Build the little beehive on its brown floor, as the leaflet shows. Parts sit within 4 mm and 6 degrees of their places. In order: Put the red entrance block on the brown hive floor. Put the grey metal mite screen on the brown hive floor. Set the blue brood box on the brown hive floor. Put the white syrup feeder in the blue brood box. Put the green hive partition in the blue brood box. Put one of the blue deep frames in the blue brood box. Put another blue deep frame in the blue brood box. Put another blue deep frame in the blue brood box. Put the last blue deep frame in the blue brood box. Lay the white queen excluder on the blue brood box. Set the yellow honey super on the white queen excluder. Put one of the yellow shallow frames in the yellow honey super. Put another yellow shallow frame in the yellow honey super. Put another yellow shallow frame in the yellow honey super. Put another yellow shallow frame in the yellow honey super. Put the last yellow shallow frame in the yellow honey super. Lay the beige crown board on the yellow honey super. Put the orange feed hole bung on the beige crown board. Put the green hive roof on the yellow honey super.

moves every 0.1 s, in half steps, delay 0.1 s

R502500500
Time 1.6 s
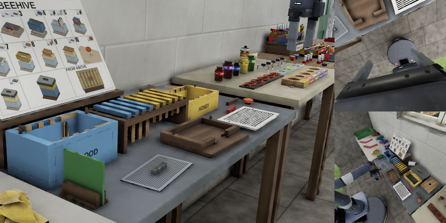C516 R592534529500600499563500578110e668455497

B503501500
B511503502
B521505504
B532507505
B541510506
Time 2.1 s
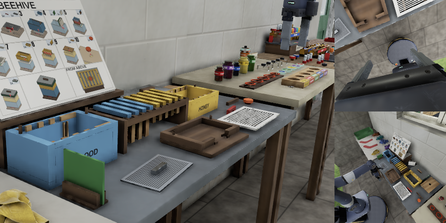C516 R586533531500600499562500578110e663455499

B550512508
R498500502 B556514509
B561515510
B563516511
B565516511
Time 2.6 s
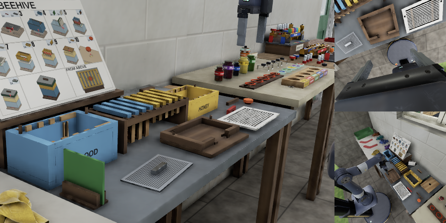C516 R557534540500600499560500580110e637455510

B565516510
B562516510
B557515510
B552513509
B544511507
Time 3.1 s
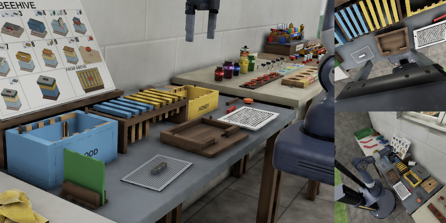C516 R523534549501600499557500582110e604455522

B536509506
B526506504
R504498499 B516503502
hold
hold
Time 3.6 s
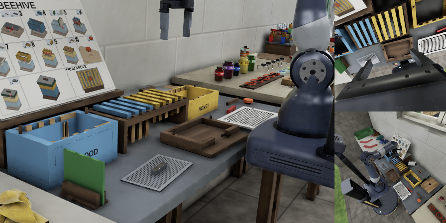C516 R508534553501600499555500583110e587455528

hold
hold
R513510514500508500460
R526520532500516500460
R543536551500526498460
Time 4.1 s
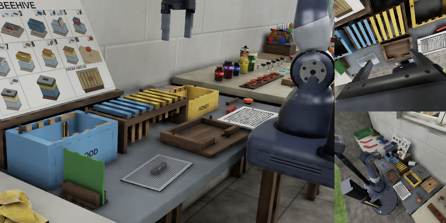C516 R510535555501600499559500581103e587455528

R556548565498536498460
R564554578495542497460
R567556582495544495460
R567558582493544495460
R569560581493546495460
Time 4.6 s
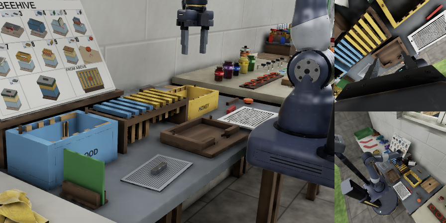C516 R526549574503600495583501555058e588455532

R569560581493544493500
R569560581491544493500
R567558582491544497500
R565558582491544497500
R565560582489546498500
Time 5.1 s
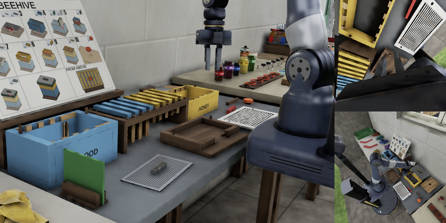C516 R544565595502599484599501516023e584458546

R565560580490546500500
R565558580492544499500
R565558582494544499500
R560556577496540501500
R552550566498536500500
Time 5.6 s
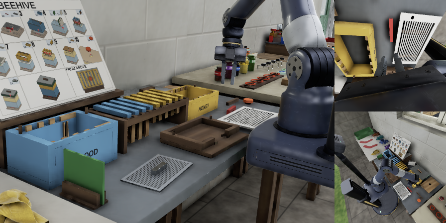C516 R562581617494597476597500474023e584467569

R537538548500526500500
R524526532502518500500
R513512516
hold
hold
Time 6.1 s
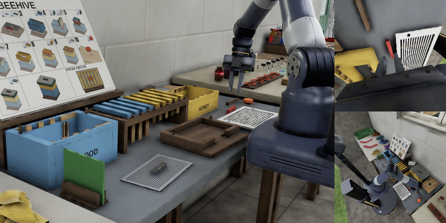C516 R569589627489597477590500457023e588474580

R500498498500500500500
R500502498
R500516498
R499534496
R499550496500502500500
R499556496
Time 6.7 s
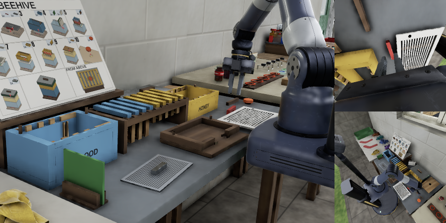C516 R569593627489597477590500457023e588476582

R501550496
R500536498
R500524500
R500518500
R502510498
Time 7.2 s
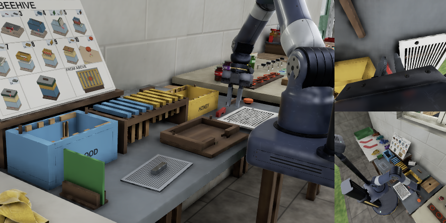C516 R569605626489597477590500456023e586481588

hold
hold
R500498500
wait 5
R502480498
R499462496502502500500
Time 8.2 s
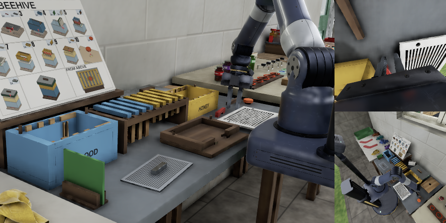C516 R569606626489597477590500456023e586482588

R485460484508502497500
R471468471513500494500
R456480455525500490500
R446492448530502487500
R454502455522502488500
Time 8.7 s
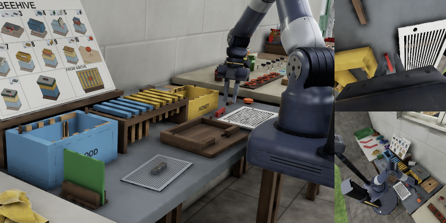C516 R563598621494599488589500455023e583473577

R468504469513500494500
R485502484
R497500494
hold
hold
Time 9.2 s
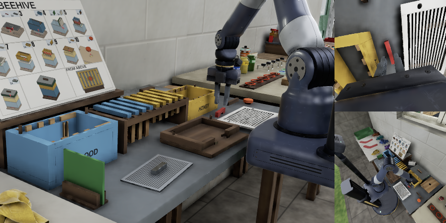C516 R556598614500600500589500455023e577470570

R500514500
R500526500
R500528500
R500524500
R502520500
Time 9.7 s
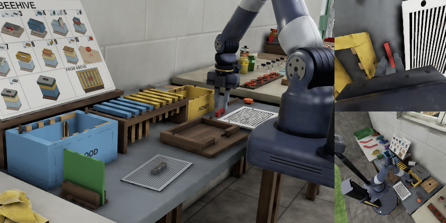C516 R556603614500600500589500455023e576472573

R502516500
hold
hold
hold
R500500500500502500477
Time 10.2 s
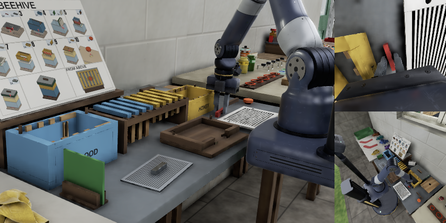C516 R556606614500600500589500455023e575474575

hold
R500500500500500500500
hold
R501490494
R500472488
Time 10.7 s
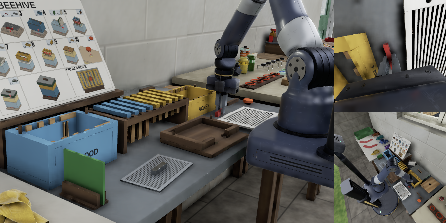C516 R556606614500600500589500454011e575474576

R498456468500502500500
R497448438500504500500
R496452409500504500500
R499462391
R498474385498504500500
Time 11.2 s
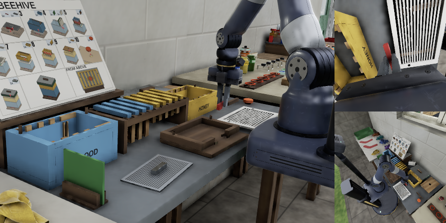C516 R555595598500600500588500452011e578465562

R495482381498504500500
R489488380498506500500
R483494381500508500500
R477500382500510500500
R473508383498510500500
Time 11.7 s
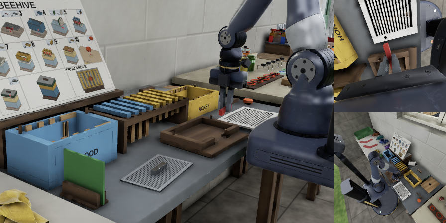C516 R552591566501600501585500447011e581458542

R474514389498510500500
R476516399498510502500
R480516418498508502500
R486514444498506500500
R490508467
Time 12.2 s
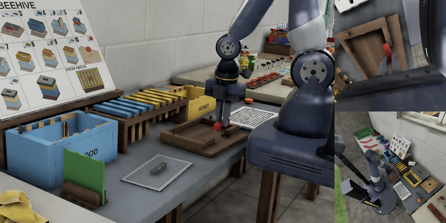C516 R546595540500600501580500441011e577457531

R496504487498502500500
hold
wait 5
R500500502
hold
hold
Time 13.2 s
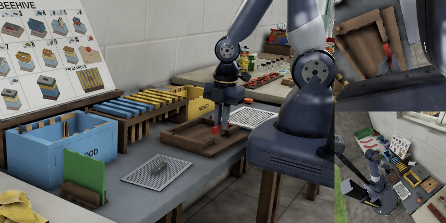C516 R545596538501600500580500439011e574458530

hold
R500502500
R502506500
R502508500500498500500
R502510502
R500510502
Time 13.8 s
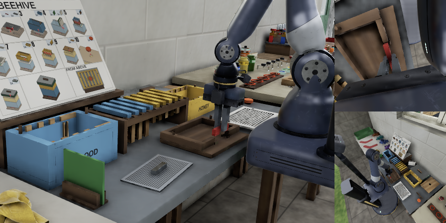C516 R545597537501600500580500440011e573458531

R500510500
R500510500
R502510500
R500510502
R500510502
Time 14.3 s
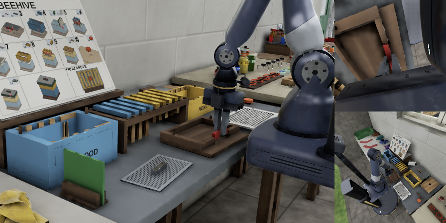C516 R545600538501600500580500440011e568460532

R500510500
R502510500
hold
R502502502
hold
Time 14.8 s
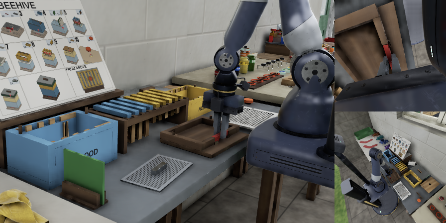C516 R545602538501600500580500440011e565462532

R500500500
hold
R500500500500500500521
hold
hold
hold
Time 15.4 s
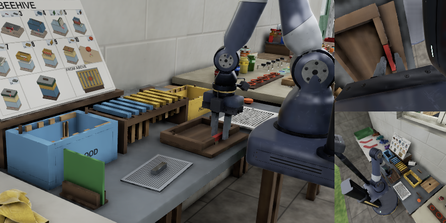C516 R545603538501600500580500440030e564462532

hold
hold
R502490502
R502474502
R494464491
R479464473500498500500
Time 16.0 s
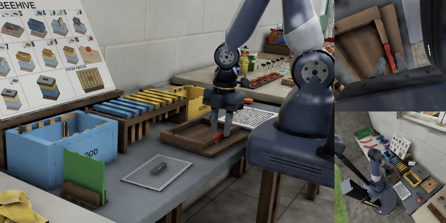C516 R545599537501600500580500440032e568460532

R459472452500496500500
R441480431498494500500
R431490417498492500500
R428498411500492500500
R425504409500492500500
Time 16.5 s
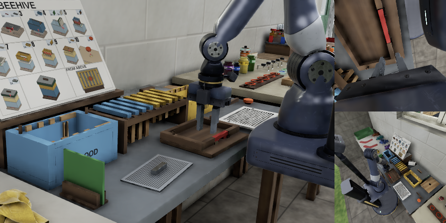C516 R531594521501600500583500444032e570459523

R426512411498492500500
R428518411498494502500
R428520411498494502500
R431520417498492500500
R436520424498492500500
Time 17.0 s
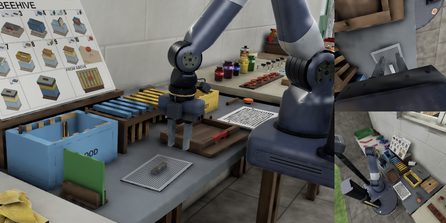C516 R511597497500600501587500450032e556466511

R449518438
R466512459498498500500
R482506477498498500500
R492502491
hold
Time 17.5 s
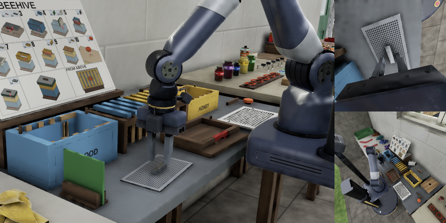C516 R500601484501600500588499453032e547474503

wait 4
R502498502
hold
R502498502
hold
hold
R502512500
R502524500
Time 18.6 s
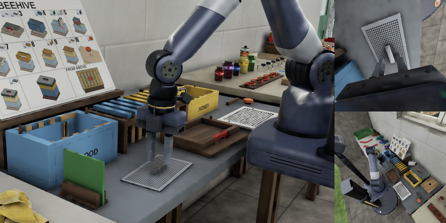C516 R500601484500600500588499453032e547474503

R502526502
R502520502
R502512502
hold
R500498500
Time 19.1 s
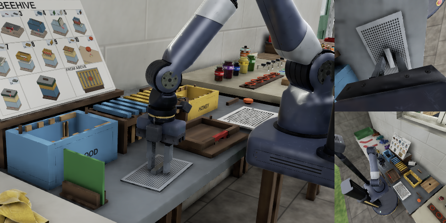C516 R501607484501600500588499453032e544477501

hold
hold
hold
R502498502500500500468
hold
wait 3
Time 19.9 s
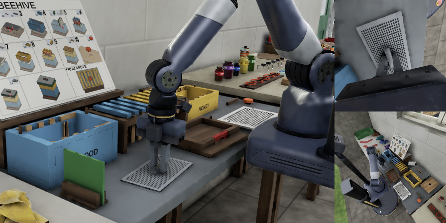C516 R501607484501600500588499453014e544477501

hold
R503490504
R503472508
R512454524
R525440548
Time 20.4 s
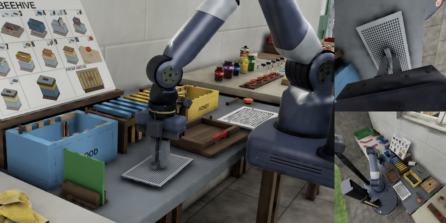C516 R501603485501600500588499453013e546476502

R535436571500502500500
R541440584500504500500
R545456594502506500500
R550474601502506500500
R553488604502508500500
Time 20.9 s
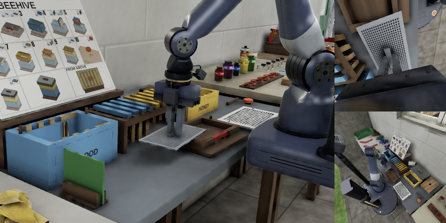C516 R511589506500600500587500450013e561464515

R553498606500510500500
R553506604500510500500
R553512604502508500500
R550518599502508500500
R544526590502508500500
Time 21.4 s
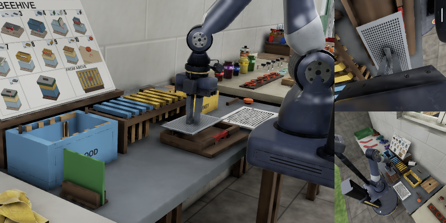C516 R525590534500600499582500443013e570459527

R535530571502506500500
R523528549502504500500
R513518526
hold
hold
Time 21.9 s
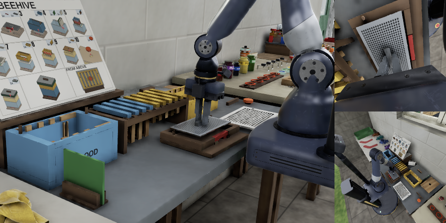C516 R532596548500600500580500440013e567461535

R500500500
hold
R500502500
R500506500498500498500
R500510500
R500510500
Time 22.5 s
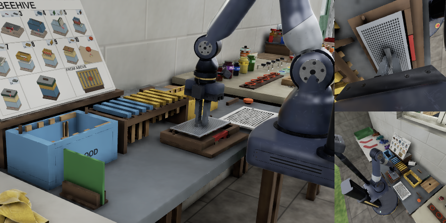C516 R532597547500600499580499440013e566461536

R500510500
R502510500
R502510502
R500508502
R500508500
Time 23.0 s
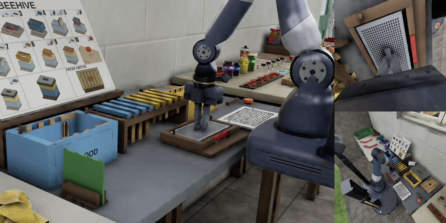C516 R532600547501600499580499440013e563463537

R502510500
R502512500
R502510500
R500506500
hold
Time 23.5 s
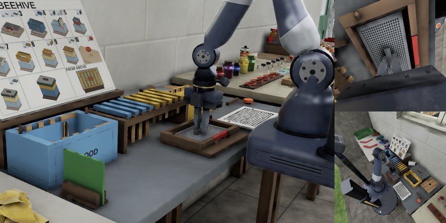C516 R532603547501600499580499440013e560465538

hold
hold
R502500502500500498519
hold
hold
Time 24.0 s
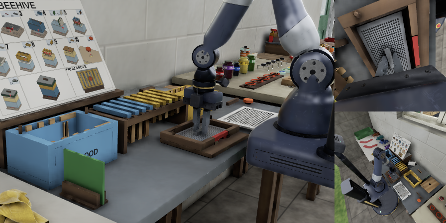C516 R532603548501600499580498440023e559465538

hold
R502490500
R500472498
R490456490
R471446475
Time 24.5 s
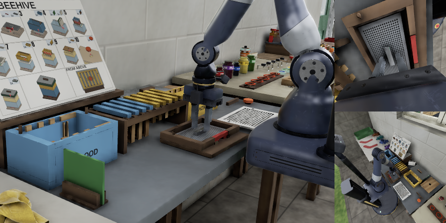C516 R531599547502600499580498440032e561464537

R449446454
R430450435
R416454425500498502500
R411458422
R413462422
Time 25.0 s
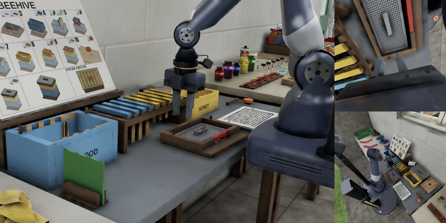C516 R514586532501600500581499441032e566461528

R413466420
R411466418498498500500
R411470420
R411476420498498502500
R411484418500498502500
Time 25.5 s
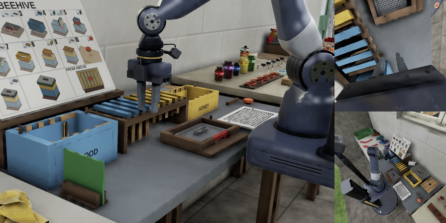C516 R489577510501600500581499442032e556465519

R408492417500498502500
R409500418
R411506420498498502500
R418510425
R435512440498498500500
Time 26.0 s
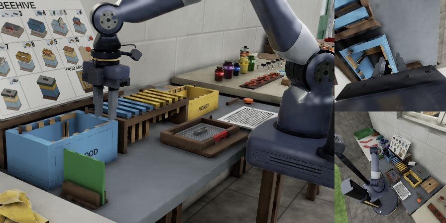C516 R464577488501600500582499443032e540479508

R454510459
R476506478
R490500492
R500498500500500502500
hold
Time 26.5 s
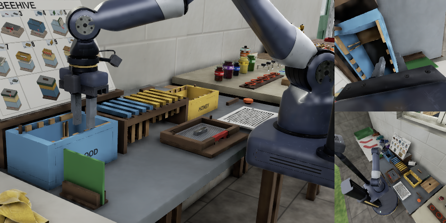C516 R455579480501600500583499444032e531490502

hold
R500516500
R500534500
R502538502
R502530502
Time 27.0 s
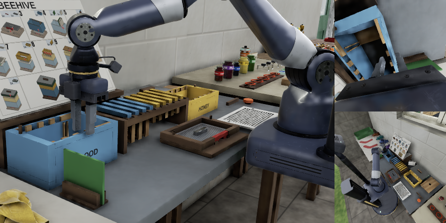C516 R455584480501600500583499444032e530491502

R502524502
R502520502
hold
R502502500
R502498500
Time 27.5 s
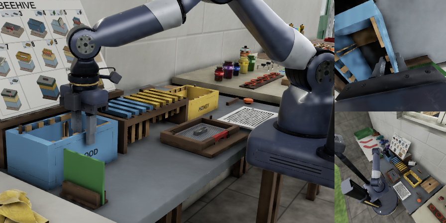C516 R455589480500600500583500444032e529494502

hold
R502498502500500500468
hold
hold
hold
hold
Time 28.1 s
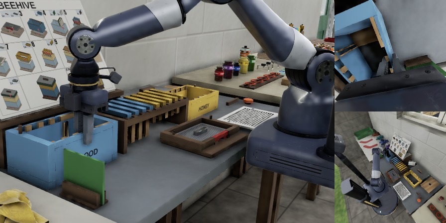C516 R455589480501600500583499444014e529494502

hold
R502494502
R504476499500500500500
R506452499
R508418499
R514392502
R523382504
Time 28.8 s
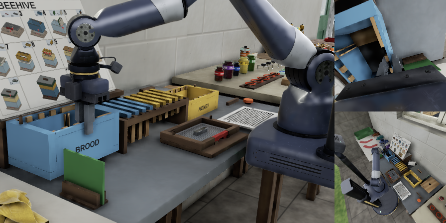C516 R456580479502600499583498444014e531490502

R535390512
R557412525
R582438539
R600466550
R607484556
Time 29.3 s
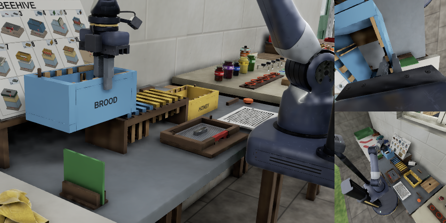C516 R469556484501600499583499444014e547473508

R612496558
R612500560
R612502560
R614502559
R612506560
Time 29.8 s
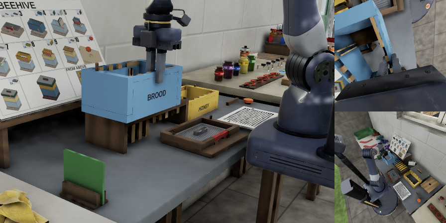C516 R499555499501600499583499444014e572459517

R608512562
R605520567
R600530570
R586540576
R577548582502504502500
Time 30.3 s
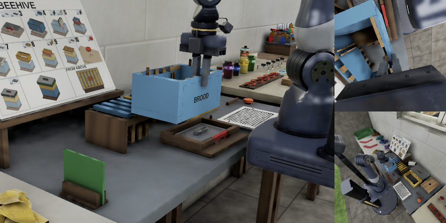C516 R527560516501600499583499444014e597454524

R565550580502506502500
R554548574502506500500
R537538559
R523524539504504501500
R510510521
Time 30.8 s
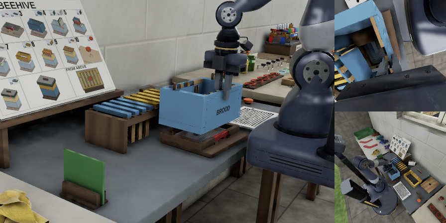C516 R544573535501600498580498441014e601454524

hold
hold
hold
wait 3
R498498500
hold
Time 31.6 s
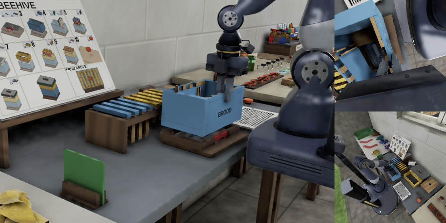C516 R545575538501600500580499440014e600454524

hold
R500496502
hold
R500498502
R500502502
R500506502500498502500
R500508502
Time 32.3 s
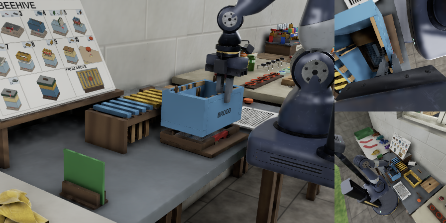C516 R545576538501600500580499440014e600454524

R500508502502500502500
R500506500
R500506500
R502506502
R500506502
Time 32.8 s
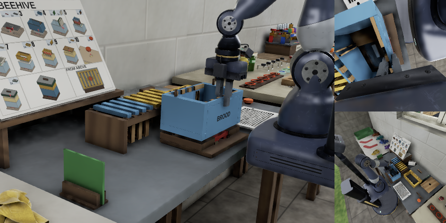C516 R545578538501600500580500440014e597454525

R500506502
R500504500
hold
hold
hold
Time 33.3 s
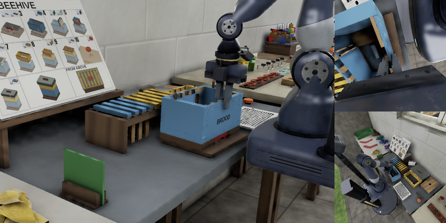C516 R545580537501600500580499440014e594454526

R500500502500500500510
R500500502500500500506
hold
hold
R502488502
R502466502
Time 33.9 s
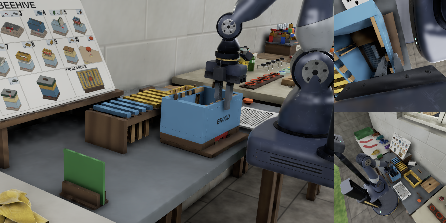C516 R545580538501600500580499440020e594454526

R496450503500494500500
R489446508500486500500
R475454521500468500500
R458468536500442500500
R443484546500424500500
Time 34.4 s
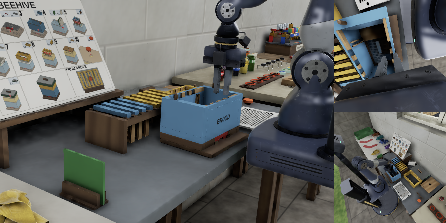C516 R542569540500600500587500451020e603454523

R432494552500414500500
R430498555500408500500
R430502555500406500500
R430504555500406500500
R430508555500406500500
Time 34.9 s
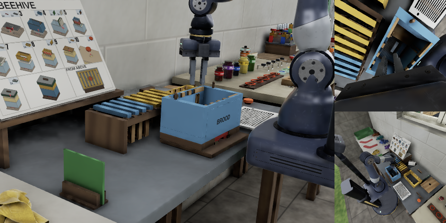C516 R525567553500600499596500528020e586455530

R430510555500406500500
R430512555502406502500
R430514555502406502500
R432514554500408500500
R432516554500408500500
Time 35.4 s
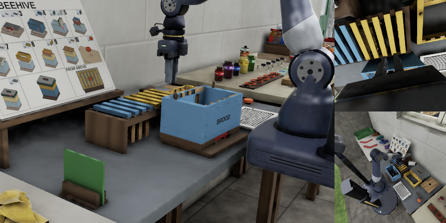C516 R505570568500600499540500592020e567461539

R430516555500408502500
R430516555500408502500
R430516555500406500500
R432516552500406500500
R430516555500406502500
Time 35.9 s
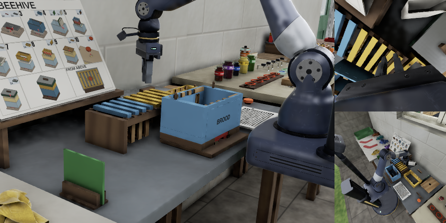C516 R486575583501600499456501590020e551473550

R430514555500408502500
R432516554500408502500
R434516552502410502500
R438516549502414502500
R448514540500430502500
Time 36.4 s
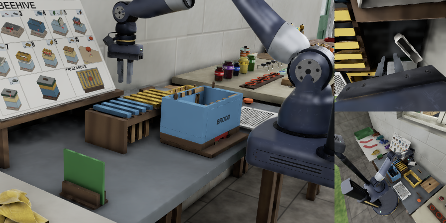C516 R467579598501600499403501525020e536491559

R464510529500450502500
R480504516500470502500
R493500507
hold
hold
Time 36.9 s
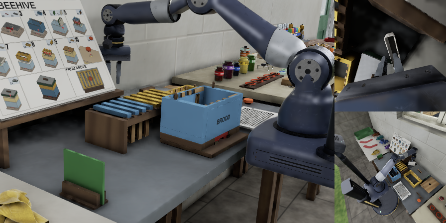C516 R458582605500600499401500484020e530504564

hold
hold
hold
R504498497
hold
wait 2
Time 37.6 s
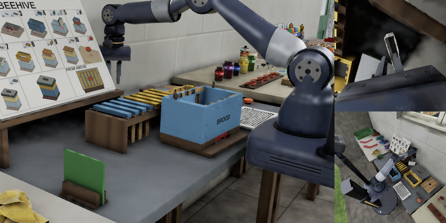C516 R458582605500600499401500485020e530503564

R504512501
R505524503500502500500
R504528501
R502524500
R502518500
R502516500
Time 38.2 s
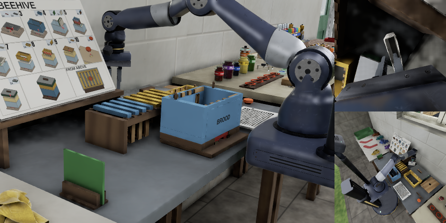C516 R459588605500600499401500486020e529505564

hold
R502502500
hold
hold
R502498500500500500480
hold
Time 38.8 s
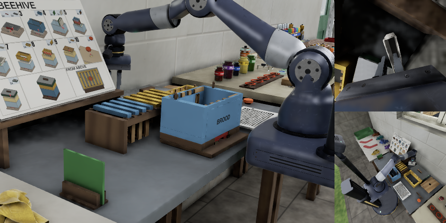C516 R459590605500600499401500486019e529506564

hold
hold
hold
hold
R504488497500502500500
R505470495500504500500
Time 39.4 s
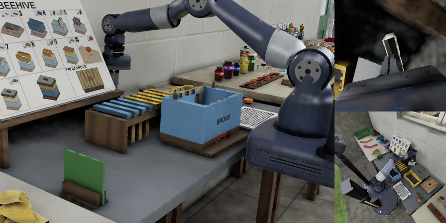C516 R459590605500600499401500486002e529506564

R515444483500514502500
R530424464500530502500
R550414451500548500500
R568416448500562498500
R580418447500572498500
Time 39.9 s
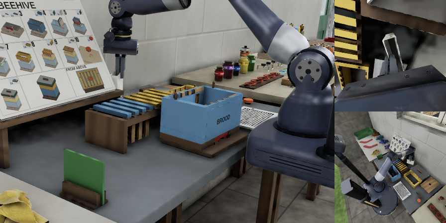C516 R467573597500600500401500514002e536491559

R586422446498578500500
R590430446498582500500
R596442445498584498500
R601454442500586498500
R603464441500588500500
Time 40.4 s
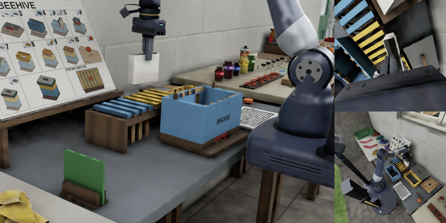C516 R490555582500600499437500578002e558467546

R605470441498590500500
R605476441498590500500
R608486445498588498500
R611496450500584498500
R611506460500576498500
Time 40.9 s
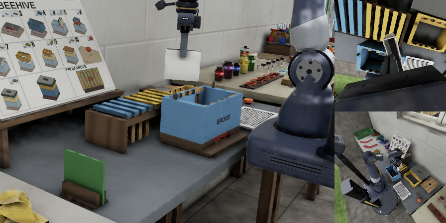C516 R519549566500600500514501599002e585456532

R607514473498564500500
R589516485498550500500
R563514489500536498500
R534510496500520498500
R514504500
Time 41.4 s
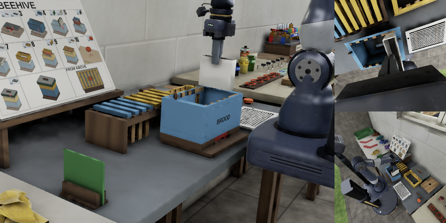C516 R541553560500600499559501581002e605454522

hold
hold
hold
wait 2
R498500502
hold
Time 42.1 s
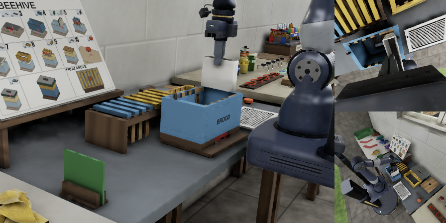C516 R542553560500600499560501580002e606454521

hold
hold
R500522500
R500546500
R500560502
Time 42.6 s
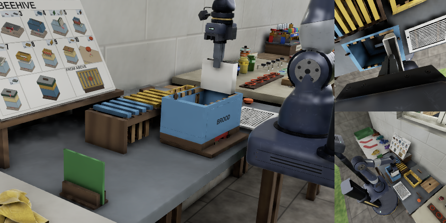C516 R542556560500600499560501580002e604454522

R502568502
R502570500
R500568500
R500550500
R502534500
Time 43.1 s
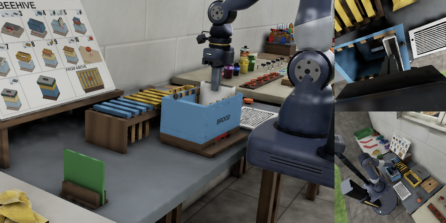C516 R542574560500600499560501580002e593454529

R502522500
R500516502
hold
hold
hold
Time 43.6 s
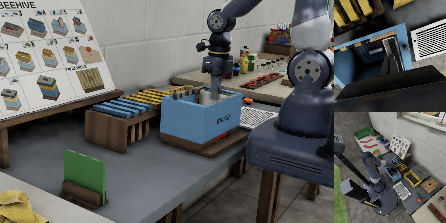C516 R542579560500600499560501580002e588455532

R502500500500500500520
hold
R500500500
hold
hold
hold
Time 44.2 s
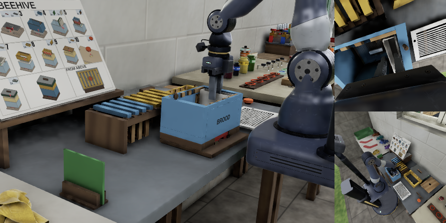C516 R542579560500600499560501580022e588455532

R502488500
R502470500
R497458494
R487454482
R470460458
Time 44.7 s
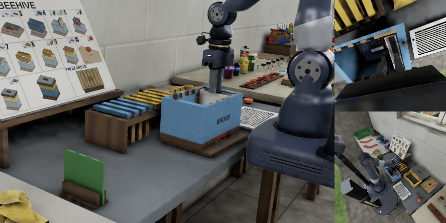C516 R541573559500600499560501580022e592454529

R453472429500498500500
R437484409
R434492400
R431498398
R429500397498498500500
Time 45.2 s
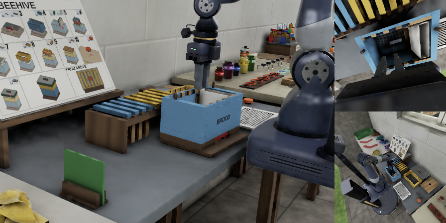C516 R527567538500600500559500580022e592454526

R427504397
R430508399
R427512397
R428514399498498500500
R428516401
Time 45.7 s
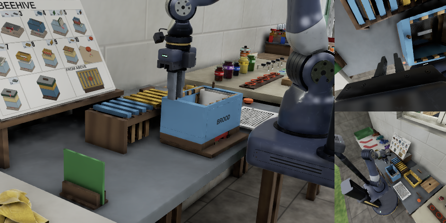C516 R507569510501600500559499581022e575457521

R428518401
R430518401498498502500
R428518401
R428518401
R428518403
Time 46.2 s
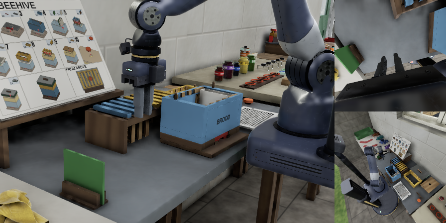C516 R487573483501600500557499582022e556467508

R428518403498498500500
R428518401
R433518404
R438518411
R449516430
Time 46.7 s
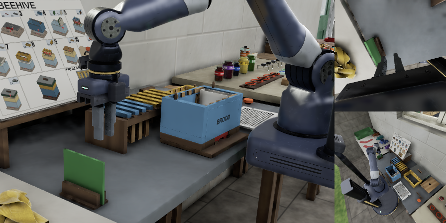C516 R468578457501600500556499583022e539485493

R463510452
R479504473
R492502489500498502500
hold
R502498502
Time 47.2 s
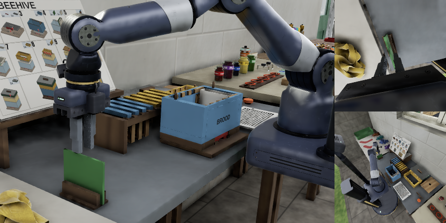C516 R461581447501600500556499583022e533498486

hold
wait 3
R502496502
hold
R502498502
hold
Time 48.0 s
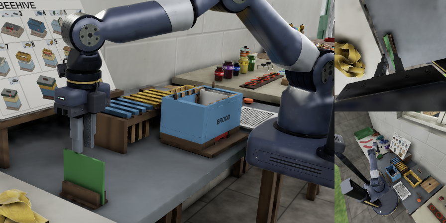C516 R461580447500600500556500583022e533497486

R502500502
R502508502
R502516502
R502520502
R502518502
R502510502
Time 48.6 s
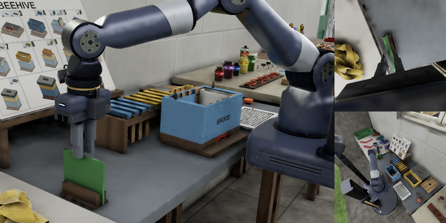C516 R461584447500600500556500583022e532498486

hold
hold
R502498500500500500478
hold
hold
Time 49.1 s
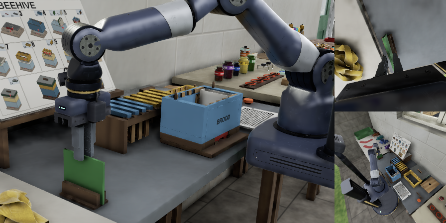C516 R461585447500600500556500583014e532499486

hold
hold
hold
R502494502
R502476502
R503456504
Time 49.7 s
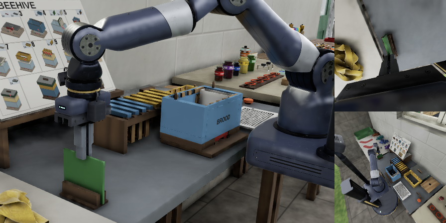C516 R461584447501600500556499583005e532499486

R508444511
R519440525
R535440551
R552442576500502500500
R565444594
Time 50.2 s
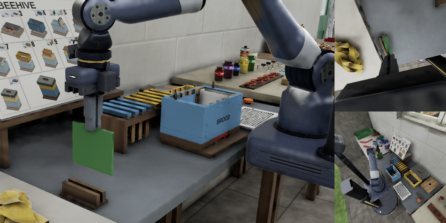C516 R466570455500600500556500583005e538488490

R570450597
R568456600
R568458600500502498500
R570458599
R570456601
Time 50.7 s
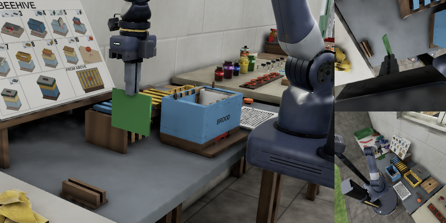C516 R485557481500600499557501582005e556467507

R568458600502500500500
R568458600
R568458600502502500500
R569460602
R570464601
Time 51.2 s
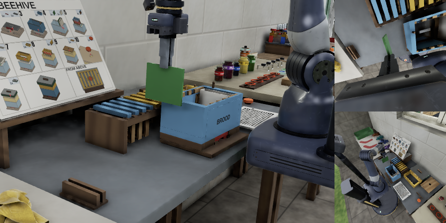C516 R503546508500600499558501582005e579456520

R573468605
R573484605502502498500
R573500603
R575514603502502500500
R574524601
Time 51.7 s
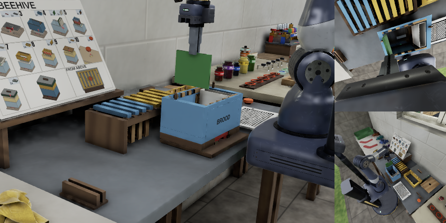C516 R523542535500600499559501581005e600454524

R569528594502502500500
R562526587
R546520565
R530514544
R514508522
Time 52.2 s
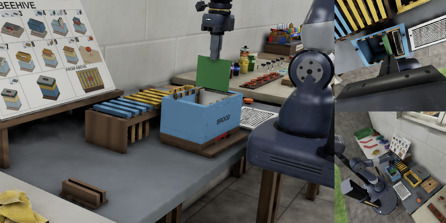C516 R539548556499600500560501580005e608454521

hold
R500500502
hold
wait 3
R498500502
hold
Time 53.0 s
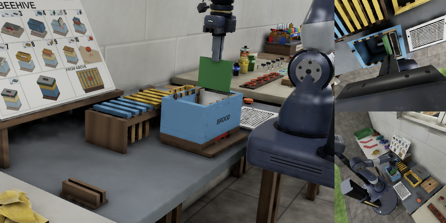C516 R540549558500600500560500580005e607454520

R500500500
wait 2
R500502502
R502506502
R502508500
R502508500
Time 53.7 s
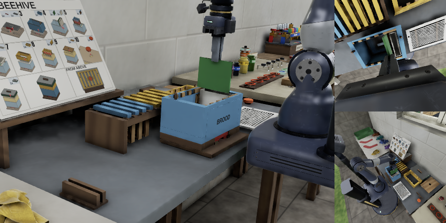C516 R540550558500600500560500580005e607454521

R500510500
R500510500
R500510500
R500510502
R500510502
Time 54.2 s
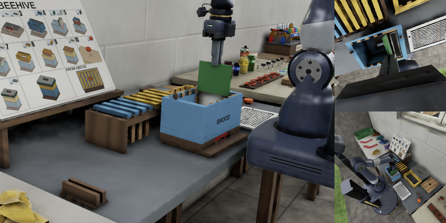C516 R540553558500600500560500580005e606454521

R502508500
R502508500
R500510500
R500510502
R500510502
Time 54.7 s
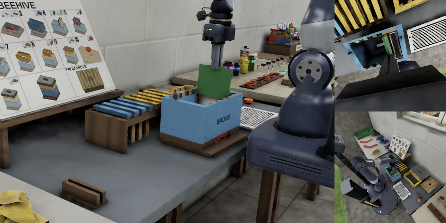C516 R540555558500600500560500580005e604454522

hold
R500502500
hold
hold
R502522502
R502544502
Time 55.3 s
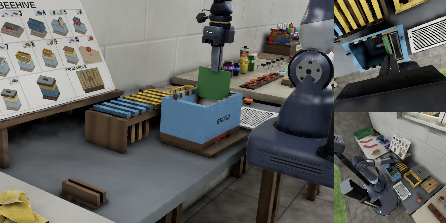C516 R540557558500600500560500580005e603454523

R500558500
R500560500
R502548500
R502532502
R500520502
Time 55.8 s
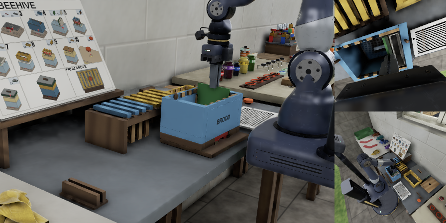C516 R540571558500600500560500580005e594454528

R500516500
R500510500
hold
hold
hold
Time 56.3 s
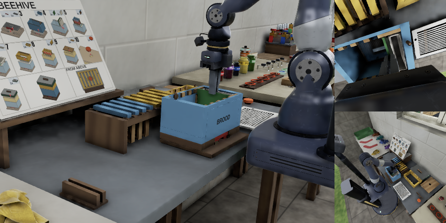C516 R540575558500600500560500580005e591454529

R502498500498500500517
hold
hold
hold
hold
hold
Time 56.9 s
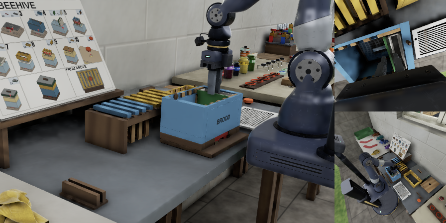C516 R540574558500600499560501580022e591454529

R498492500
R496476499
R476464492
R448464479
R417476468
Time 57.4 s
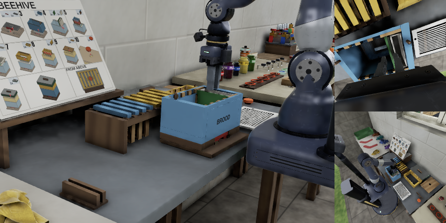C516 R538570557500600499560501580022e593454528

R395488459500498500500
R385498455
R384504453500498500500
R384510453
R384518451498498500500
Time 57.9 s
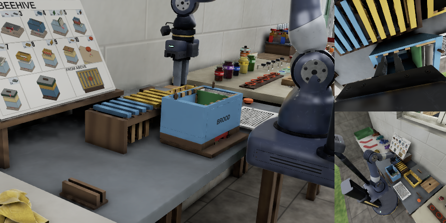C516 R511567546501600500559500581022e576457530

R387526449498498500500
R387530449500498502500
R394532450500498502500
R401532454498498502500
R419526463498498502500
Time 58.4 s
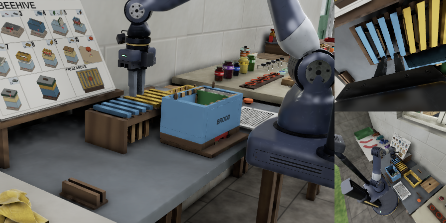C516 R480574532501600500557499582022e550469527

R443520475
R469512485
hold
hold
hold
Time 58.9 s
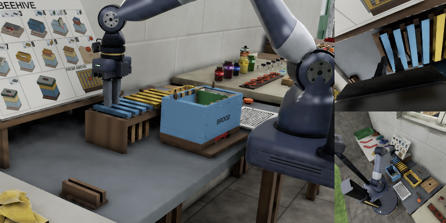C516 R466579526501600500556500583022e539477525

R502498502500498500500
hold
R502508502
R502516502
R502520502
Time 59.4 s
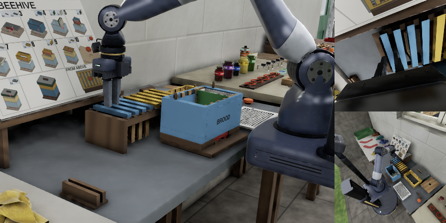C516 R466580526501600500556500583022e539478525

R504516501
R504510501
hold
hold
hold
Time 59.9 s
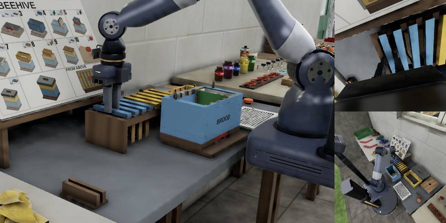C516 R466583526501600500556500583022e538479525

hold
hold
R504496499
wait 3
R502498502500500500478
hold
hold
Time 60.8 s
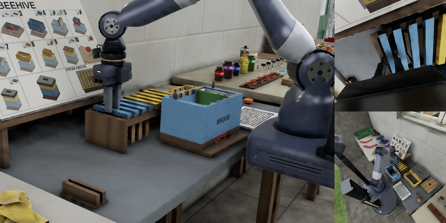C516 R467583526501600500556500583019e538479525

hold
R502488502
R502468502
R502440500
R504418499
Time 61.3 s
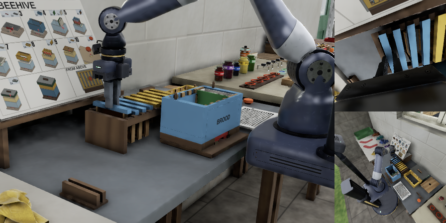C516 R467579526501600500556500583017e539478525

R502408500
R502412502
R511426502
R527438503500502500500
R554446507500504500500
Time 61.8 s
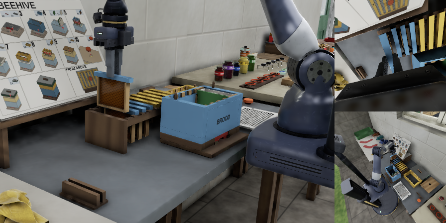C516 R468557526501600500556500583017e547471525

R583448510500504500500
R603446510500506500500
R614450511500506500500
R618460514500504498500
R621474517500504498500
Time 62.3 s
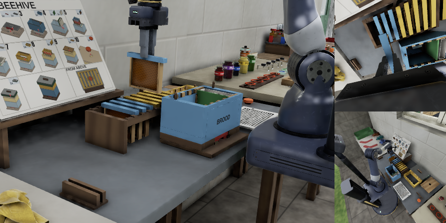C516 R492543529500600500560500580017e570459525

R617494518
R604520514
R583536510
R555534503500498500500
R528522499
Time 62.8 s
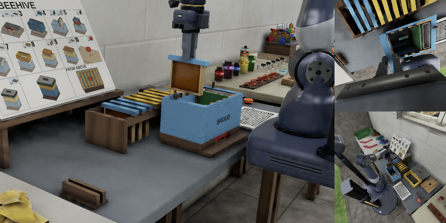C516 R519546532500600500561500579017e595454525

R512510500
hold
hold
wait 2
R498500502
hold
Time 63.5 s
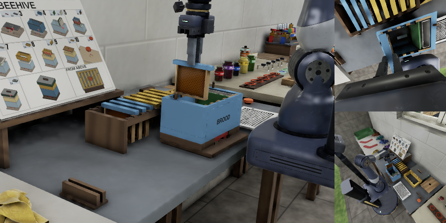C516 R521548532500600500560500580017e598454524

hold
hold
R502520500
R502542500500498500500
R502558500
R502566500
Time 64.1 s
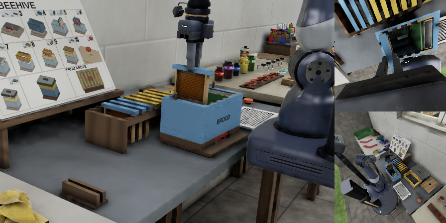C516 R521553532500600500560500580017e595454525

R500568500
R500564502
R502548502
R502530502
R500520500
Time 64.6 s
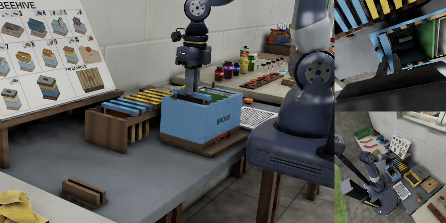C516 R521570532501600500560500580017e584455526

R500516500
hold
R502502502
hold
hold
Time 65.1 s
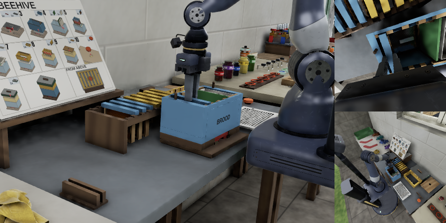C516 R521574532500600500560500580017e582456526

R500498500500500500510
R500498500500500500505
hold
R502500502
R500498502
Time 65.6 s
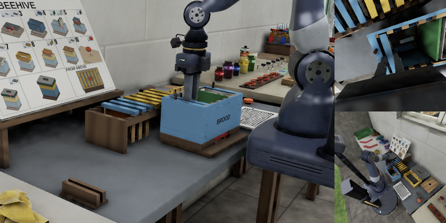C516 R521573532500600500560500580022e582456526

R498482500
R488464502
R460456503500498500500
R430458504500496500500
R399480505500496500500
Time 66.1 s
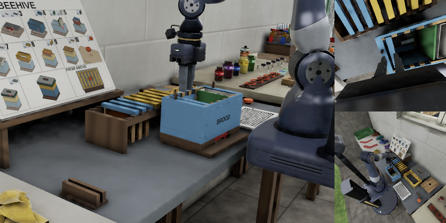C516 R515566532500600500559500581022e583456526

R381506506500496500500
R373528506
R377538503500498500500
R389544501
R405546502
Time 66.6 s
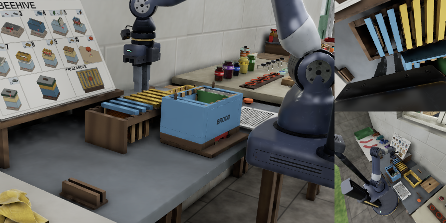C516 R483571533502600500556499583022e557465527

R440548502
R472546501
R492538499
R500526500
R502514502
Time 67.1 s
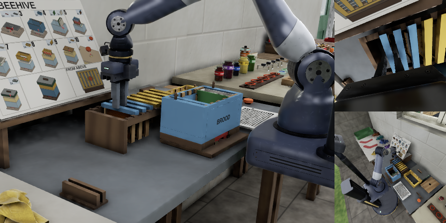C516 R471583533501600500556499583022e541476528

hold
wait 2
R502498502500498500500
R502498502500498500478
hold
hold
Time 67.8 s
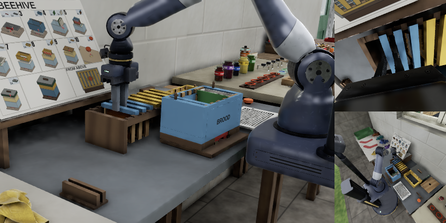C516 R471584533501600500556500583018e540477528

hold
R502494500
R502476500
R502454500
R502428502
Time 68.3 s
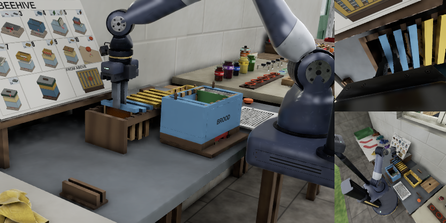C516 R471581533501600500556500583017e541476528

R504410501
R504410501
R504420501
R516430501500502500500
R535438502500504500500
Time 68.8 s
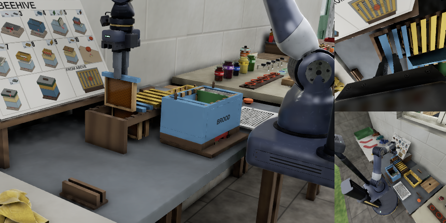C516 R471559533501600500556500583017e549470527

R566438505500506500500
R593436508500506500500
R607440510500506500500
R616452512
R620480516500502498500
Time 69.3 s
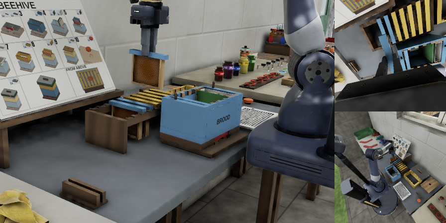C516 R493543535500600500560500580017e570459527

R623504517
R613526517
R598538515
R573536510500498500500
R546524506
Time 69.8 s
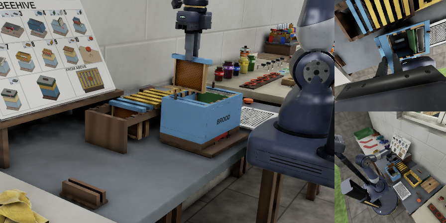C516 R522547539500600500560500580017e596454525

R521510502
R506502501
hold
hold
R500522502
R502544502
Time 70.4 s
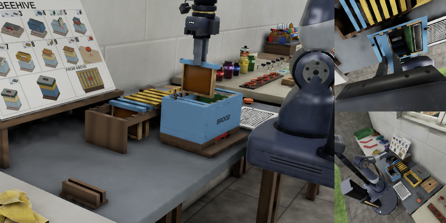C516 R526550539500600500560500580017e601454524

R502562502
R500568502
R500572502
R500566500
R502550500
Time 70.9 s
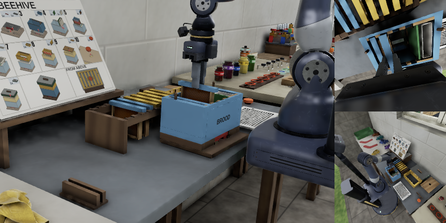C516 R526568539501600500560500580017e591454526

R502534500
R502524502
R500516502
R500508500
hold
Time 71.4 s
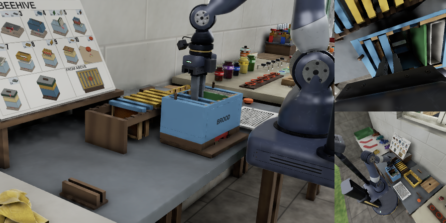C516 R526576539500600500560500580017e583456527

hold
hold
R502500502500500500510
R502500502500500500505
hold
hold
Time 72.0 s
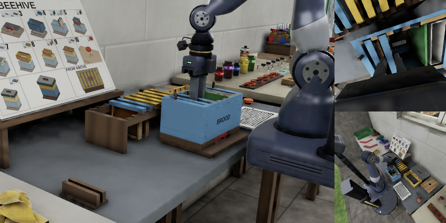C516 R526576539500600500560500580024e583456528

R500490500
R498472500
R479462506
R447464511
R413474513500498498500
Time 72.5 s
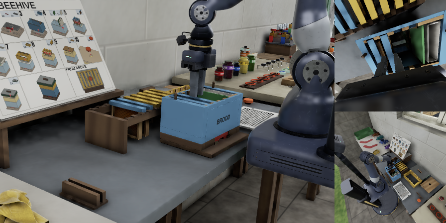C516 R524571539500600500560500580022e585455527

R386486510
R373502506500496500500
R374518500500496502500
R379532495500496502500
R391540493500496502500
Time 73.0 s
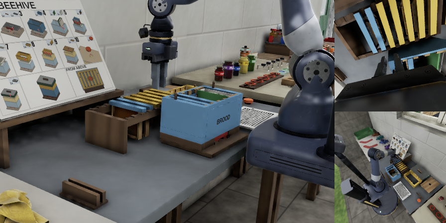C516 R495569541501600500558499582022e563462530

R418544494
R455544498
R482540499
R494532501
R500520502
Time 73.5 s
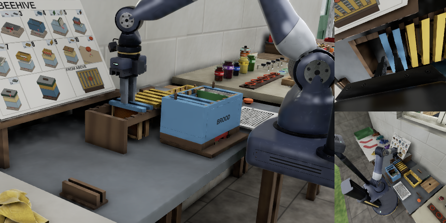C516 R476581540501600500556499583022e544473531

R502508502
hold
R504498499
hold
R502498500500498500478
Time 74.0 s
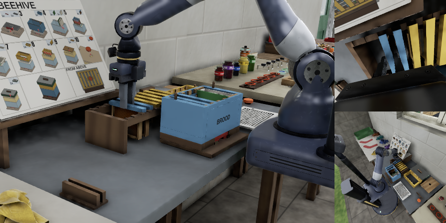C516 R476584540501600500556500583022e543474531

hold
hold
hold
R502488502
R502466502
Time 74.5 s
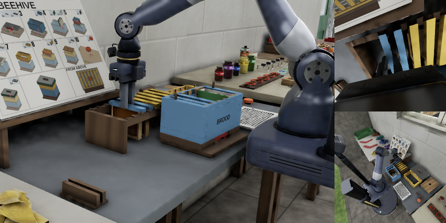C516 R476584540501600500556499583017e543474531

R502440502
R502418502
R504408499
R502410500
R510416500500502500500
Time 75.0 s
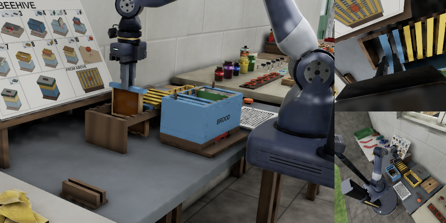C516 R476567540500600500556500583017e550469530

R523422504500506500500
R546426508498508500500
R575428513498506500500
R601440519500504500500
R615462519
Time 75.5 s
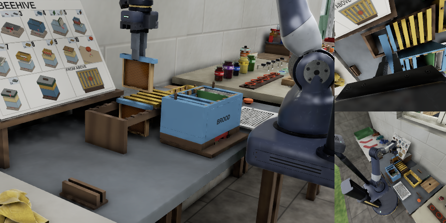C516 R485546542500600499559501581017e565461529

R621486517
R624508515
R620524512
R611532509
R589530507
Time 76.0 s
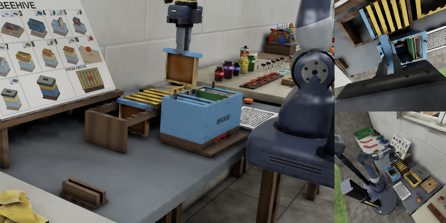C516 R517544546500600500560501580017e593454526

R562524503
R535514500
R514506500
hold
hold
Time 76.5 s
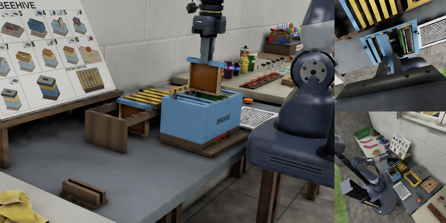C516 R531549546500600500560500580017e604454523

R500522502
R502544502
R502562502
R502568500
R500572500
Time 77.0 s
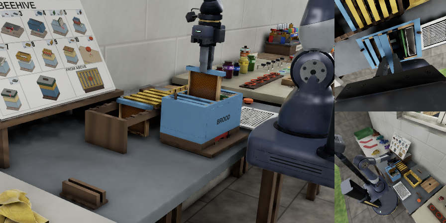C516 R532558546500600500560500580017e600454524

R500566500
R500552502
R502534502
R502522500
R502516500
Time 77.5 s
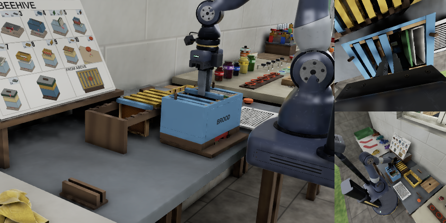C516 R532573546500600500560500580017e588455528

R500510500
hold
hold
hold
R502500502500500500510
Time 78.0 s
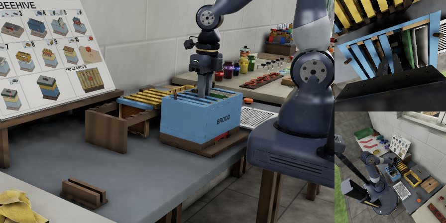C516 R532576546500600500560500580017e586455529

R502500502500500500505
hold
hold
hold
R500498500
R498490500
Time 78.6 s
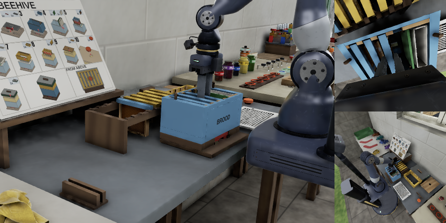C516 R532576546500600500560500580022e586455529

R498474500
R480464501
R448466503500498500500
R413476503
R389486505500498500500
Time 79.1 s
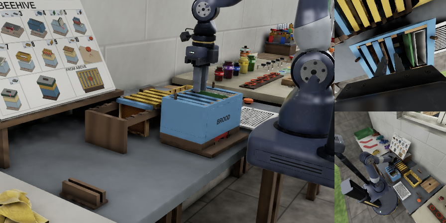C516 R526569546500600500560500580022e587455528

R379498505500496500500
R375514504
R380528501498496500500
R391536501
R415542501500498502500
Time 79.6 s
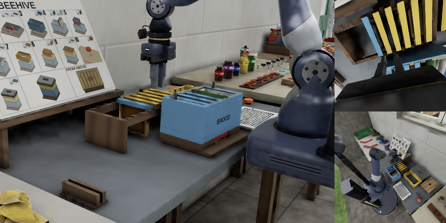C516 R494571547501600499557500582022e561463532

R449544499500498502500
R476540500
R494532501
R502520502
R504508501
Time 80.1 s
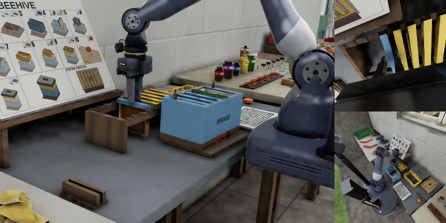C516 R480582547501600499556500583022e547472534

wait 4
R502498500
hold
hold
R502498500500500500478
hold
hold
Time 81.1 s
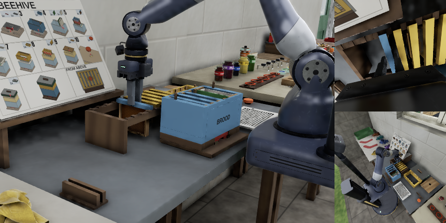C516 R481583547501600499556500583022e546472534

R502498502
R502494502
R502476502
R502454500
R504428499
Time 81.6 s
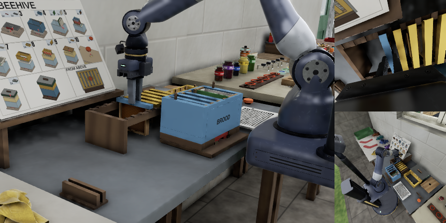C516 R481581547501600499556500583017e547472534

R504412499
R502408502
R505414503
R514424510
R529430517
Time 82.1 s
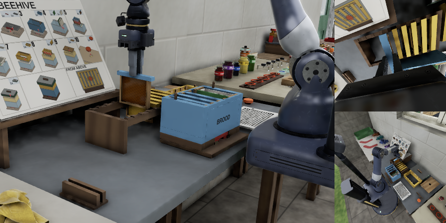C516 R481560547501600499556500583017e556466532

R557436523500502500500
R583446524500504500500
R607464518
R622482511500502500500
R629496506500504500500
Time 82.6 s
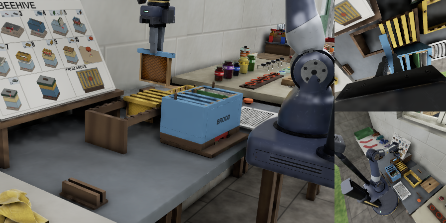C516 R498544552500600499557501582017e575458531

R629504504
R618512504500502498500
R606518504
R578520503500502498500
R549518502
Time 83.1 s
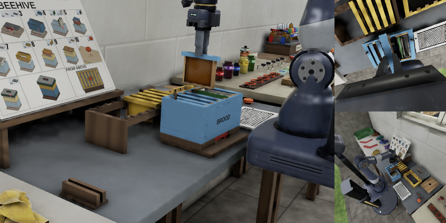C516 R530546553500600499559501581017e602454523

R524512500
hold
hold
hold
hold
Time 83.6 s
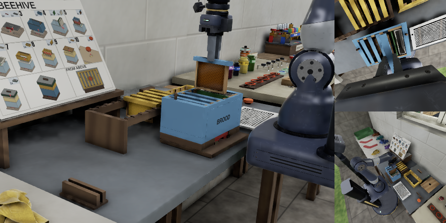C516 R537549553501600499560501580017e606454521

hold
R498500502
hold
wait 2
R502520500
R502544500
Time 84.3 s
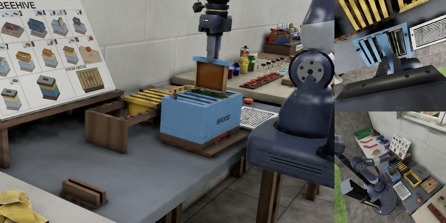C516 R537549553500600499560501580017e606454522

R502560500
R502566500
R500568500
R500566500
R500550502
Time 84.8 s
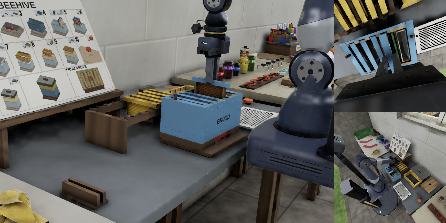C516 R537566553501600499560501580017e597454526

R502532502
R502522500
R502516500
R500508500
hold
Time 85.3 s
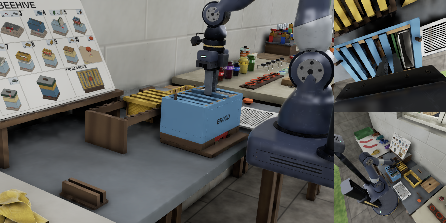C516 R537574553501600499560501580017e590454529

hold
hold
R500500502500500500510
R500500502500500500505
hold
hold
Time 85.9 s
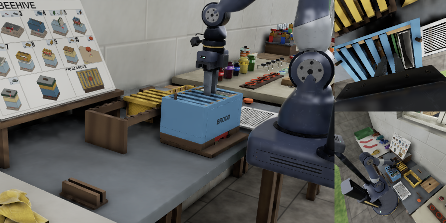C516 R537574553501600499560500580022e590455529

R502490502
R504476501500502500500
R517466513502512500500
R536462534504526497500
R557470557505544495500
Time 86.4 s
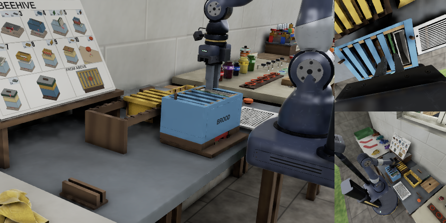C516 R539569555501600500565500576022e594454527

R572486577508558490500
R574508589509566484500
R566530596509572482500
R551550597507574481500
R538564591504572479500
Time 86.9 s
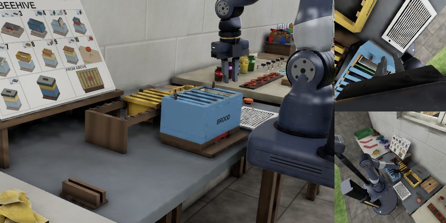C516 R557570577513599502595486528022e595454530

R531574586502570479500
R527580583501570482500
R522578577500568486500
R519574572498562490500
R516562556499548494500
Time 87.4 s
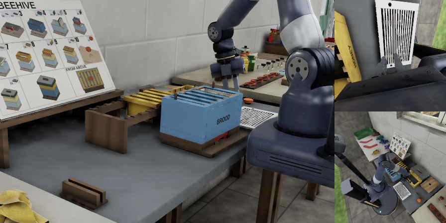C516 R564590599527596488589470466022e577465560

R511544539502534498500
R506524521502520500500
R501510508
hold
hold
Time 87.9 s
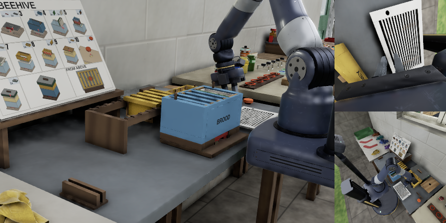C516 R566598607525595482579469447022e574473574

hold
hold
R502510500
R502522498
R502526498
R500522500
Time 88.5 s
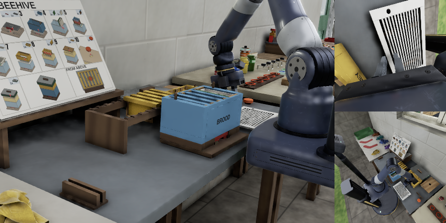C516 R566601607526595482579469447022e573474575

R500518500
R500514500
hold
hold
hold
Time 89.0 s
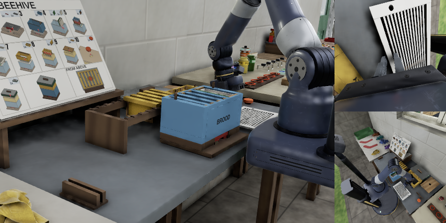C516 R566605607526595482579469447022e572477578

R500500500
R500500500500500500478
hold
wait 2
R502498498
R502480498
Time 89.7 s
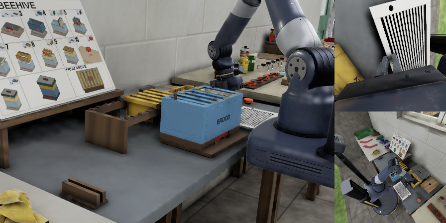C516 R566605607526595482579469447014e572477578

R498452498
R492420499500496500500
R485394496500494500500
R481380493500494500500
R474378488500494500500
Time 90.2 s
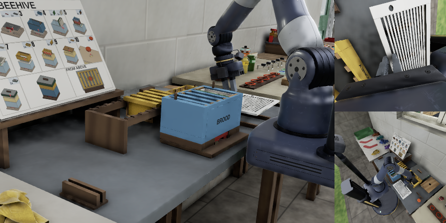C516 R564589607526595483580469449014e576469568

R466388478498494498500
R457406463498496498500
R443438441500500500500
R429466419500504500500
R422488404498506500500
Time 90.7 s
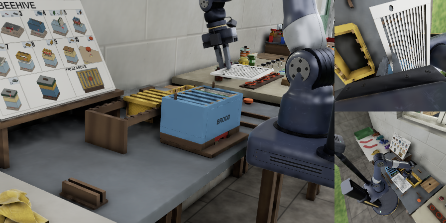C516 R553562598527595484582469452014e580460551

R420502400498508500500
R419510398498508500500
R417514399498508500500
R425516406500508502500
R433518416500508502500
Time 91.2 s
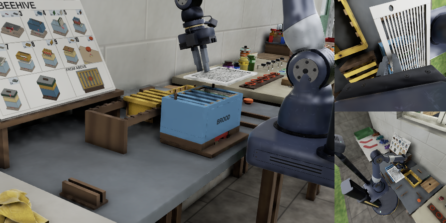C516 R531562572526595482578468447014e574460542

R448518436498506500500
R466514457498504500500
R484508480
hold
hold
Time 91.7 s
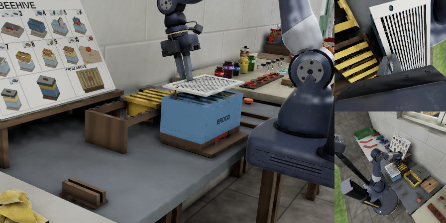C516 R519566557525595481576469443014e567461539

hold
hold
R502498500
hold
hold
R502500502
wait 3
R502502500
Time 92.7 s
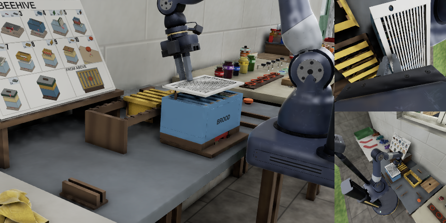C516 R519566557525595481576469443014e567461539

R502508500
R502510500
R502510500
R502508500
R502510500
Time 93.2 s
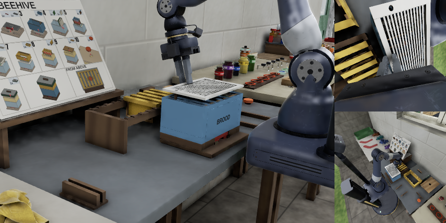C516 R519568557525595481576469443014e566462539

R502510500
R502510502
R502508502
R502510500
R500510500
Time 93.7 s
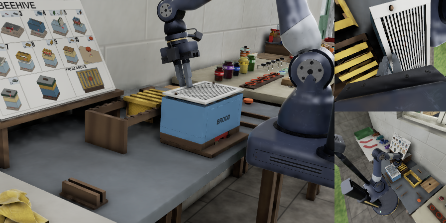C516 R519571557525595481576469443014e565463540

R500508500
R502504500
hold
hold
hold
R502498502500500500518
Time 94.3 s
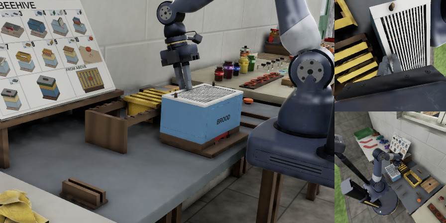C516 R519573557525595481576469443014e564463540

hold
hold
hold
hold
hold
R500492500
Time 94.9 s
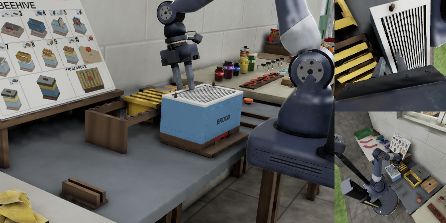C516 R519573557525595481576469443032e564463541

R500480500
R502464500
R502452500
R502452500
R502462500
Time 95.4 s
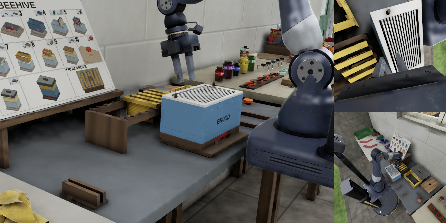C516 R519565557525595481576469443032e567461539

R502478502
hold
R502498500
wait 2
B499496500
B498483499
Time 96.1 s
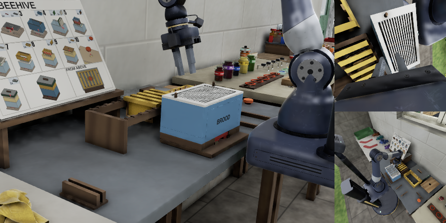C516 R519561557525595481576469443032e570460538

B497468498
B496457497
B496455497
B497463498
B498480499
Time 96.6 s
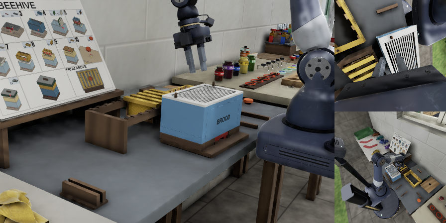C516 R530561571525595481576468443032e581460551

hold
hold
hold
hold
hold
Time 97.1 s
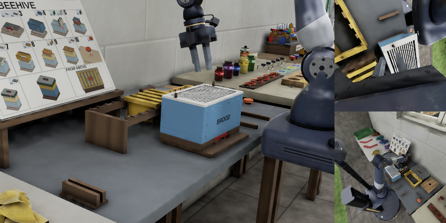C516 R533561574525595481576468443032e584460555

R505510517
R509524539503498504500
R512540567506496509500
R515552587511496516500
R515566599516496524500
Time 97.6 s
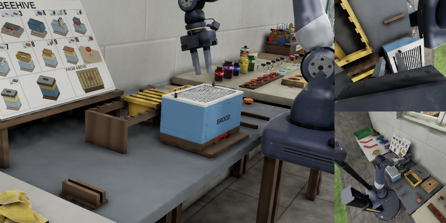C516 R535566583522596483577472443032e583461558

R512570602519496527500
R511568596519496525500
R511562585516496520500
R509546561510498512500
R505528540
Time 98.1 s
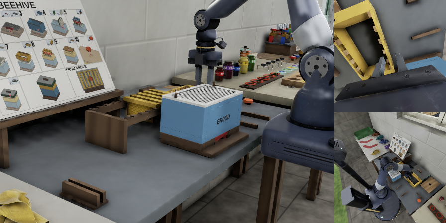C516 R538584608502600497583497444032e582465570

R503514520
hold
hold
hold
R500498500
hold
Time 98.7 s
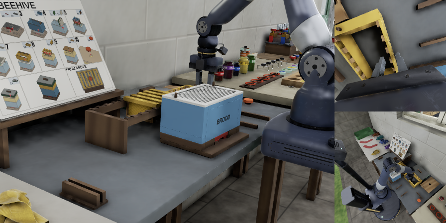C516 R539588613500600499583500444032e580467574

R500508500
R500526498
R500536498500498500500
R502534500
R502526500
R502522500
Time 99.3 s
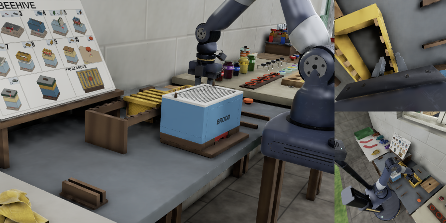C516 R538594613500600499583500444032e577470576

R500514500
hold
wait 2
R502500500
R502500500500500500468
hold
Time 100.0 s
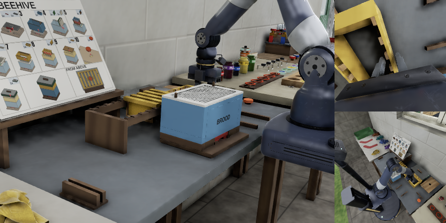C516 R539598613500600499583500444032e575471578

hold
hold
hold
hold
R500494500
R502476500
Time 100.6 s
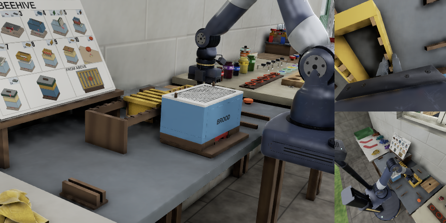C516 R539598613500600499583499444014e575471578

R504450497500502502500
R508418490500506502500
R513392483500510502500
R513380469500514502500
R508382452500516500500
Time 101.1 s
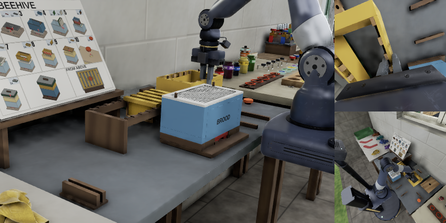C516 R540578611500600499580500440014e584464570

R498396429500514500500
R490410410500512500500
R495430391
R502450384
R507468377500496502500
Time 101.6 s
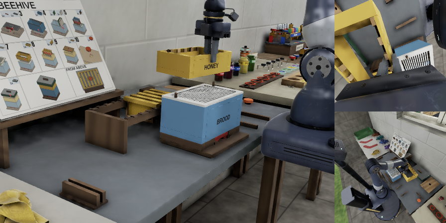C516 R540555588501600499573499432014e601455550

R512482372500492502500
R516494371498492500500
R516502373498492500500
R515512378500492500500
R516516392500492502500
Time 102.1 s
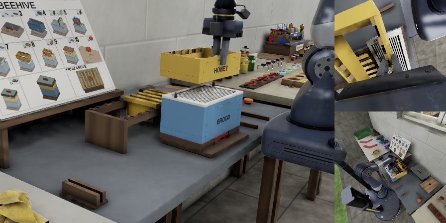C516 R543552554501600500578499437014e615454541

R510514419498494502500
R507510448498496500500
R504506475
hold
R500500500
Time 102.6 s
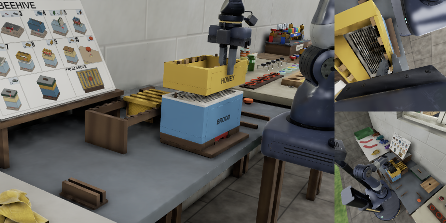C516 R545555538501600499580498440014e618454541

R500498502500500502500
R500498502
R500502500
R498508500
R500508502
R500508502
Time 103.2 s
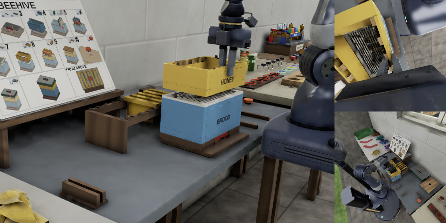C516 R545556538501600499580499440014e617454541

R500508500
R500508500
R500508502
R500508502
R500508502
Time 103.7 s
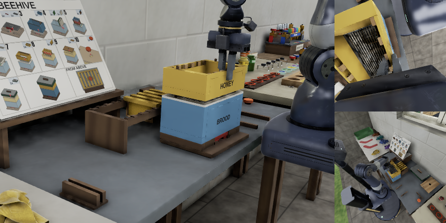C516 R545559538501600499580499440014e615454541

R502508502
hold
hold
hold
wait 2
R498496500
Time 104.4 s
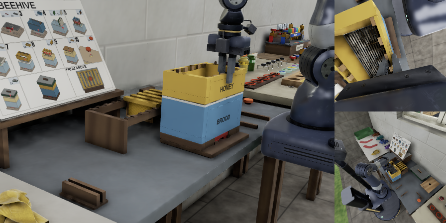C516 R545561538501600499580499440014e614454541

hold
hold
hold
R500500502500500502510
R500500502500500502508
hold
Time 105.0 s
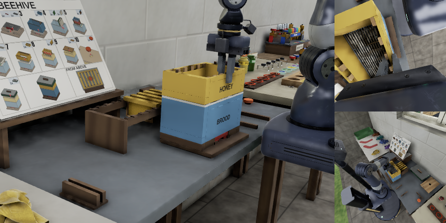C516 R544561538501600499580499440019e614454541

hold
R502488500
R502470500
R498456502500498500500
R493450505500494500500
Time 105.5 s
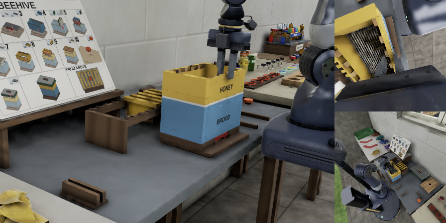C516 R545557537500600499580500440022e616454541

R474454513500482500500
R443462522500462498500
R414474533500446498500
R395486541500434500500
R388498542500428502500
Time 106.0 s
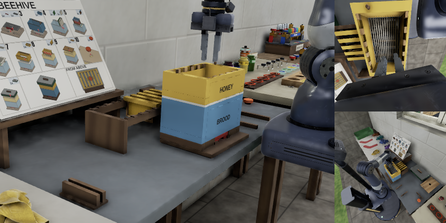C516 R530547543501600499595499468022e610454541

R388506542502424502500
R393520539502424502500
R402540531500424500500
R412564521500426500500
R425586511500428502500
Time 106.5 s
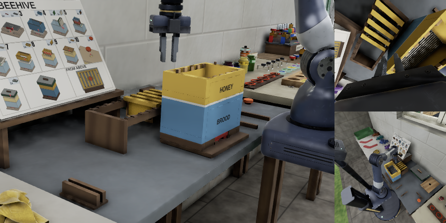C516 R501553553501600499593499537022e581460544

R438594505500434502500
R448592503500438502500
R460576501500450502500
R474552501498468502500
R486528500498482502500
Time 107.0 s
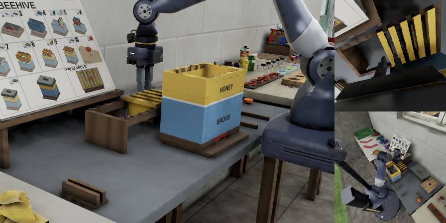C516 R486576554501600500560500580022e559473546

R496510501
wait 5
R504498501
hold
hold
hold
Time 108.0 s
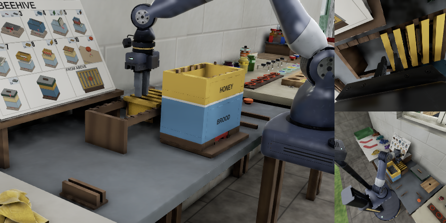C516 R485578554500600499556501583022e557475547

R504508499
R504518499
R502520502
R502516502502500500500
R502510502
hold
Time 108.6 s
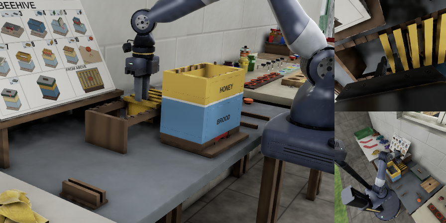C516 R485582554501600500556500583022e555476547

hold
hold
R502498500500500500478
hold
hold
hold
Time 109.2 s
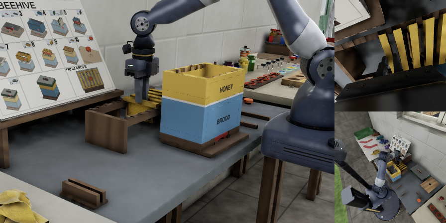C516 R485583554501600500556500583017e555476547

R502488502
R502470502
R502446502
R502424500
R504408501
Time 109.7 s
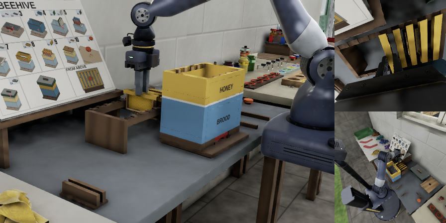C516 R485575554501600500556500583017e557474547

R504398501
R507390503
R511386504
R518392501498502500500
R529406493
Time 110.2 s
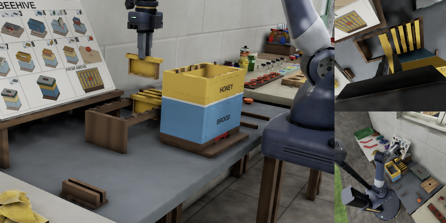C516 R487547555500600500556500583017e567467546

R547432480500502500500
R566460462
R584484449500502500500
R593502441
R593512441500504500500
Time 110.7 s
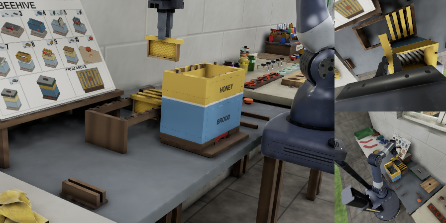C516 R503534545500600500558500582017e584459543

R586516444
R569514455500502498500
R547510467498502498500
R526506483
R511502494
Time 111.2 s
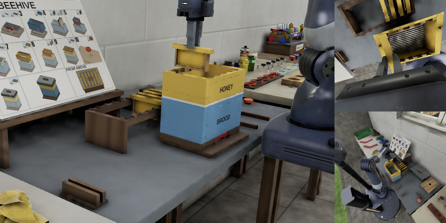C516 R521538533500600500560500580017e601455540

R504500499
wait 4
R500500502
hold
hold
hold
R502520502
R502542502
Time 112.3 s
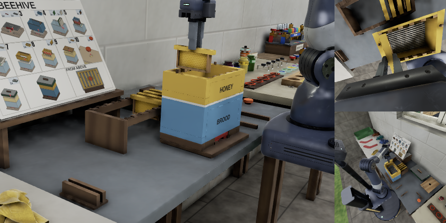C516 R521539533500600499560500580017e602455540

R500558502
R500562502
R502548500
R502532500
R502522502
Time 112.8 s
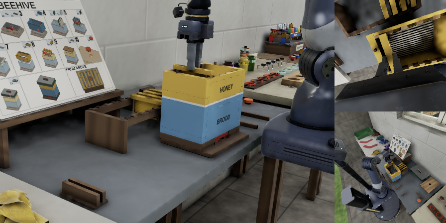C516 R521553533501600499560500580017e597456540

R502516502
R502508502
hold
hold
hold
R500500500500500500510
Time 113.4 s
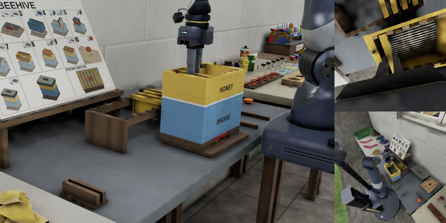C516 R521556533500600499560500580017e595456539

R500500500500500500505
hold
hold
R501490504
R499476504
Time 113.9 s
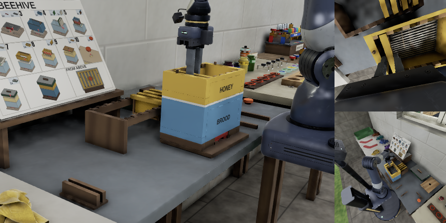C516 R521556533501600499560500580022e595456539

R485468517
R461468535
R440478553500498500500
R426492566
R425516570502498500500
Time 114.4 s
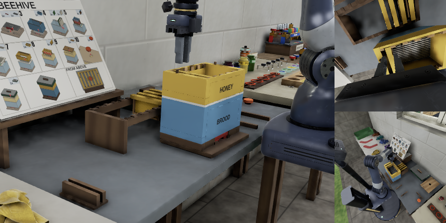C516 R511549541501600499559500581022e591457541

R434544562502496500500
R445568554
R450586549500496502500
R457592544
R464588537500498502500
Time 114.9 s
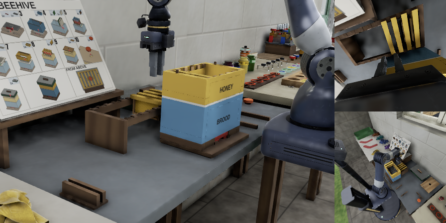C516 R495565557501600499557500582022e570465546

R476576526
R488560514
R499542504
R502530500
R502518500
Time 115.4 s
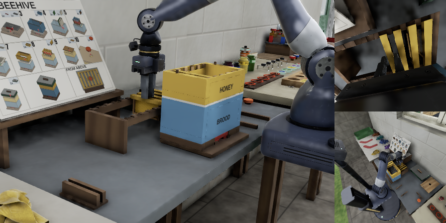C516 R490582562501600500556500583022e558474550

hold
hold
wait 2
R502498502500500500478
hold
hold
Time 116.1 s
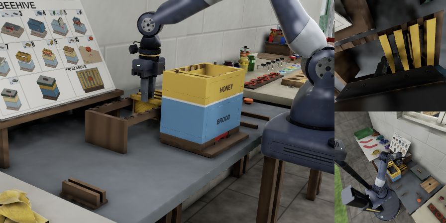C516 R490584562501600500556500583018e557475550

hold
R502496500
R502480500
R502458500
R504434499
R504418501
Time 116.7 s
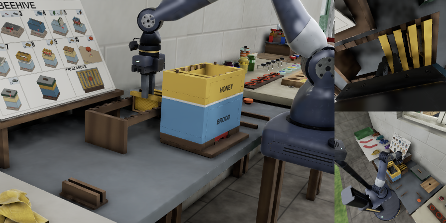C516 R490580562500600500556500583017e559473550

R504402501
R505392503
R509386503
R514386502500502500500
R523398494
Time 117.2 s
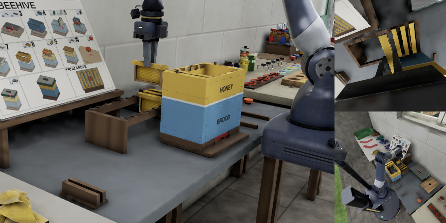C516 R490554562500600500556500583017e569466548

R536416486500502500500
R556448470500502500500
R575472454500504500500
R590494446
R596508443
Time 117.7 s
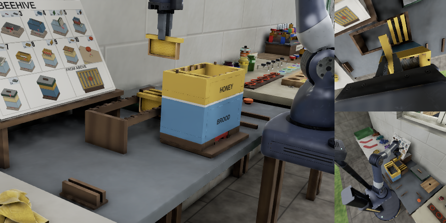C516 R502535555500600500558500581017e585459545

R592516443498502498500
R581516451
R559512463500502498500
R539508477
R518506489
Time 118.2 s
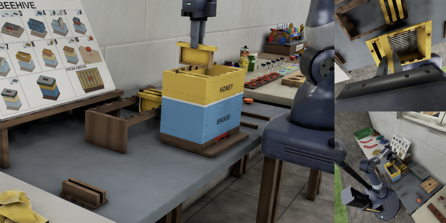C516 R524538541500600500559500580017e605454541

hold
hold
R500498502
R500502502
R500520502
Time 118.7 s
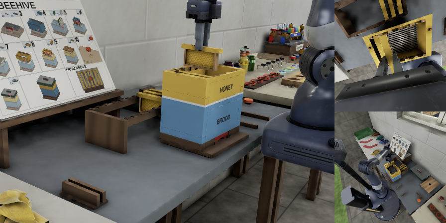C516 R526539540501600500560499580017e607454541

R500542502
R502556502
R502560502
R502550502
R500534502
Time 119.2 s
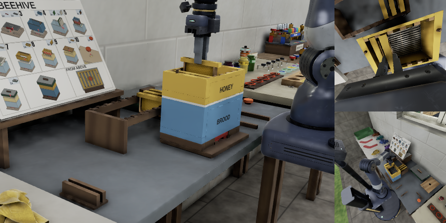C516 R526550540501600500560499580017e602455541

R500524502
R502518502
R502508502
hold
hold
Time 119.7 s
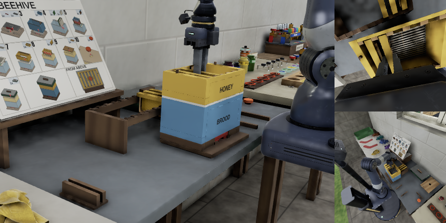C516 R526557540501600500560499580017e599455541

R502498500500500502510
R502500500500500502505
hold
hold
R500498502
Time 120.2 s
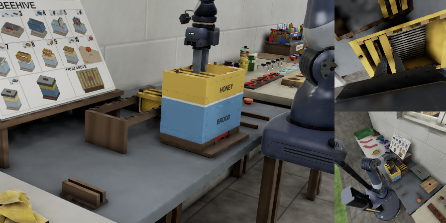C516 R526557540500600500560500580022e599455541

hold
R500490502
R500476502
R488466512
R469464530
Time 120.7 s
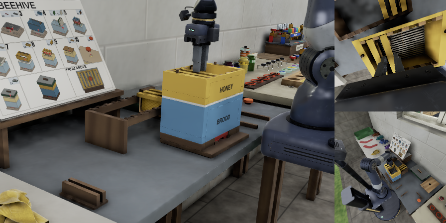C516 R526553540500600500560500580022e600455541

R445474548
R424486566500498500500
R423512568500496498500
R430540563
R439566557500498502500
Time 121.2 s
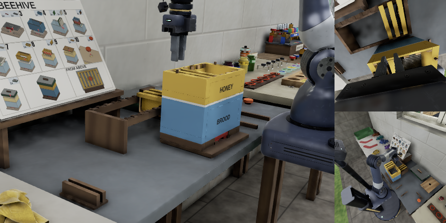C516 R509551555501600499558500581022e588458544

R446584552500496502500
R455592544
R462592537500498500500
R474578527500498502500
R488562514
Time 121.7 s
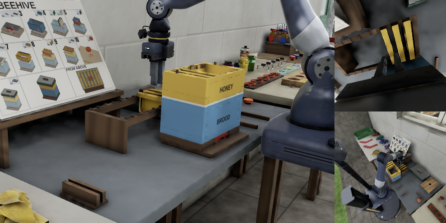C516 R496574567502600499556500583022e566468551

R499544504
R502530500
R502518500
hold
hold
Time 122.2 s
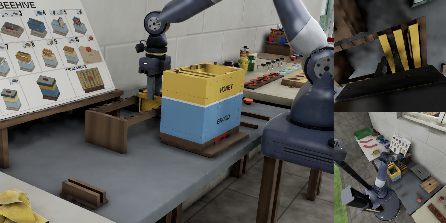C516 R495584569501600499556500583022e560473553

hold
hold
R502498500500500500478
hold
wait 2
R502496502
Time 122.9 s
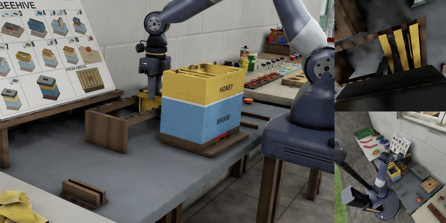C516 R495584569501600499556500583017e560473553

R502480502
R502460502
R502436500
R502416500
R504402501
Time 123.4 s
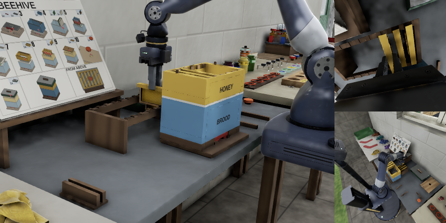C516 R495574569500600499556500583017e564470553

R509394503
R511388502500502500500
R514386500
R525398494500502500500
R538416485
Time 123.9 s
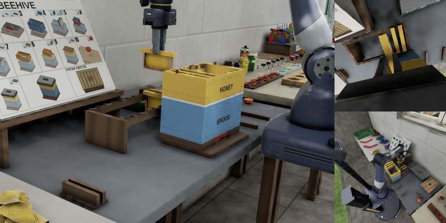C516 R497545569500600500557500582017e575463550

R558446470500502500500
R576474456
R590496446500502498500
R595508441500502498500
R590514446500502500500
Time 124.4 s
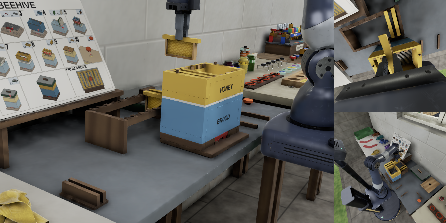C516 R515535558500600500558500581017e594456545

R581516451498502500500
R561514463498502498500
R537508477
R519504491
hold
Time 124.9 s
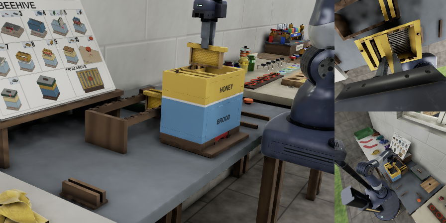C516 R531539547501600499559500580017e611454541

hold
hold
R500520502
R500544502
R500558502
R502562500
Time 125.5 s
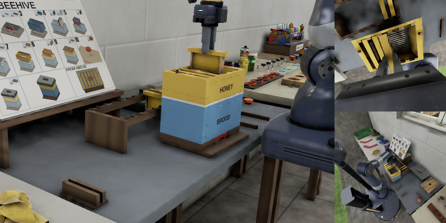C516 R532543547501600499559500580017e610454542

R502550500
R502534502
R502522502
R502516500
R500508500
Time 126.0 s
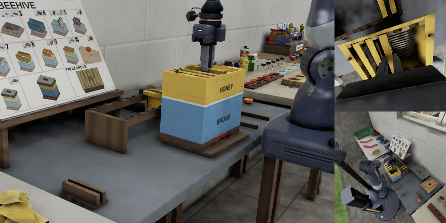C516 R532556547501600499560500580017e605454542

hold
hold
R502500502500500500510
R500500502500500500505
R500496502
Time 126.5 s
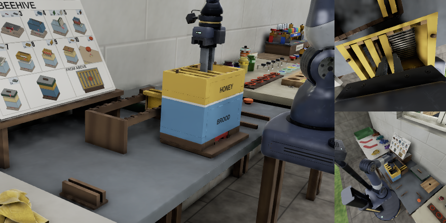C516 R532557547501600499560500580023e604454542

R500484502
R497470505
R477464520
R456468540
R433482558500498500500
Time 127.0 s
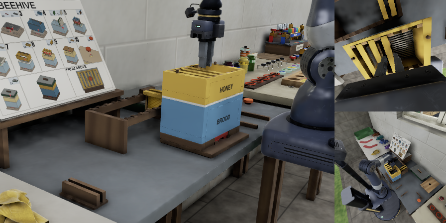C516 R530551549501600499560500580022e604454542

R421498569
R423526568500498500500
R433554560500496500500
R442576553
R447588548502498502500
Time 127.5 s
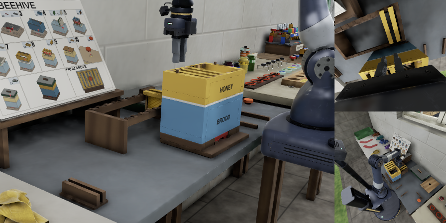C516 R511555566501600499558500582022e584459548

R457592542502498502500
R467586532500496502500
R481570520
R493554507
R500536500
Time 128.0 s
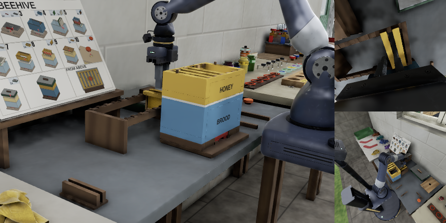C516 R500578576501600499556500583022e565470556

R502524500
R502512500
hold
hold
hold
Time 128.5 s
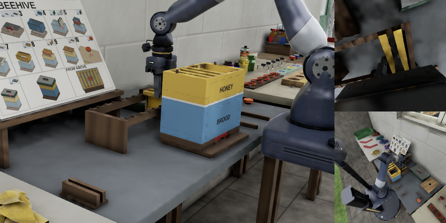C516 R500584576501600499556500583022e562472557

hold
R502498500500500500478
hold
hold
hold
R502488502
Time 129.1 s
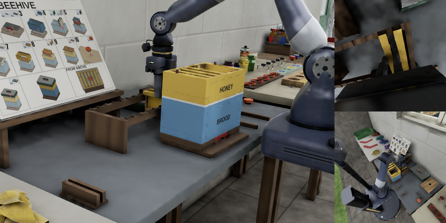C516 R500584576501600499556500583017e562472556

R502470502
R502448500
R502426500
R504408501
R506396501
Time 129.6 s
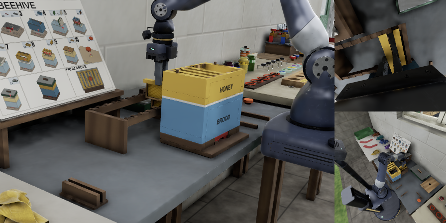C516 R499571576501600499556500583017e567468555

R510392500500502500500
R514386502
R522392498500502500500
R531406491500502500500
R547432478500502500500
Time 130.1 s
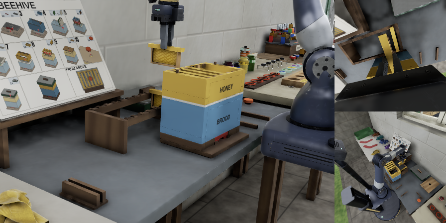C516 R503542575500600499557500582017e580461552

R568462462500502498500
R585486451500502498500
R594502445500504500500
R594512445
R588516448
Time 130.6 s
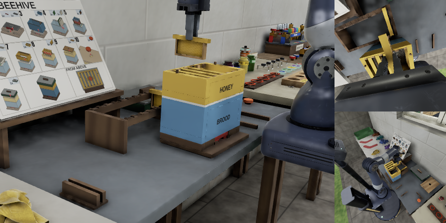C516 R523536563500600500559500581017e600455545

R570516457498502498500
R548512471
R527508483
R511502494
hold
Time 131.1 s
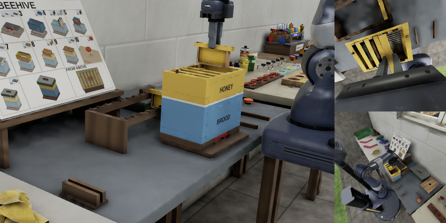C516 R537539554501600499560500580017e616454541

hold
R502520502
R502544502
R500558500
R500562500
R502550502
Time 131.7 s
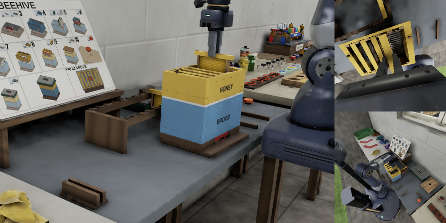C516 R537547554501600499560500580017e613454541

R502534502
R500522502
R500516500
R500508500
hold
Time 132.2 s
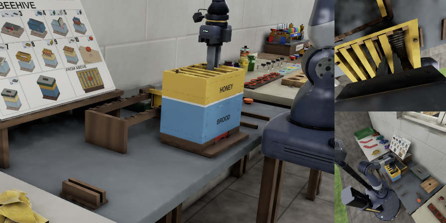C516 R537556554501600499560500580017e608454542

hold
R502500502500500500510
R502500502500500500505
hold
hold
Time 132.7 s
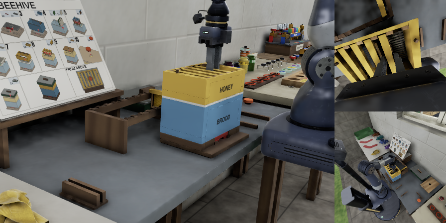C516 R538557554501600499560500580022e608454542

R500496500
R500482502
R497470505
R479466520
R456468536500498500500
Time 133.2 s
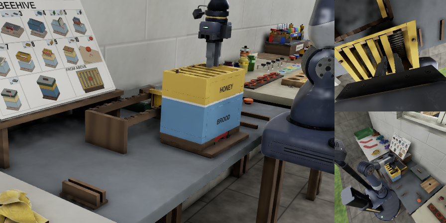C516 R537553555501600499560500580022e610454542

R434480554
R420496567500498500500
R422524566
R431550561502496502500
R440572553502496502500
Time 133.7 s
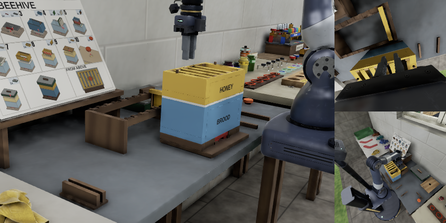C516 R518553570501600499558500581022e593457548

R445586548
R455590542500498500500
R463586535500496502500
R477570520
R490556510
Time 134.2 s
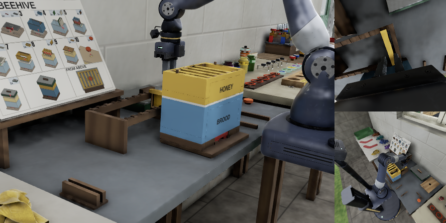C516 R505575582501600499556500583022e571466557

R499540504
R502526500
R502512500
hold
hold
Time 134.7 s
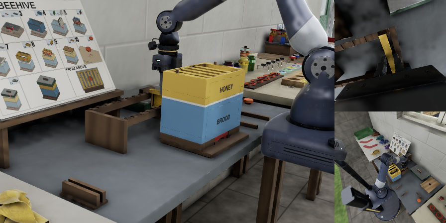C516 R504583583500600500556500583022e565470559

hold
R502498500500500500478
hold
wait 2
R502488500
R502470500
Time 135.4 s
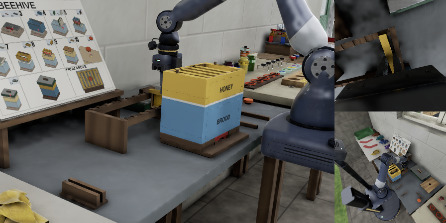C516 R504583583501600500556500583017e565470559

R502448500
R502426500
R504408501
R506398501
R511392502500502500500
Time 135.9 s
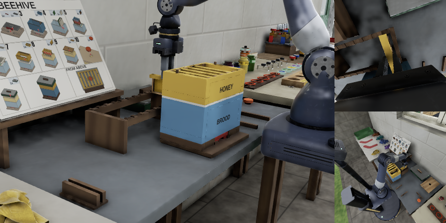C516 R504567583500600500556500583017e573466557

R516386501
R524392496500502500500
R533406490
R549432479500502498500
R569460464500504498500
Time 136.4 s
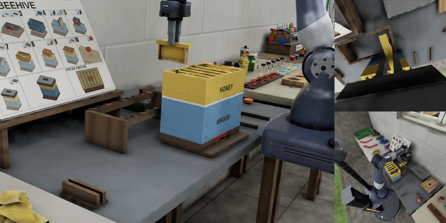C516 R509539582500600500557500582017e586459552

R585486451
R596502445500502500500
R596512443
R588516448498502500500
R568516460
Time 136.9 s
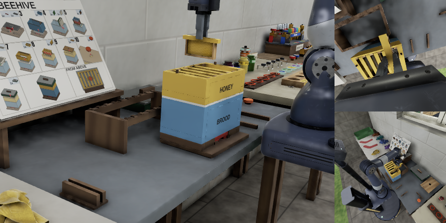C516 R531535569500600500559500581017e609454543

R548512471
R527508483
hold
hold
hold
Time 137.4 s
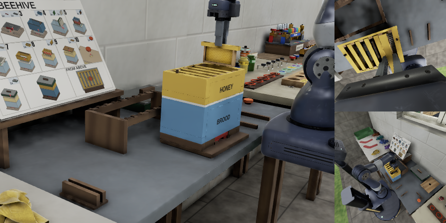C516 R543538561500600499559501580017e620454540

hold
R502520502
R502542502
R500556500
R500560500
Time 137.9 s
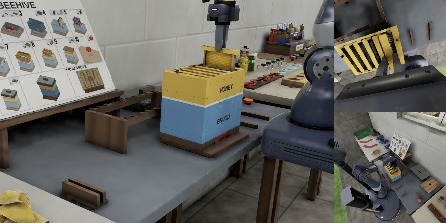C516 R543543562500600499559500580017e619454540

R500548502
R502532502
R502522500
R502518500
hold
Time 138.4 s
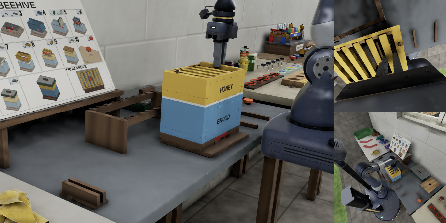C516 R543555562500600499559500580017e613454542

R500502502
hold
hold
R500498500500500500510
R500498500500500500505
hold
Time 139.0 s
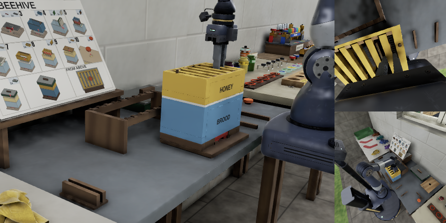C516 R543556562500600499559500580017e613454542

hold
R502498502
R501484504
R498468511
R492462536
R485466566
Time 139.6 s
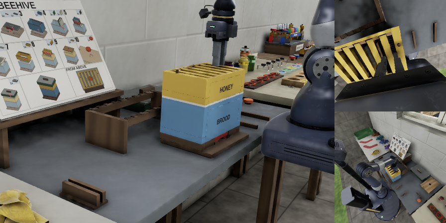C516 R542552563500600499559500580022e614454541

R478480593500502498500
R474498608
R475520614500500498500
R479534613500498498500
R479546611
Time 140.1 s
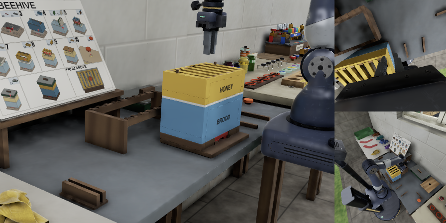C516 R537549587501600498560501580022e602455548

R478552607500498500500
R480556605500498498500
R479556603
R477558603502498498500
R477558603500498498500
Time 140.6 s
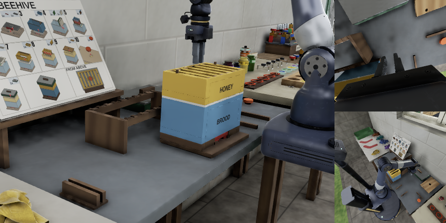C516 R531563616503600497559501581022e584463568

R479558603
R479558603500498500500
R479558603
R477558603502498498500
R477560603502498498500
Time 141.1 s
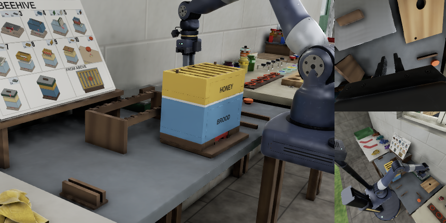C516 R525579644504600496557501582022e572480589

R479558599
R482554593500498500500
R482548582
R486538561
R492524538
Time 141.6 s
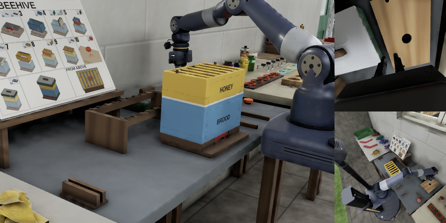C516 R520594670506600495556501583022e564508608

R497510519
R499502504
hold
hold
hold
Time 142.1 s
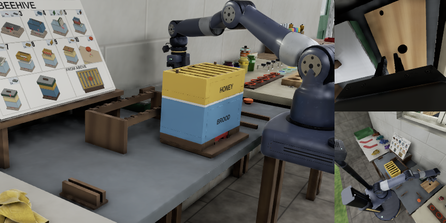C516 R519597675505600495556501583022e563517611

hold
R500498498
hold
hold
R502498498
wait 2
R502504498500500500540
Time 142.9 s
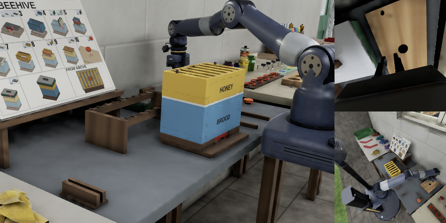C516 R519597675505600496556501583022e563517611

R502510498500500500540
R502514498500500500540
R500512500500500500540
R500512500500500500533
R502512500
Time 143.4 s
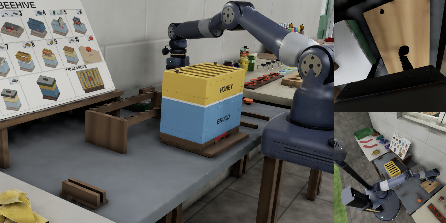C516 R519600675506600495556501583053e563518611

R502512498
R502512498
R502514498
R502514500
R502512500
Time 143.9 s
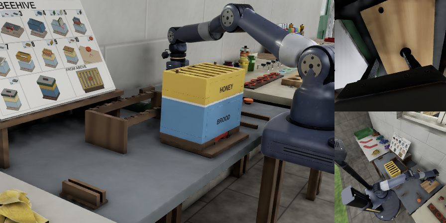C516 R519604675506600495556501583073e562520612

R500510500
hold
hold
R502498498
hold
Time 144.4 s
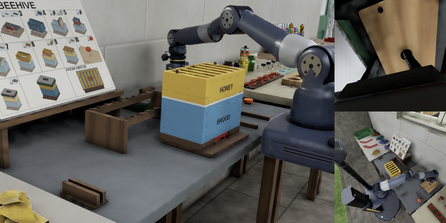C516 R519606675506600495556501583073e562522612

hold
R502498500500500500460
R502498500500500500460
R502498500500500500460
R502498498500500502460
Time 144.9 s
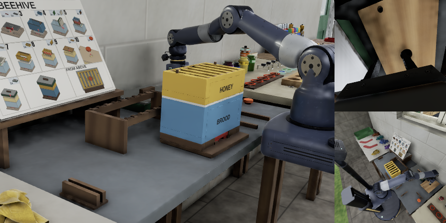C516 R519606675506600495556501583056e562521612

R502498498500500502490
R502500498500500500490
R500496498500500500490
R502476498500502500500
R505452493500504500500
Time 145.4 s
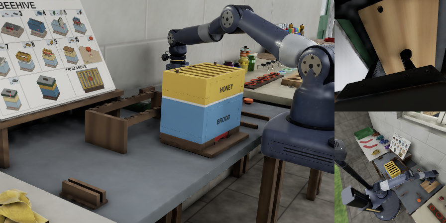C516 R519606675505600495556501583056e562521612

R510424474502514500500
R511408449502524500500
R509404423502532502500
R506412406500536502500
R502416394500538500500
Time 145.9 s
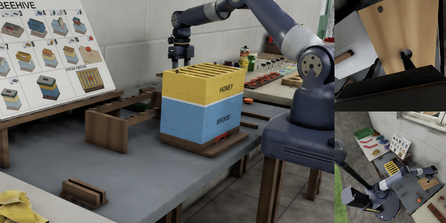C516 R521585662504600496572500570056e566500604

R502420394500540500500
R500422392500540500500
R500424392500540500500
R501426392502540500500
R501426392502540500500
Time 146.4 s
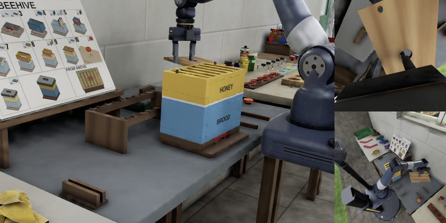C516 R520564634502600496592500539056e574475583

R501428390500540500500
R503434388500542500500
R504444384502544500500
R503456378502544500500
R505474375502544500500
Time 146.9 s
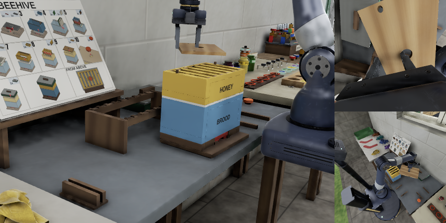C516 R521548603500600498600500500056e585461562

R506488373500546500500
R506500373500548500500
R506506373500548500500
R507512379500544500500
R508516393498538500500
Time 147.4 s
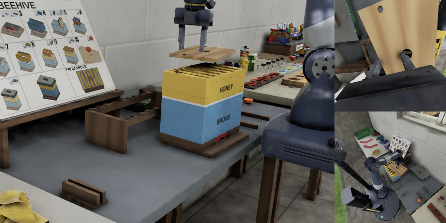C516 R522547569500600500590500457056e597456547

R504516418498530498500
R503510447498520498500
R502504475
R501500492500502500500
hold
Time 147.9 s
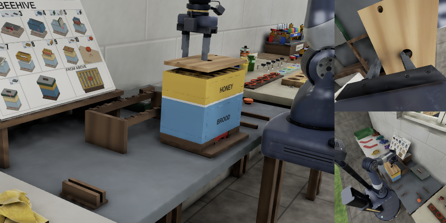C516 R523550553500600499580499440056e599455543

hold
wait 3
R503500504
hold
hold
hold
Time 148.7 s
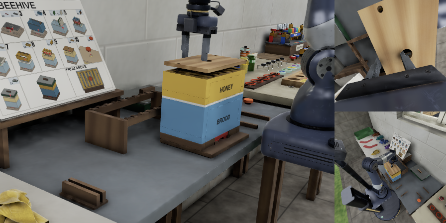C516 R523550554500600499580499440056e599455543

R500500500
R500504500
R500508500
R502508502
R502508502
R502508500
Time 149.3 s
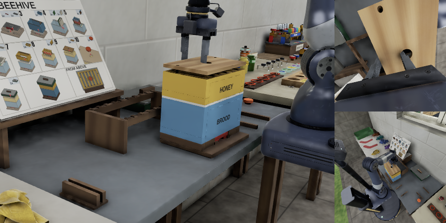C516 R523552554500600499580499440056e598455543

R502508500
R502508502
R502506502
hold
hold
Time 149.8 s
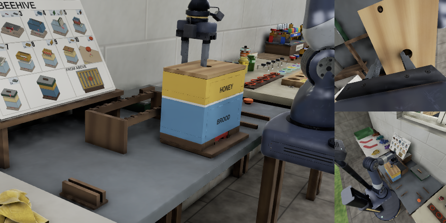C516 R523554554500600499580499440056e597456543

hold
R500500500500500500510
hold
hold
R502498502
R502490502
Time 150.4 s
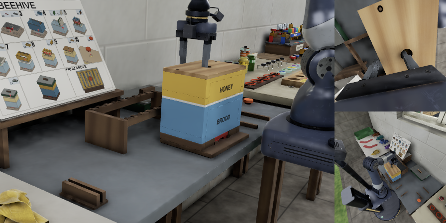C516 R523554553500600499580499440066e597456543

R503474504
R511462516500504500500
R525460536500508500500
R541468562498512500500
R558482585500516500500
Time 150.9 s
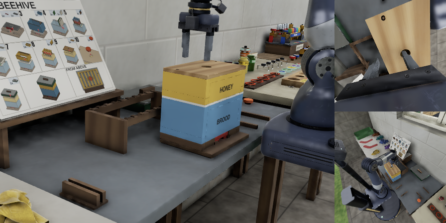C516 R525547557500600499579499438066e602455543

R566494600500520500500
R567506602500522500500
R564520600502524500500
R562534599502524500500
R561548595502526498500
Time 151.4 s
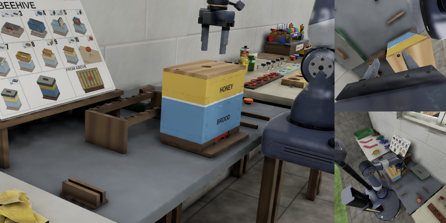C516 R541547582499600498566499425066e609454544

R559556593502528498500
R559562591502528500500
R556564590502528500500
R556564588502526498500
R556564590502526498500
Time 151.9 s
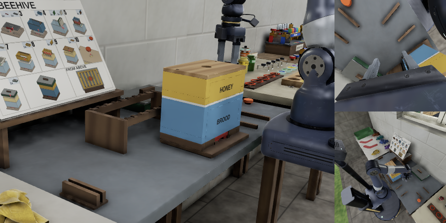C516 R557562607499600499545499411066e603455554

R556564590502528500500
R554564588502528500500
R554564588502528500500
R556564588502528500500
R556566590502528500500
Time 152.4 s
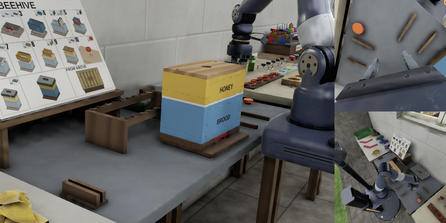C516 R572579630499600499521499402066e598462575

R556566588502528500500
R553564584500528498500
R548560579500524498500
R537548563502520500500
R528534542502514500500
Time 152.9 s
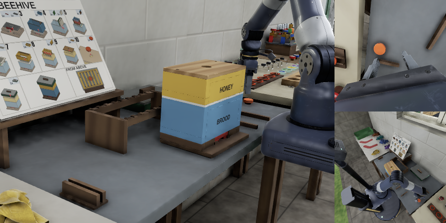C516 R586596653500600498496498400066e600475598

R516520524502508500500
hold
hold
hold
hold
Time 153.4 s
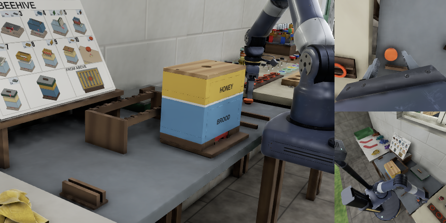C516 R590601659500600499488499401066e601479603

hold
R500498498
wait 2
R500500498
hold
R500502498
R500512498
R500522498
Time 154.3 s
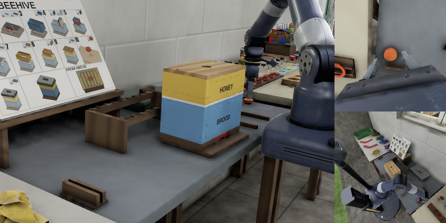C516 R590601659500600499489499401066e601479603

R500524498
R500520498
R500512498
hold
hold
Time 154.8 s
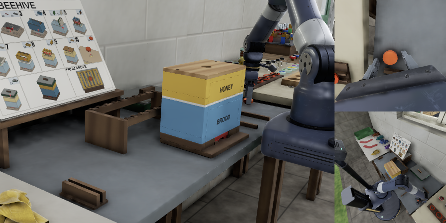C516 R590606658500600499489499401066e601482606

hold
R500498500500500500460
R500498500500500500460
R502498498500500500460
R502500498500500500460
R500500500500500500460
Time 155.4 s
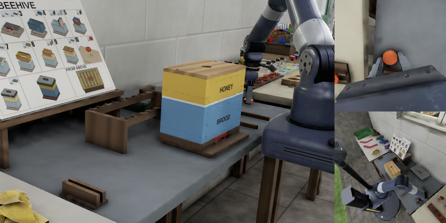C516 R590606658500600499489499401040e601482606

R500500500500500500490
R499488496500500500490
R496468489500498500490
R487446472500496500500
R472430446500494500500
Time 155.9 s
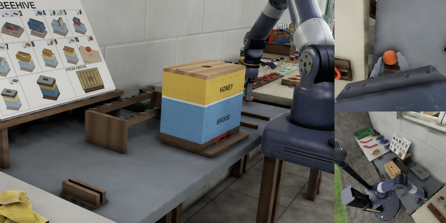C516 R589602657500600499489499401038e601480604

R462422423500490500500
R456422408500488500500
R453428405498488500500
R451430403498486500500
R450432401498486500500
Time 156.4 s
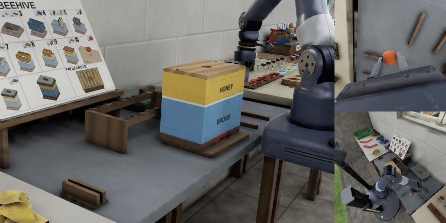C516 R578582635500600500499500400038e599465582

R450432401498486500500
R452432401498486500500
R452430401498488500500
R450430401498488500500
R451432403498486500500
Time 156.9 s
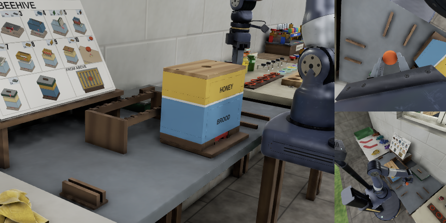C516 R564563609500600500512500401038e604456556

R448432401498486502500
R448436401498486502500
R448442397498486500500
R445450394498486500500
R440468391498486500500
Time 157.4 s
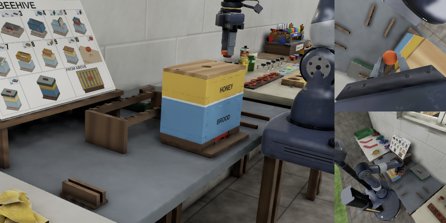C516 R550546581500600500525500403038e615454541

R438490389498486500500
R438506391498486500500
R443516396498488500500
R453518415498490500500
R465514439498492500500
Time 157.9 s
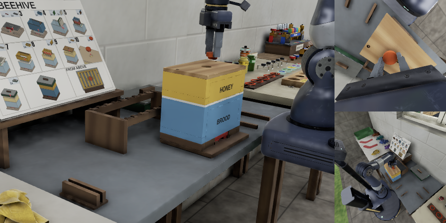C516 R535546553501600500537500407038e613454542

R480508467
R492504487
hold
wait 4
R503500504
hold
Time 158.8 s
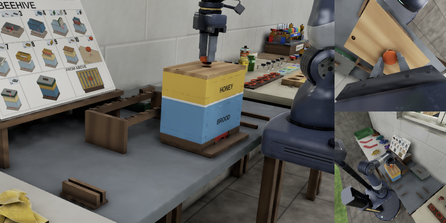C516 R531548547501600499539499408038e608454542

hold
hold
R500500502500498500500
R502504500
R502508500
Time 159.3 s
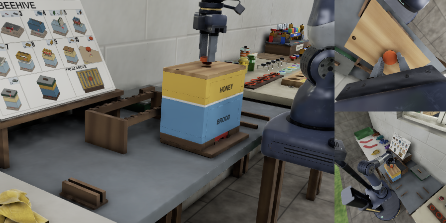C516 R532548547501600499540499408038e608454542

R502510500
R500510502
R502510502
R502510502
R500510500
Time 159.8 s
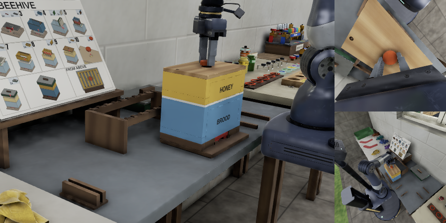C516 R532551547501600499540499408038e607454542

R500506500
hold
R500500500
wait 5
R502500502500500500510
hold
hold
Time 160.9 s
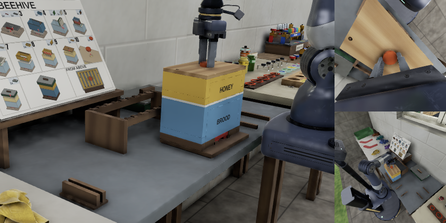C516 R532552547501600499540499408041e606454542

R500498500
R500490500
R500474502
R495462515500498502500
R482462538500494500500
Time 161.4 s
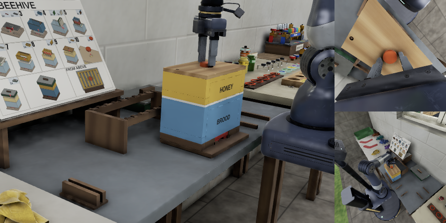C516 R531549547501600499540499408048e607454542

R467472567500490500500
R453492591500486500500
R447510605500484500500
R444524607500484500500
R448536607500482500500
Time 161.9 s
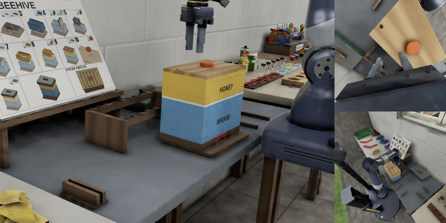C516 R522544566501600499549499413048e598455546

R451548604502482502500
R455556601502482502500
R456560597502482502500
R456562597500484502500
R458564597500484500500
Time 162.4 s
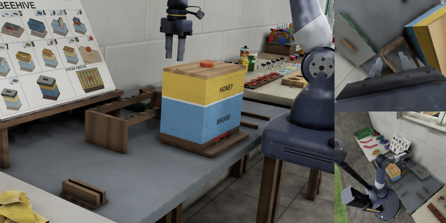C516 R508558594500600499563499422048e577464559

R458564597502482500500
R458564595502482502500
R458562595500482502500
R458564595500484502500
R459562592502484502500
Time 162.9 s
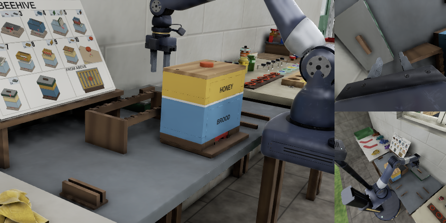C516 R497575620501600498575499433048e560481577

R462558584502484502500
R469548568502488502500
R478534547500492500500
R488518526500494500500
hold
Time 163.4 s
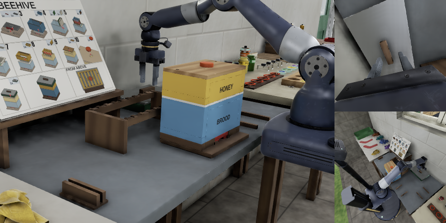C516 R488589640501600499582499443048e550503591

hold
hold
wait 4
R502498498
hold
hold
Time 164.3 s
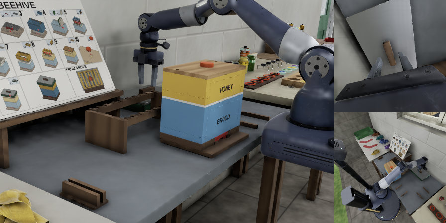C516 R487590641500600499583499444048e550505591

R502498500
R502500500
R502510500
R502522500
R502526500
R502522500
R502518500
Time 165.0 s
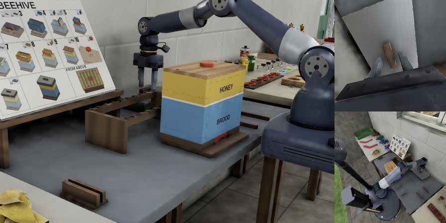C516 R487594641500600499583499444048e549507592

R502514500
R502508500
hold
hold
R502498500500500502460
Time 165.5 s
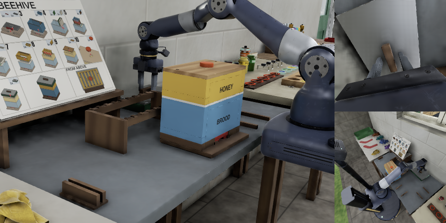C516 R487597641500600499583499444048e549508592

R502498500500500502460
R502498500500500500460
R500498500500500500464
hold
hold
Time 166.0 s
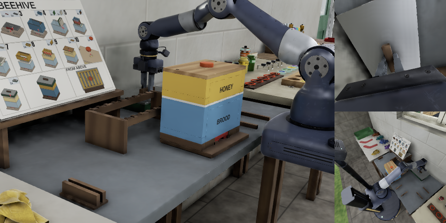C516 R487598641500600499583499444020e549508592

R502494500
R502476498500502500500
R503452491500504500500
R502420479502510500500
R506398464500516500500
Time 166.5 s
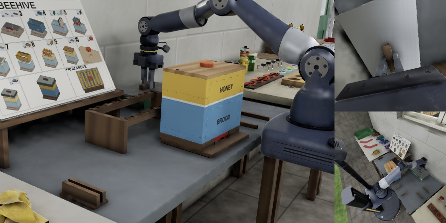C516 R487591640500600499582499442020e550505591

R509386450500520500500
R516390438500520500500
R525400425
R534408415
R541418408500496500500
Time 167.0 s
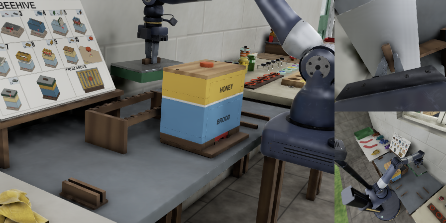C516 R491563624500600500573500431020e558485580

R544424405500494500500
R546426405498492500500
R548426402498490500500
R550430404500492498500
R552434402500492498500
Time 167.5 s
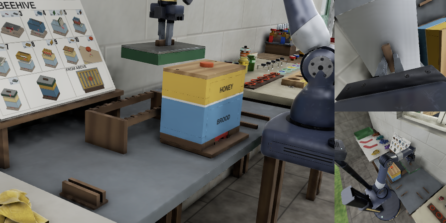C516 R503543598500600500577500436020e574466562

R555444397
R561456394498494500500
R564470391
R565480393
R566490391500498500500
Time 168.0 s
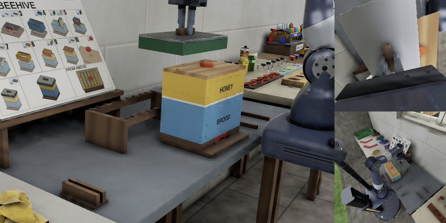C516 R518532570500600500579500439020e595456547

R565500395
R554516413
R538530439498498498500
R519530468
R508524488
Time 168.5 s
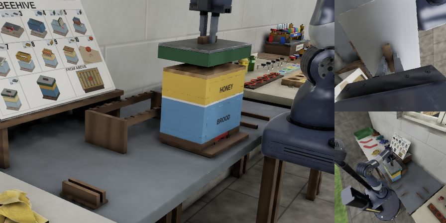C516 R532536547500600500580499440020e612454541

R502512500
R500504502
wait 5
R500498502
hold
hold
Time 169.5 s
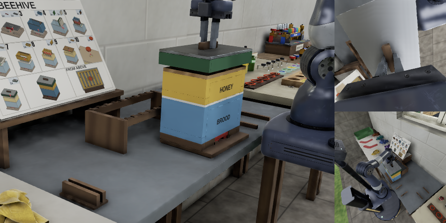C516 R532538547501600499580499440020e612454541

R502498502
hold
R502500502
R502504500
R502508500
R502508502
R500508502
R500508502
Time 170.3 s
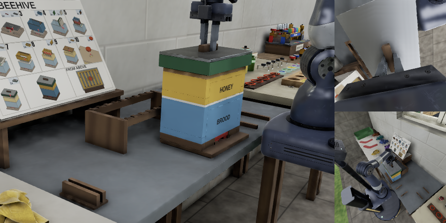C516 R532540547501600499580499440020e611454541

R502510500
R502510500
R502508502
R500508502
R500508502
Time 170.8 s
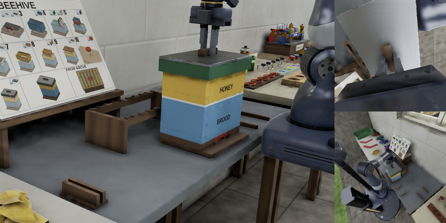C516 R532544547501600499580499440020e610454542

R502508500
R502506500
hold
hold
hold
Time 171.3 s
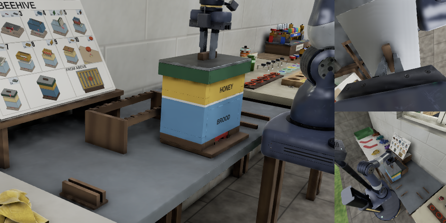C516 R532546547501600499580499440020e609454542

R502498502500500500540
hold
hold
hold
hold
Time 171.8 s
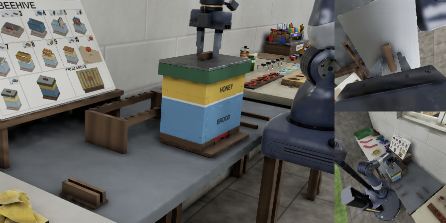C516 R532546547501600499580499440046e609454542

hold
hold
hold
R500492502
R500476502
R506462501
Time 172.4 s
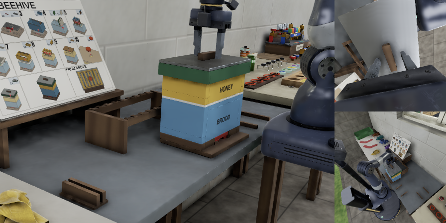C516 R532544547501600499580499440060e610454542

R514456500
R528450499
R546442498
R558438496
R562438495
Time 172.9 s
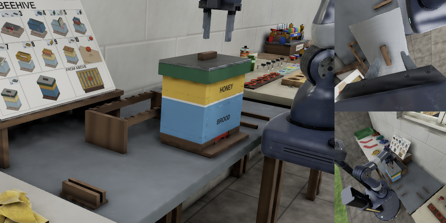C516 R539531547500600499580499440060e619454541

R552448497
R536464500
R520480501
hold
hold
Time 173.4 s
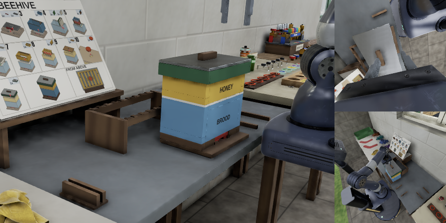C516 R549521546500600499580499441060e633456540

hold
hold
hold
hold
hold
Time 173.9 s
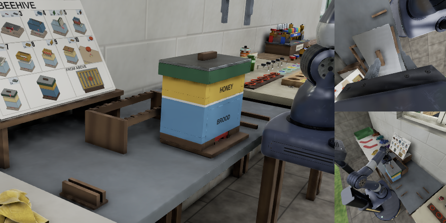C516 R549521546501600499580499441060e633456540

hold
hold
hold
hold
hold
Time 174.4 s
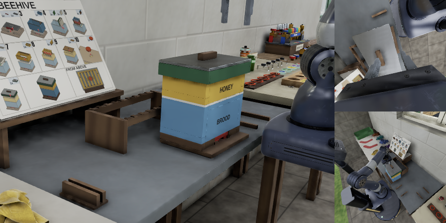C516 R549521546501600499580499441060e633456540

done
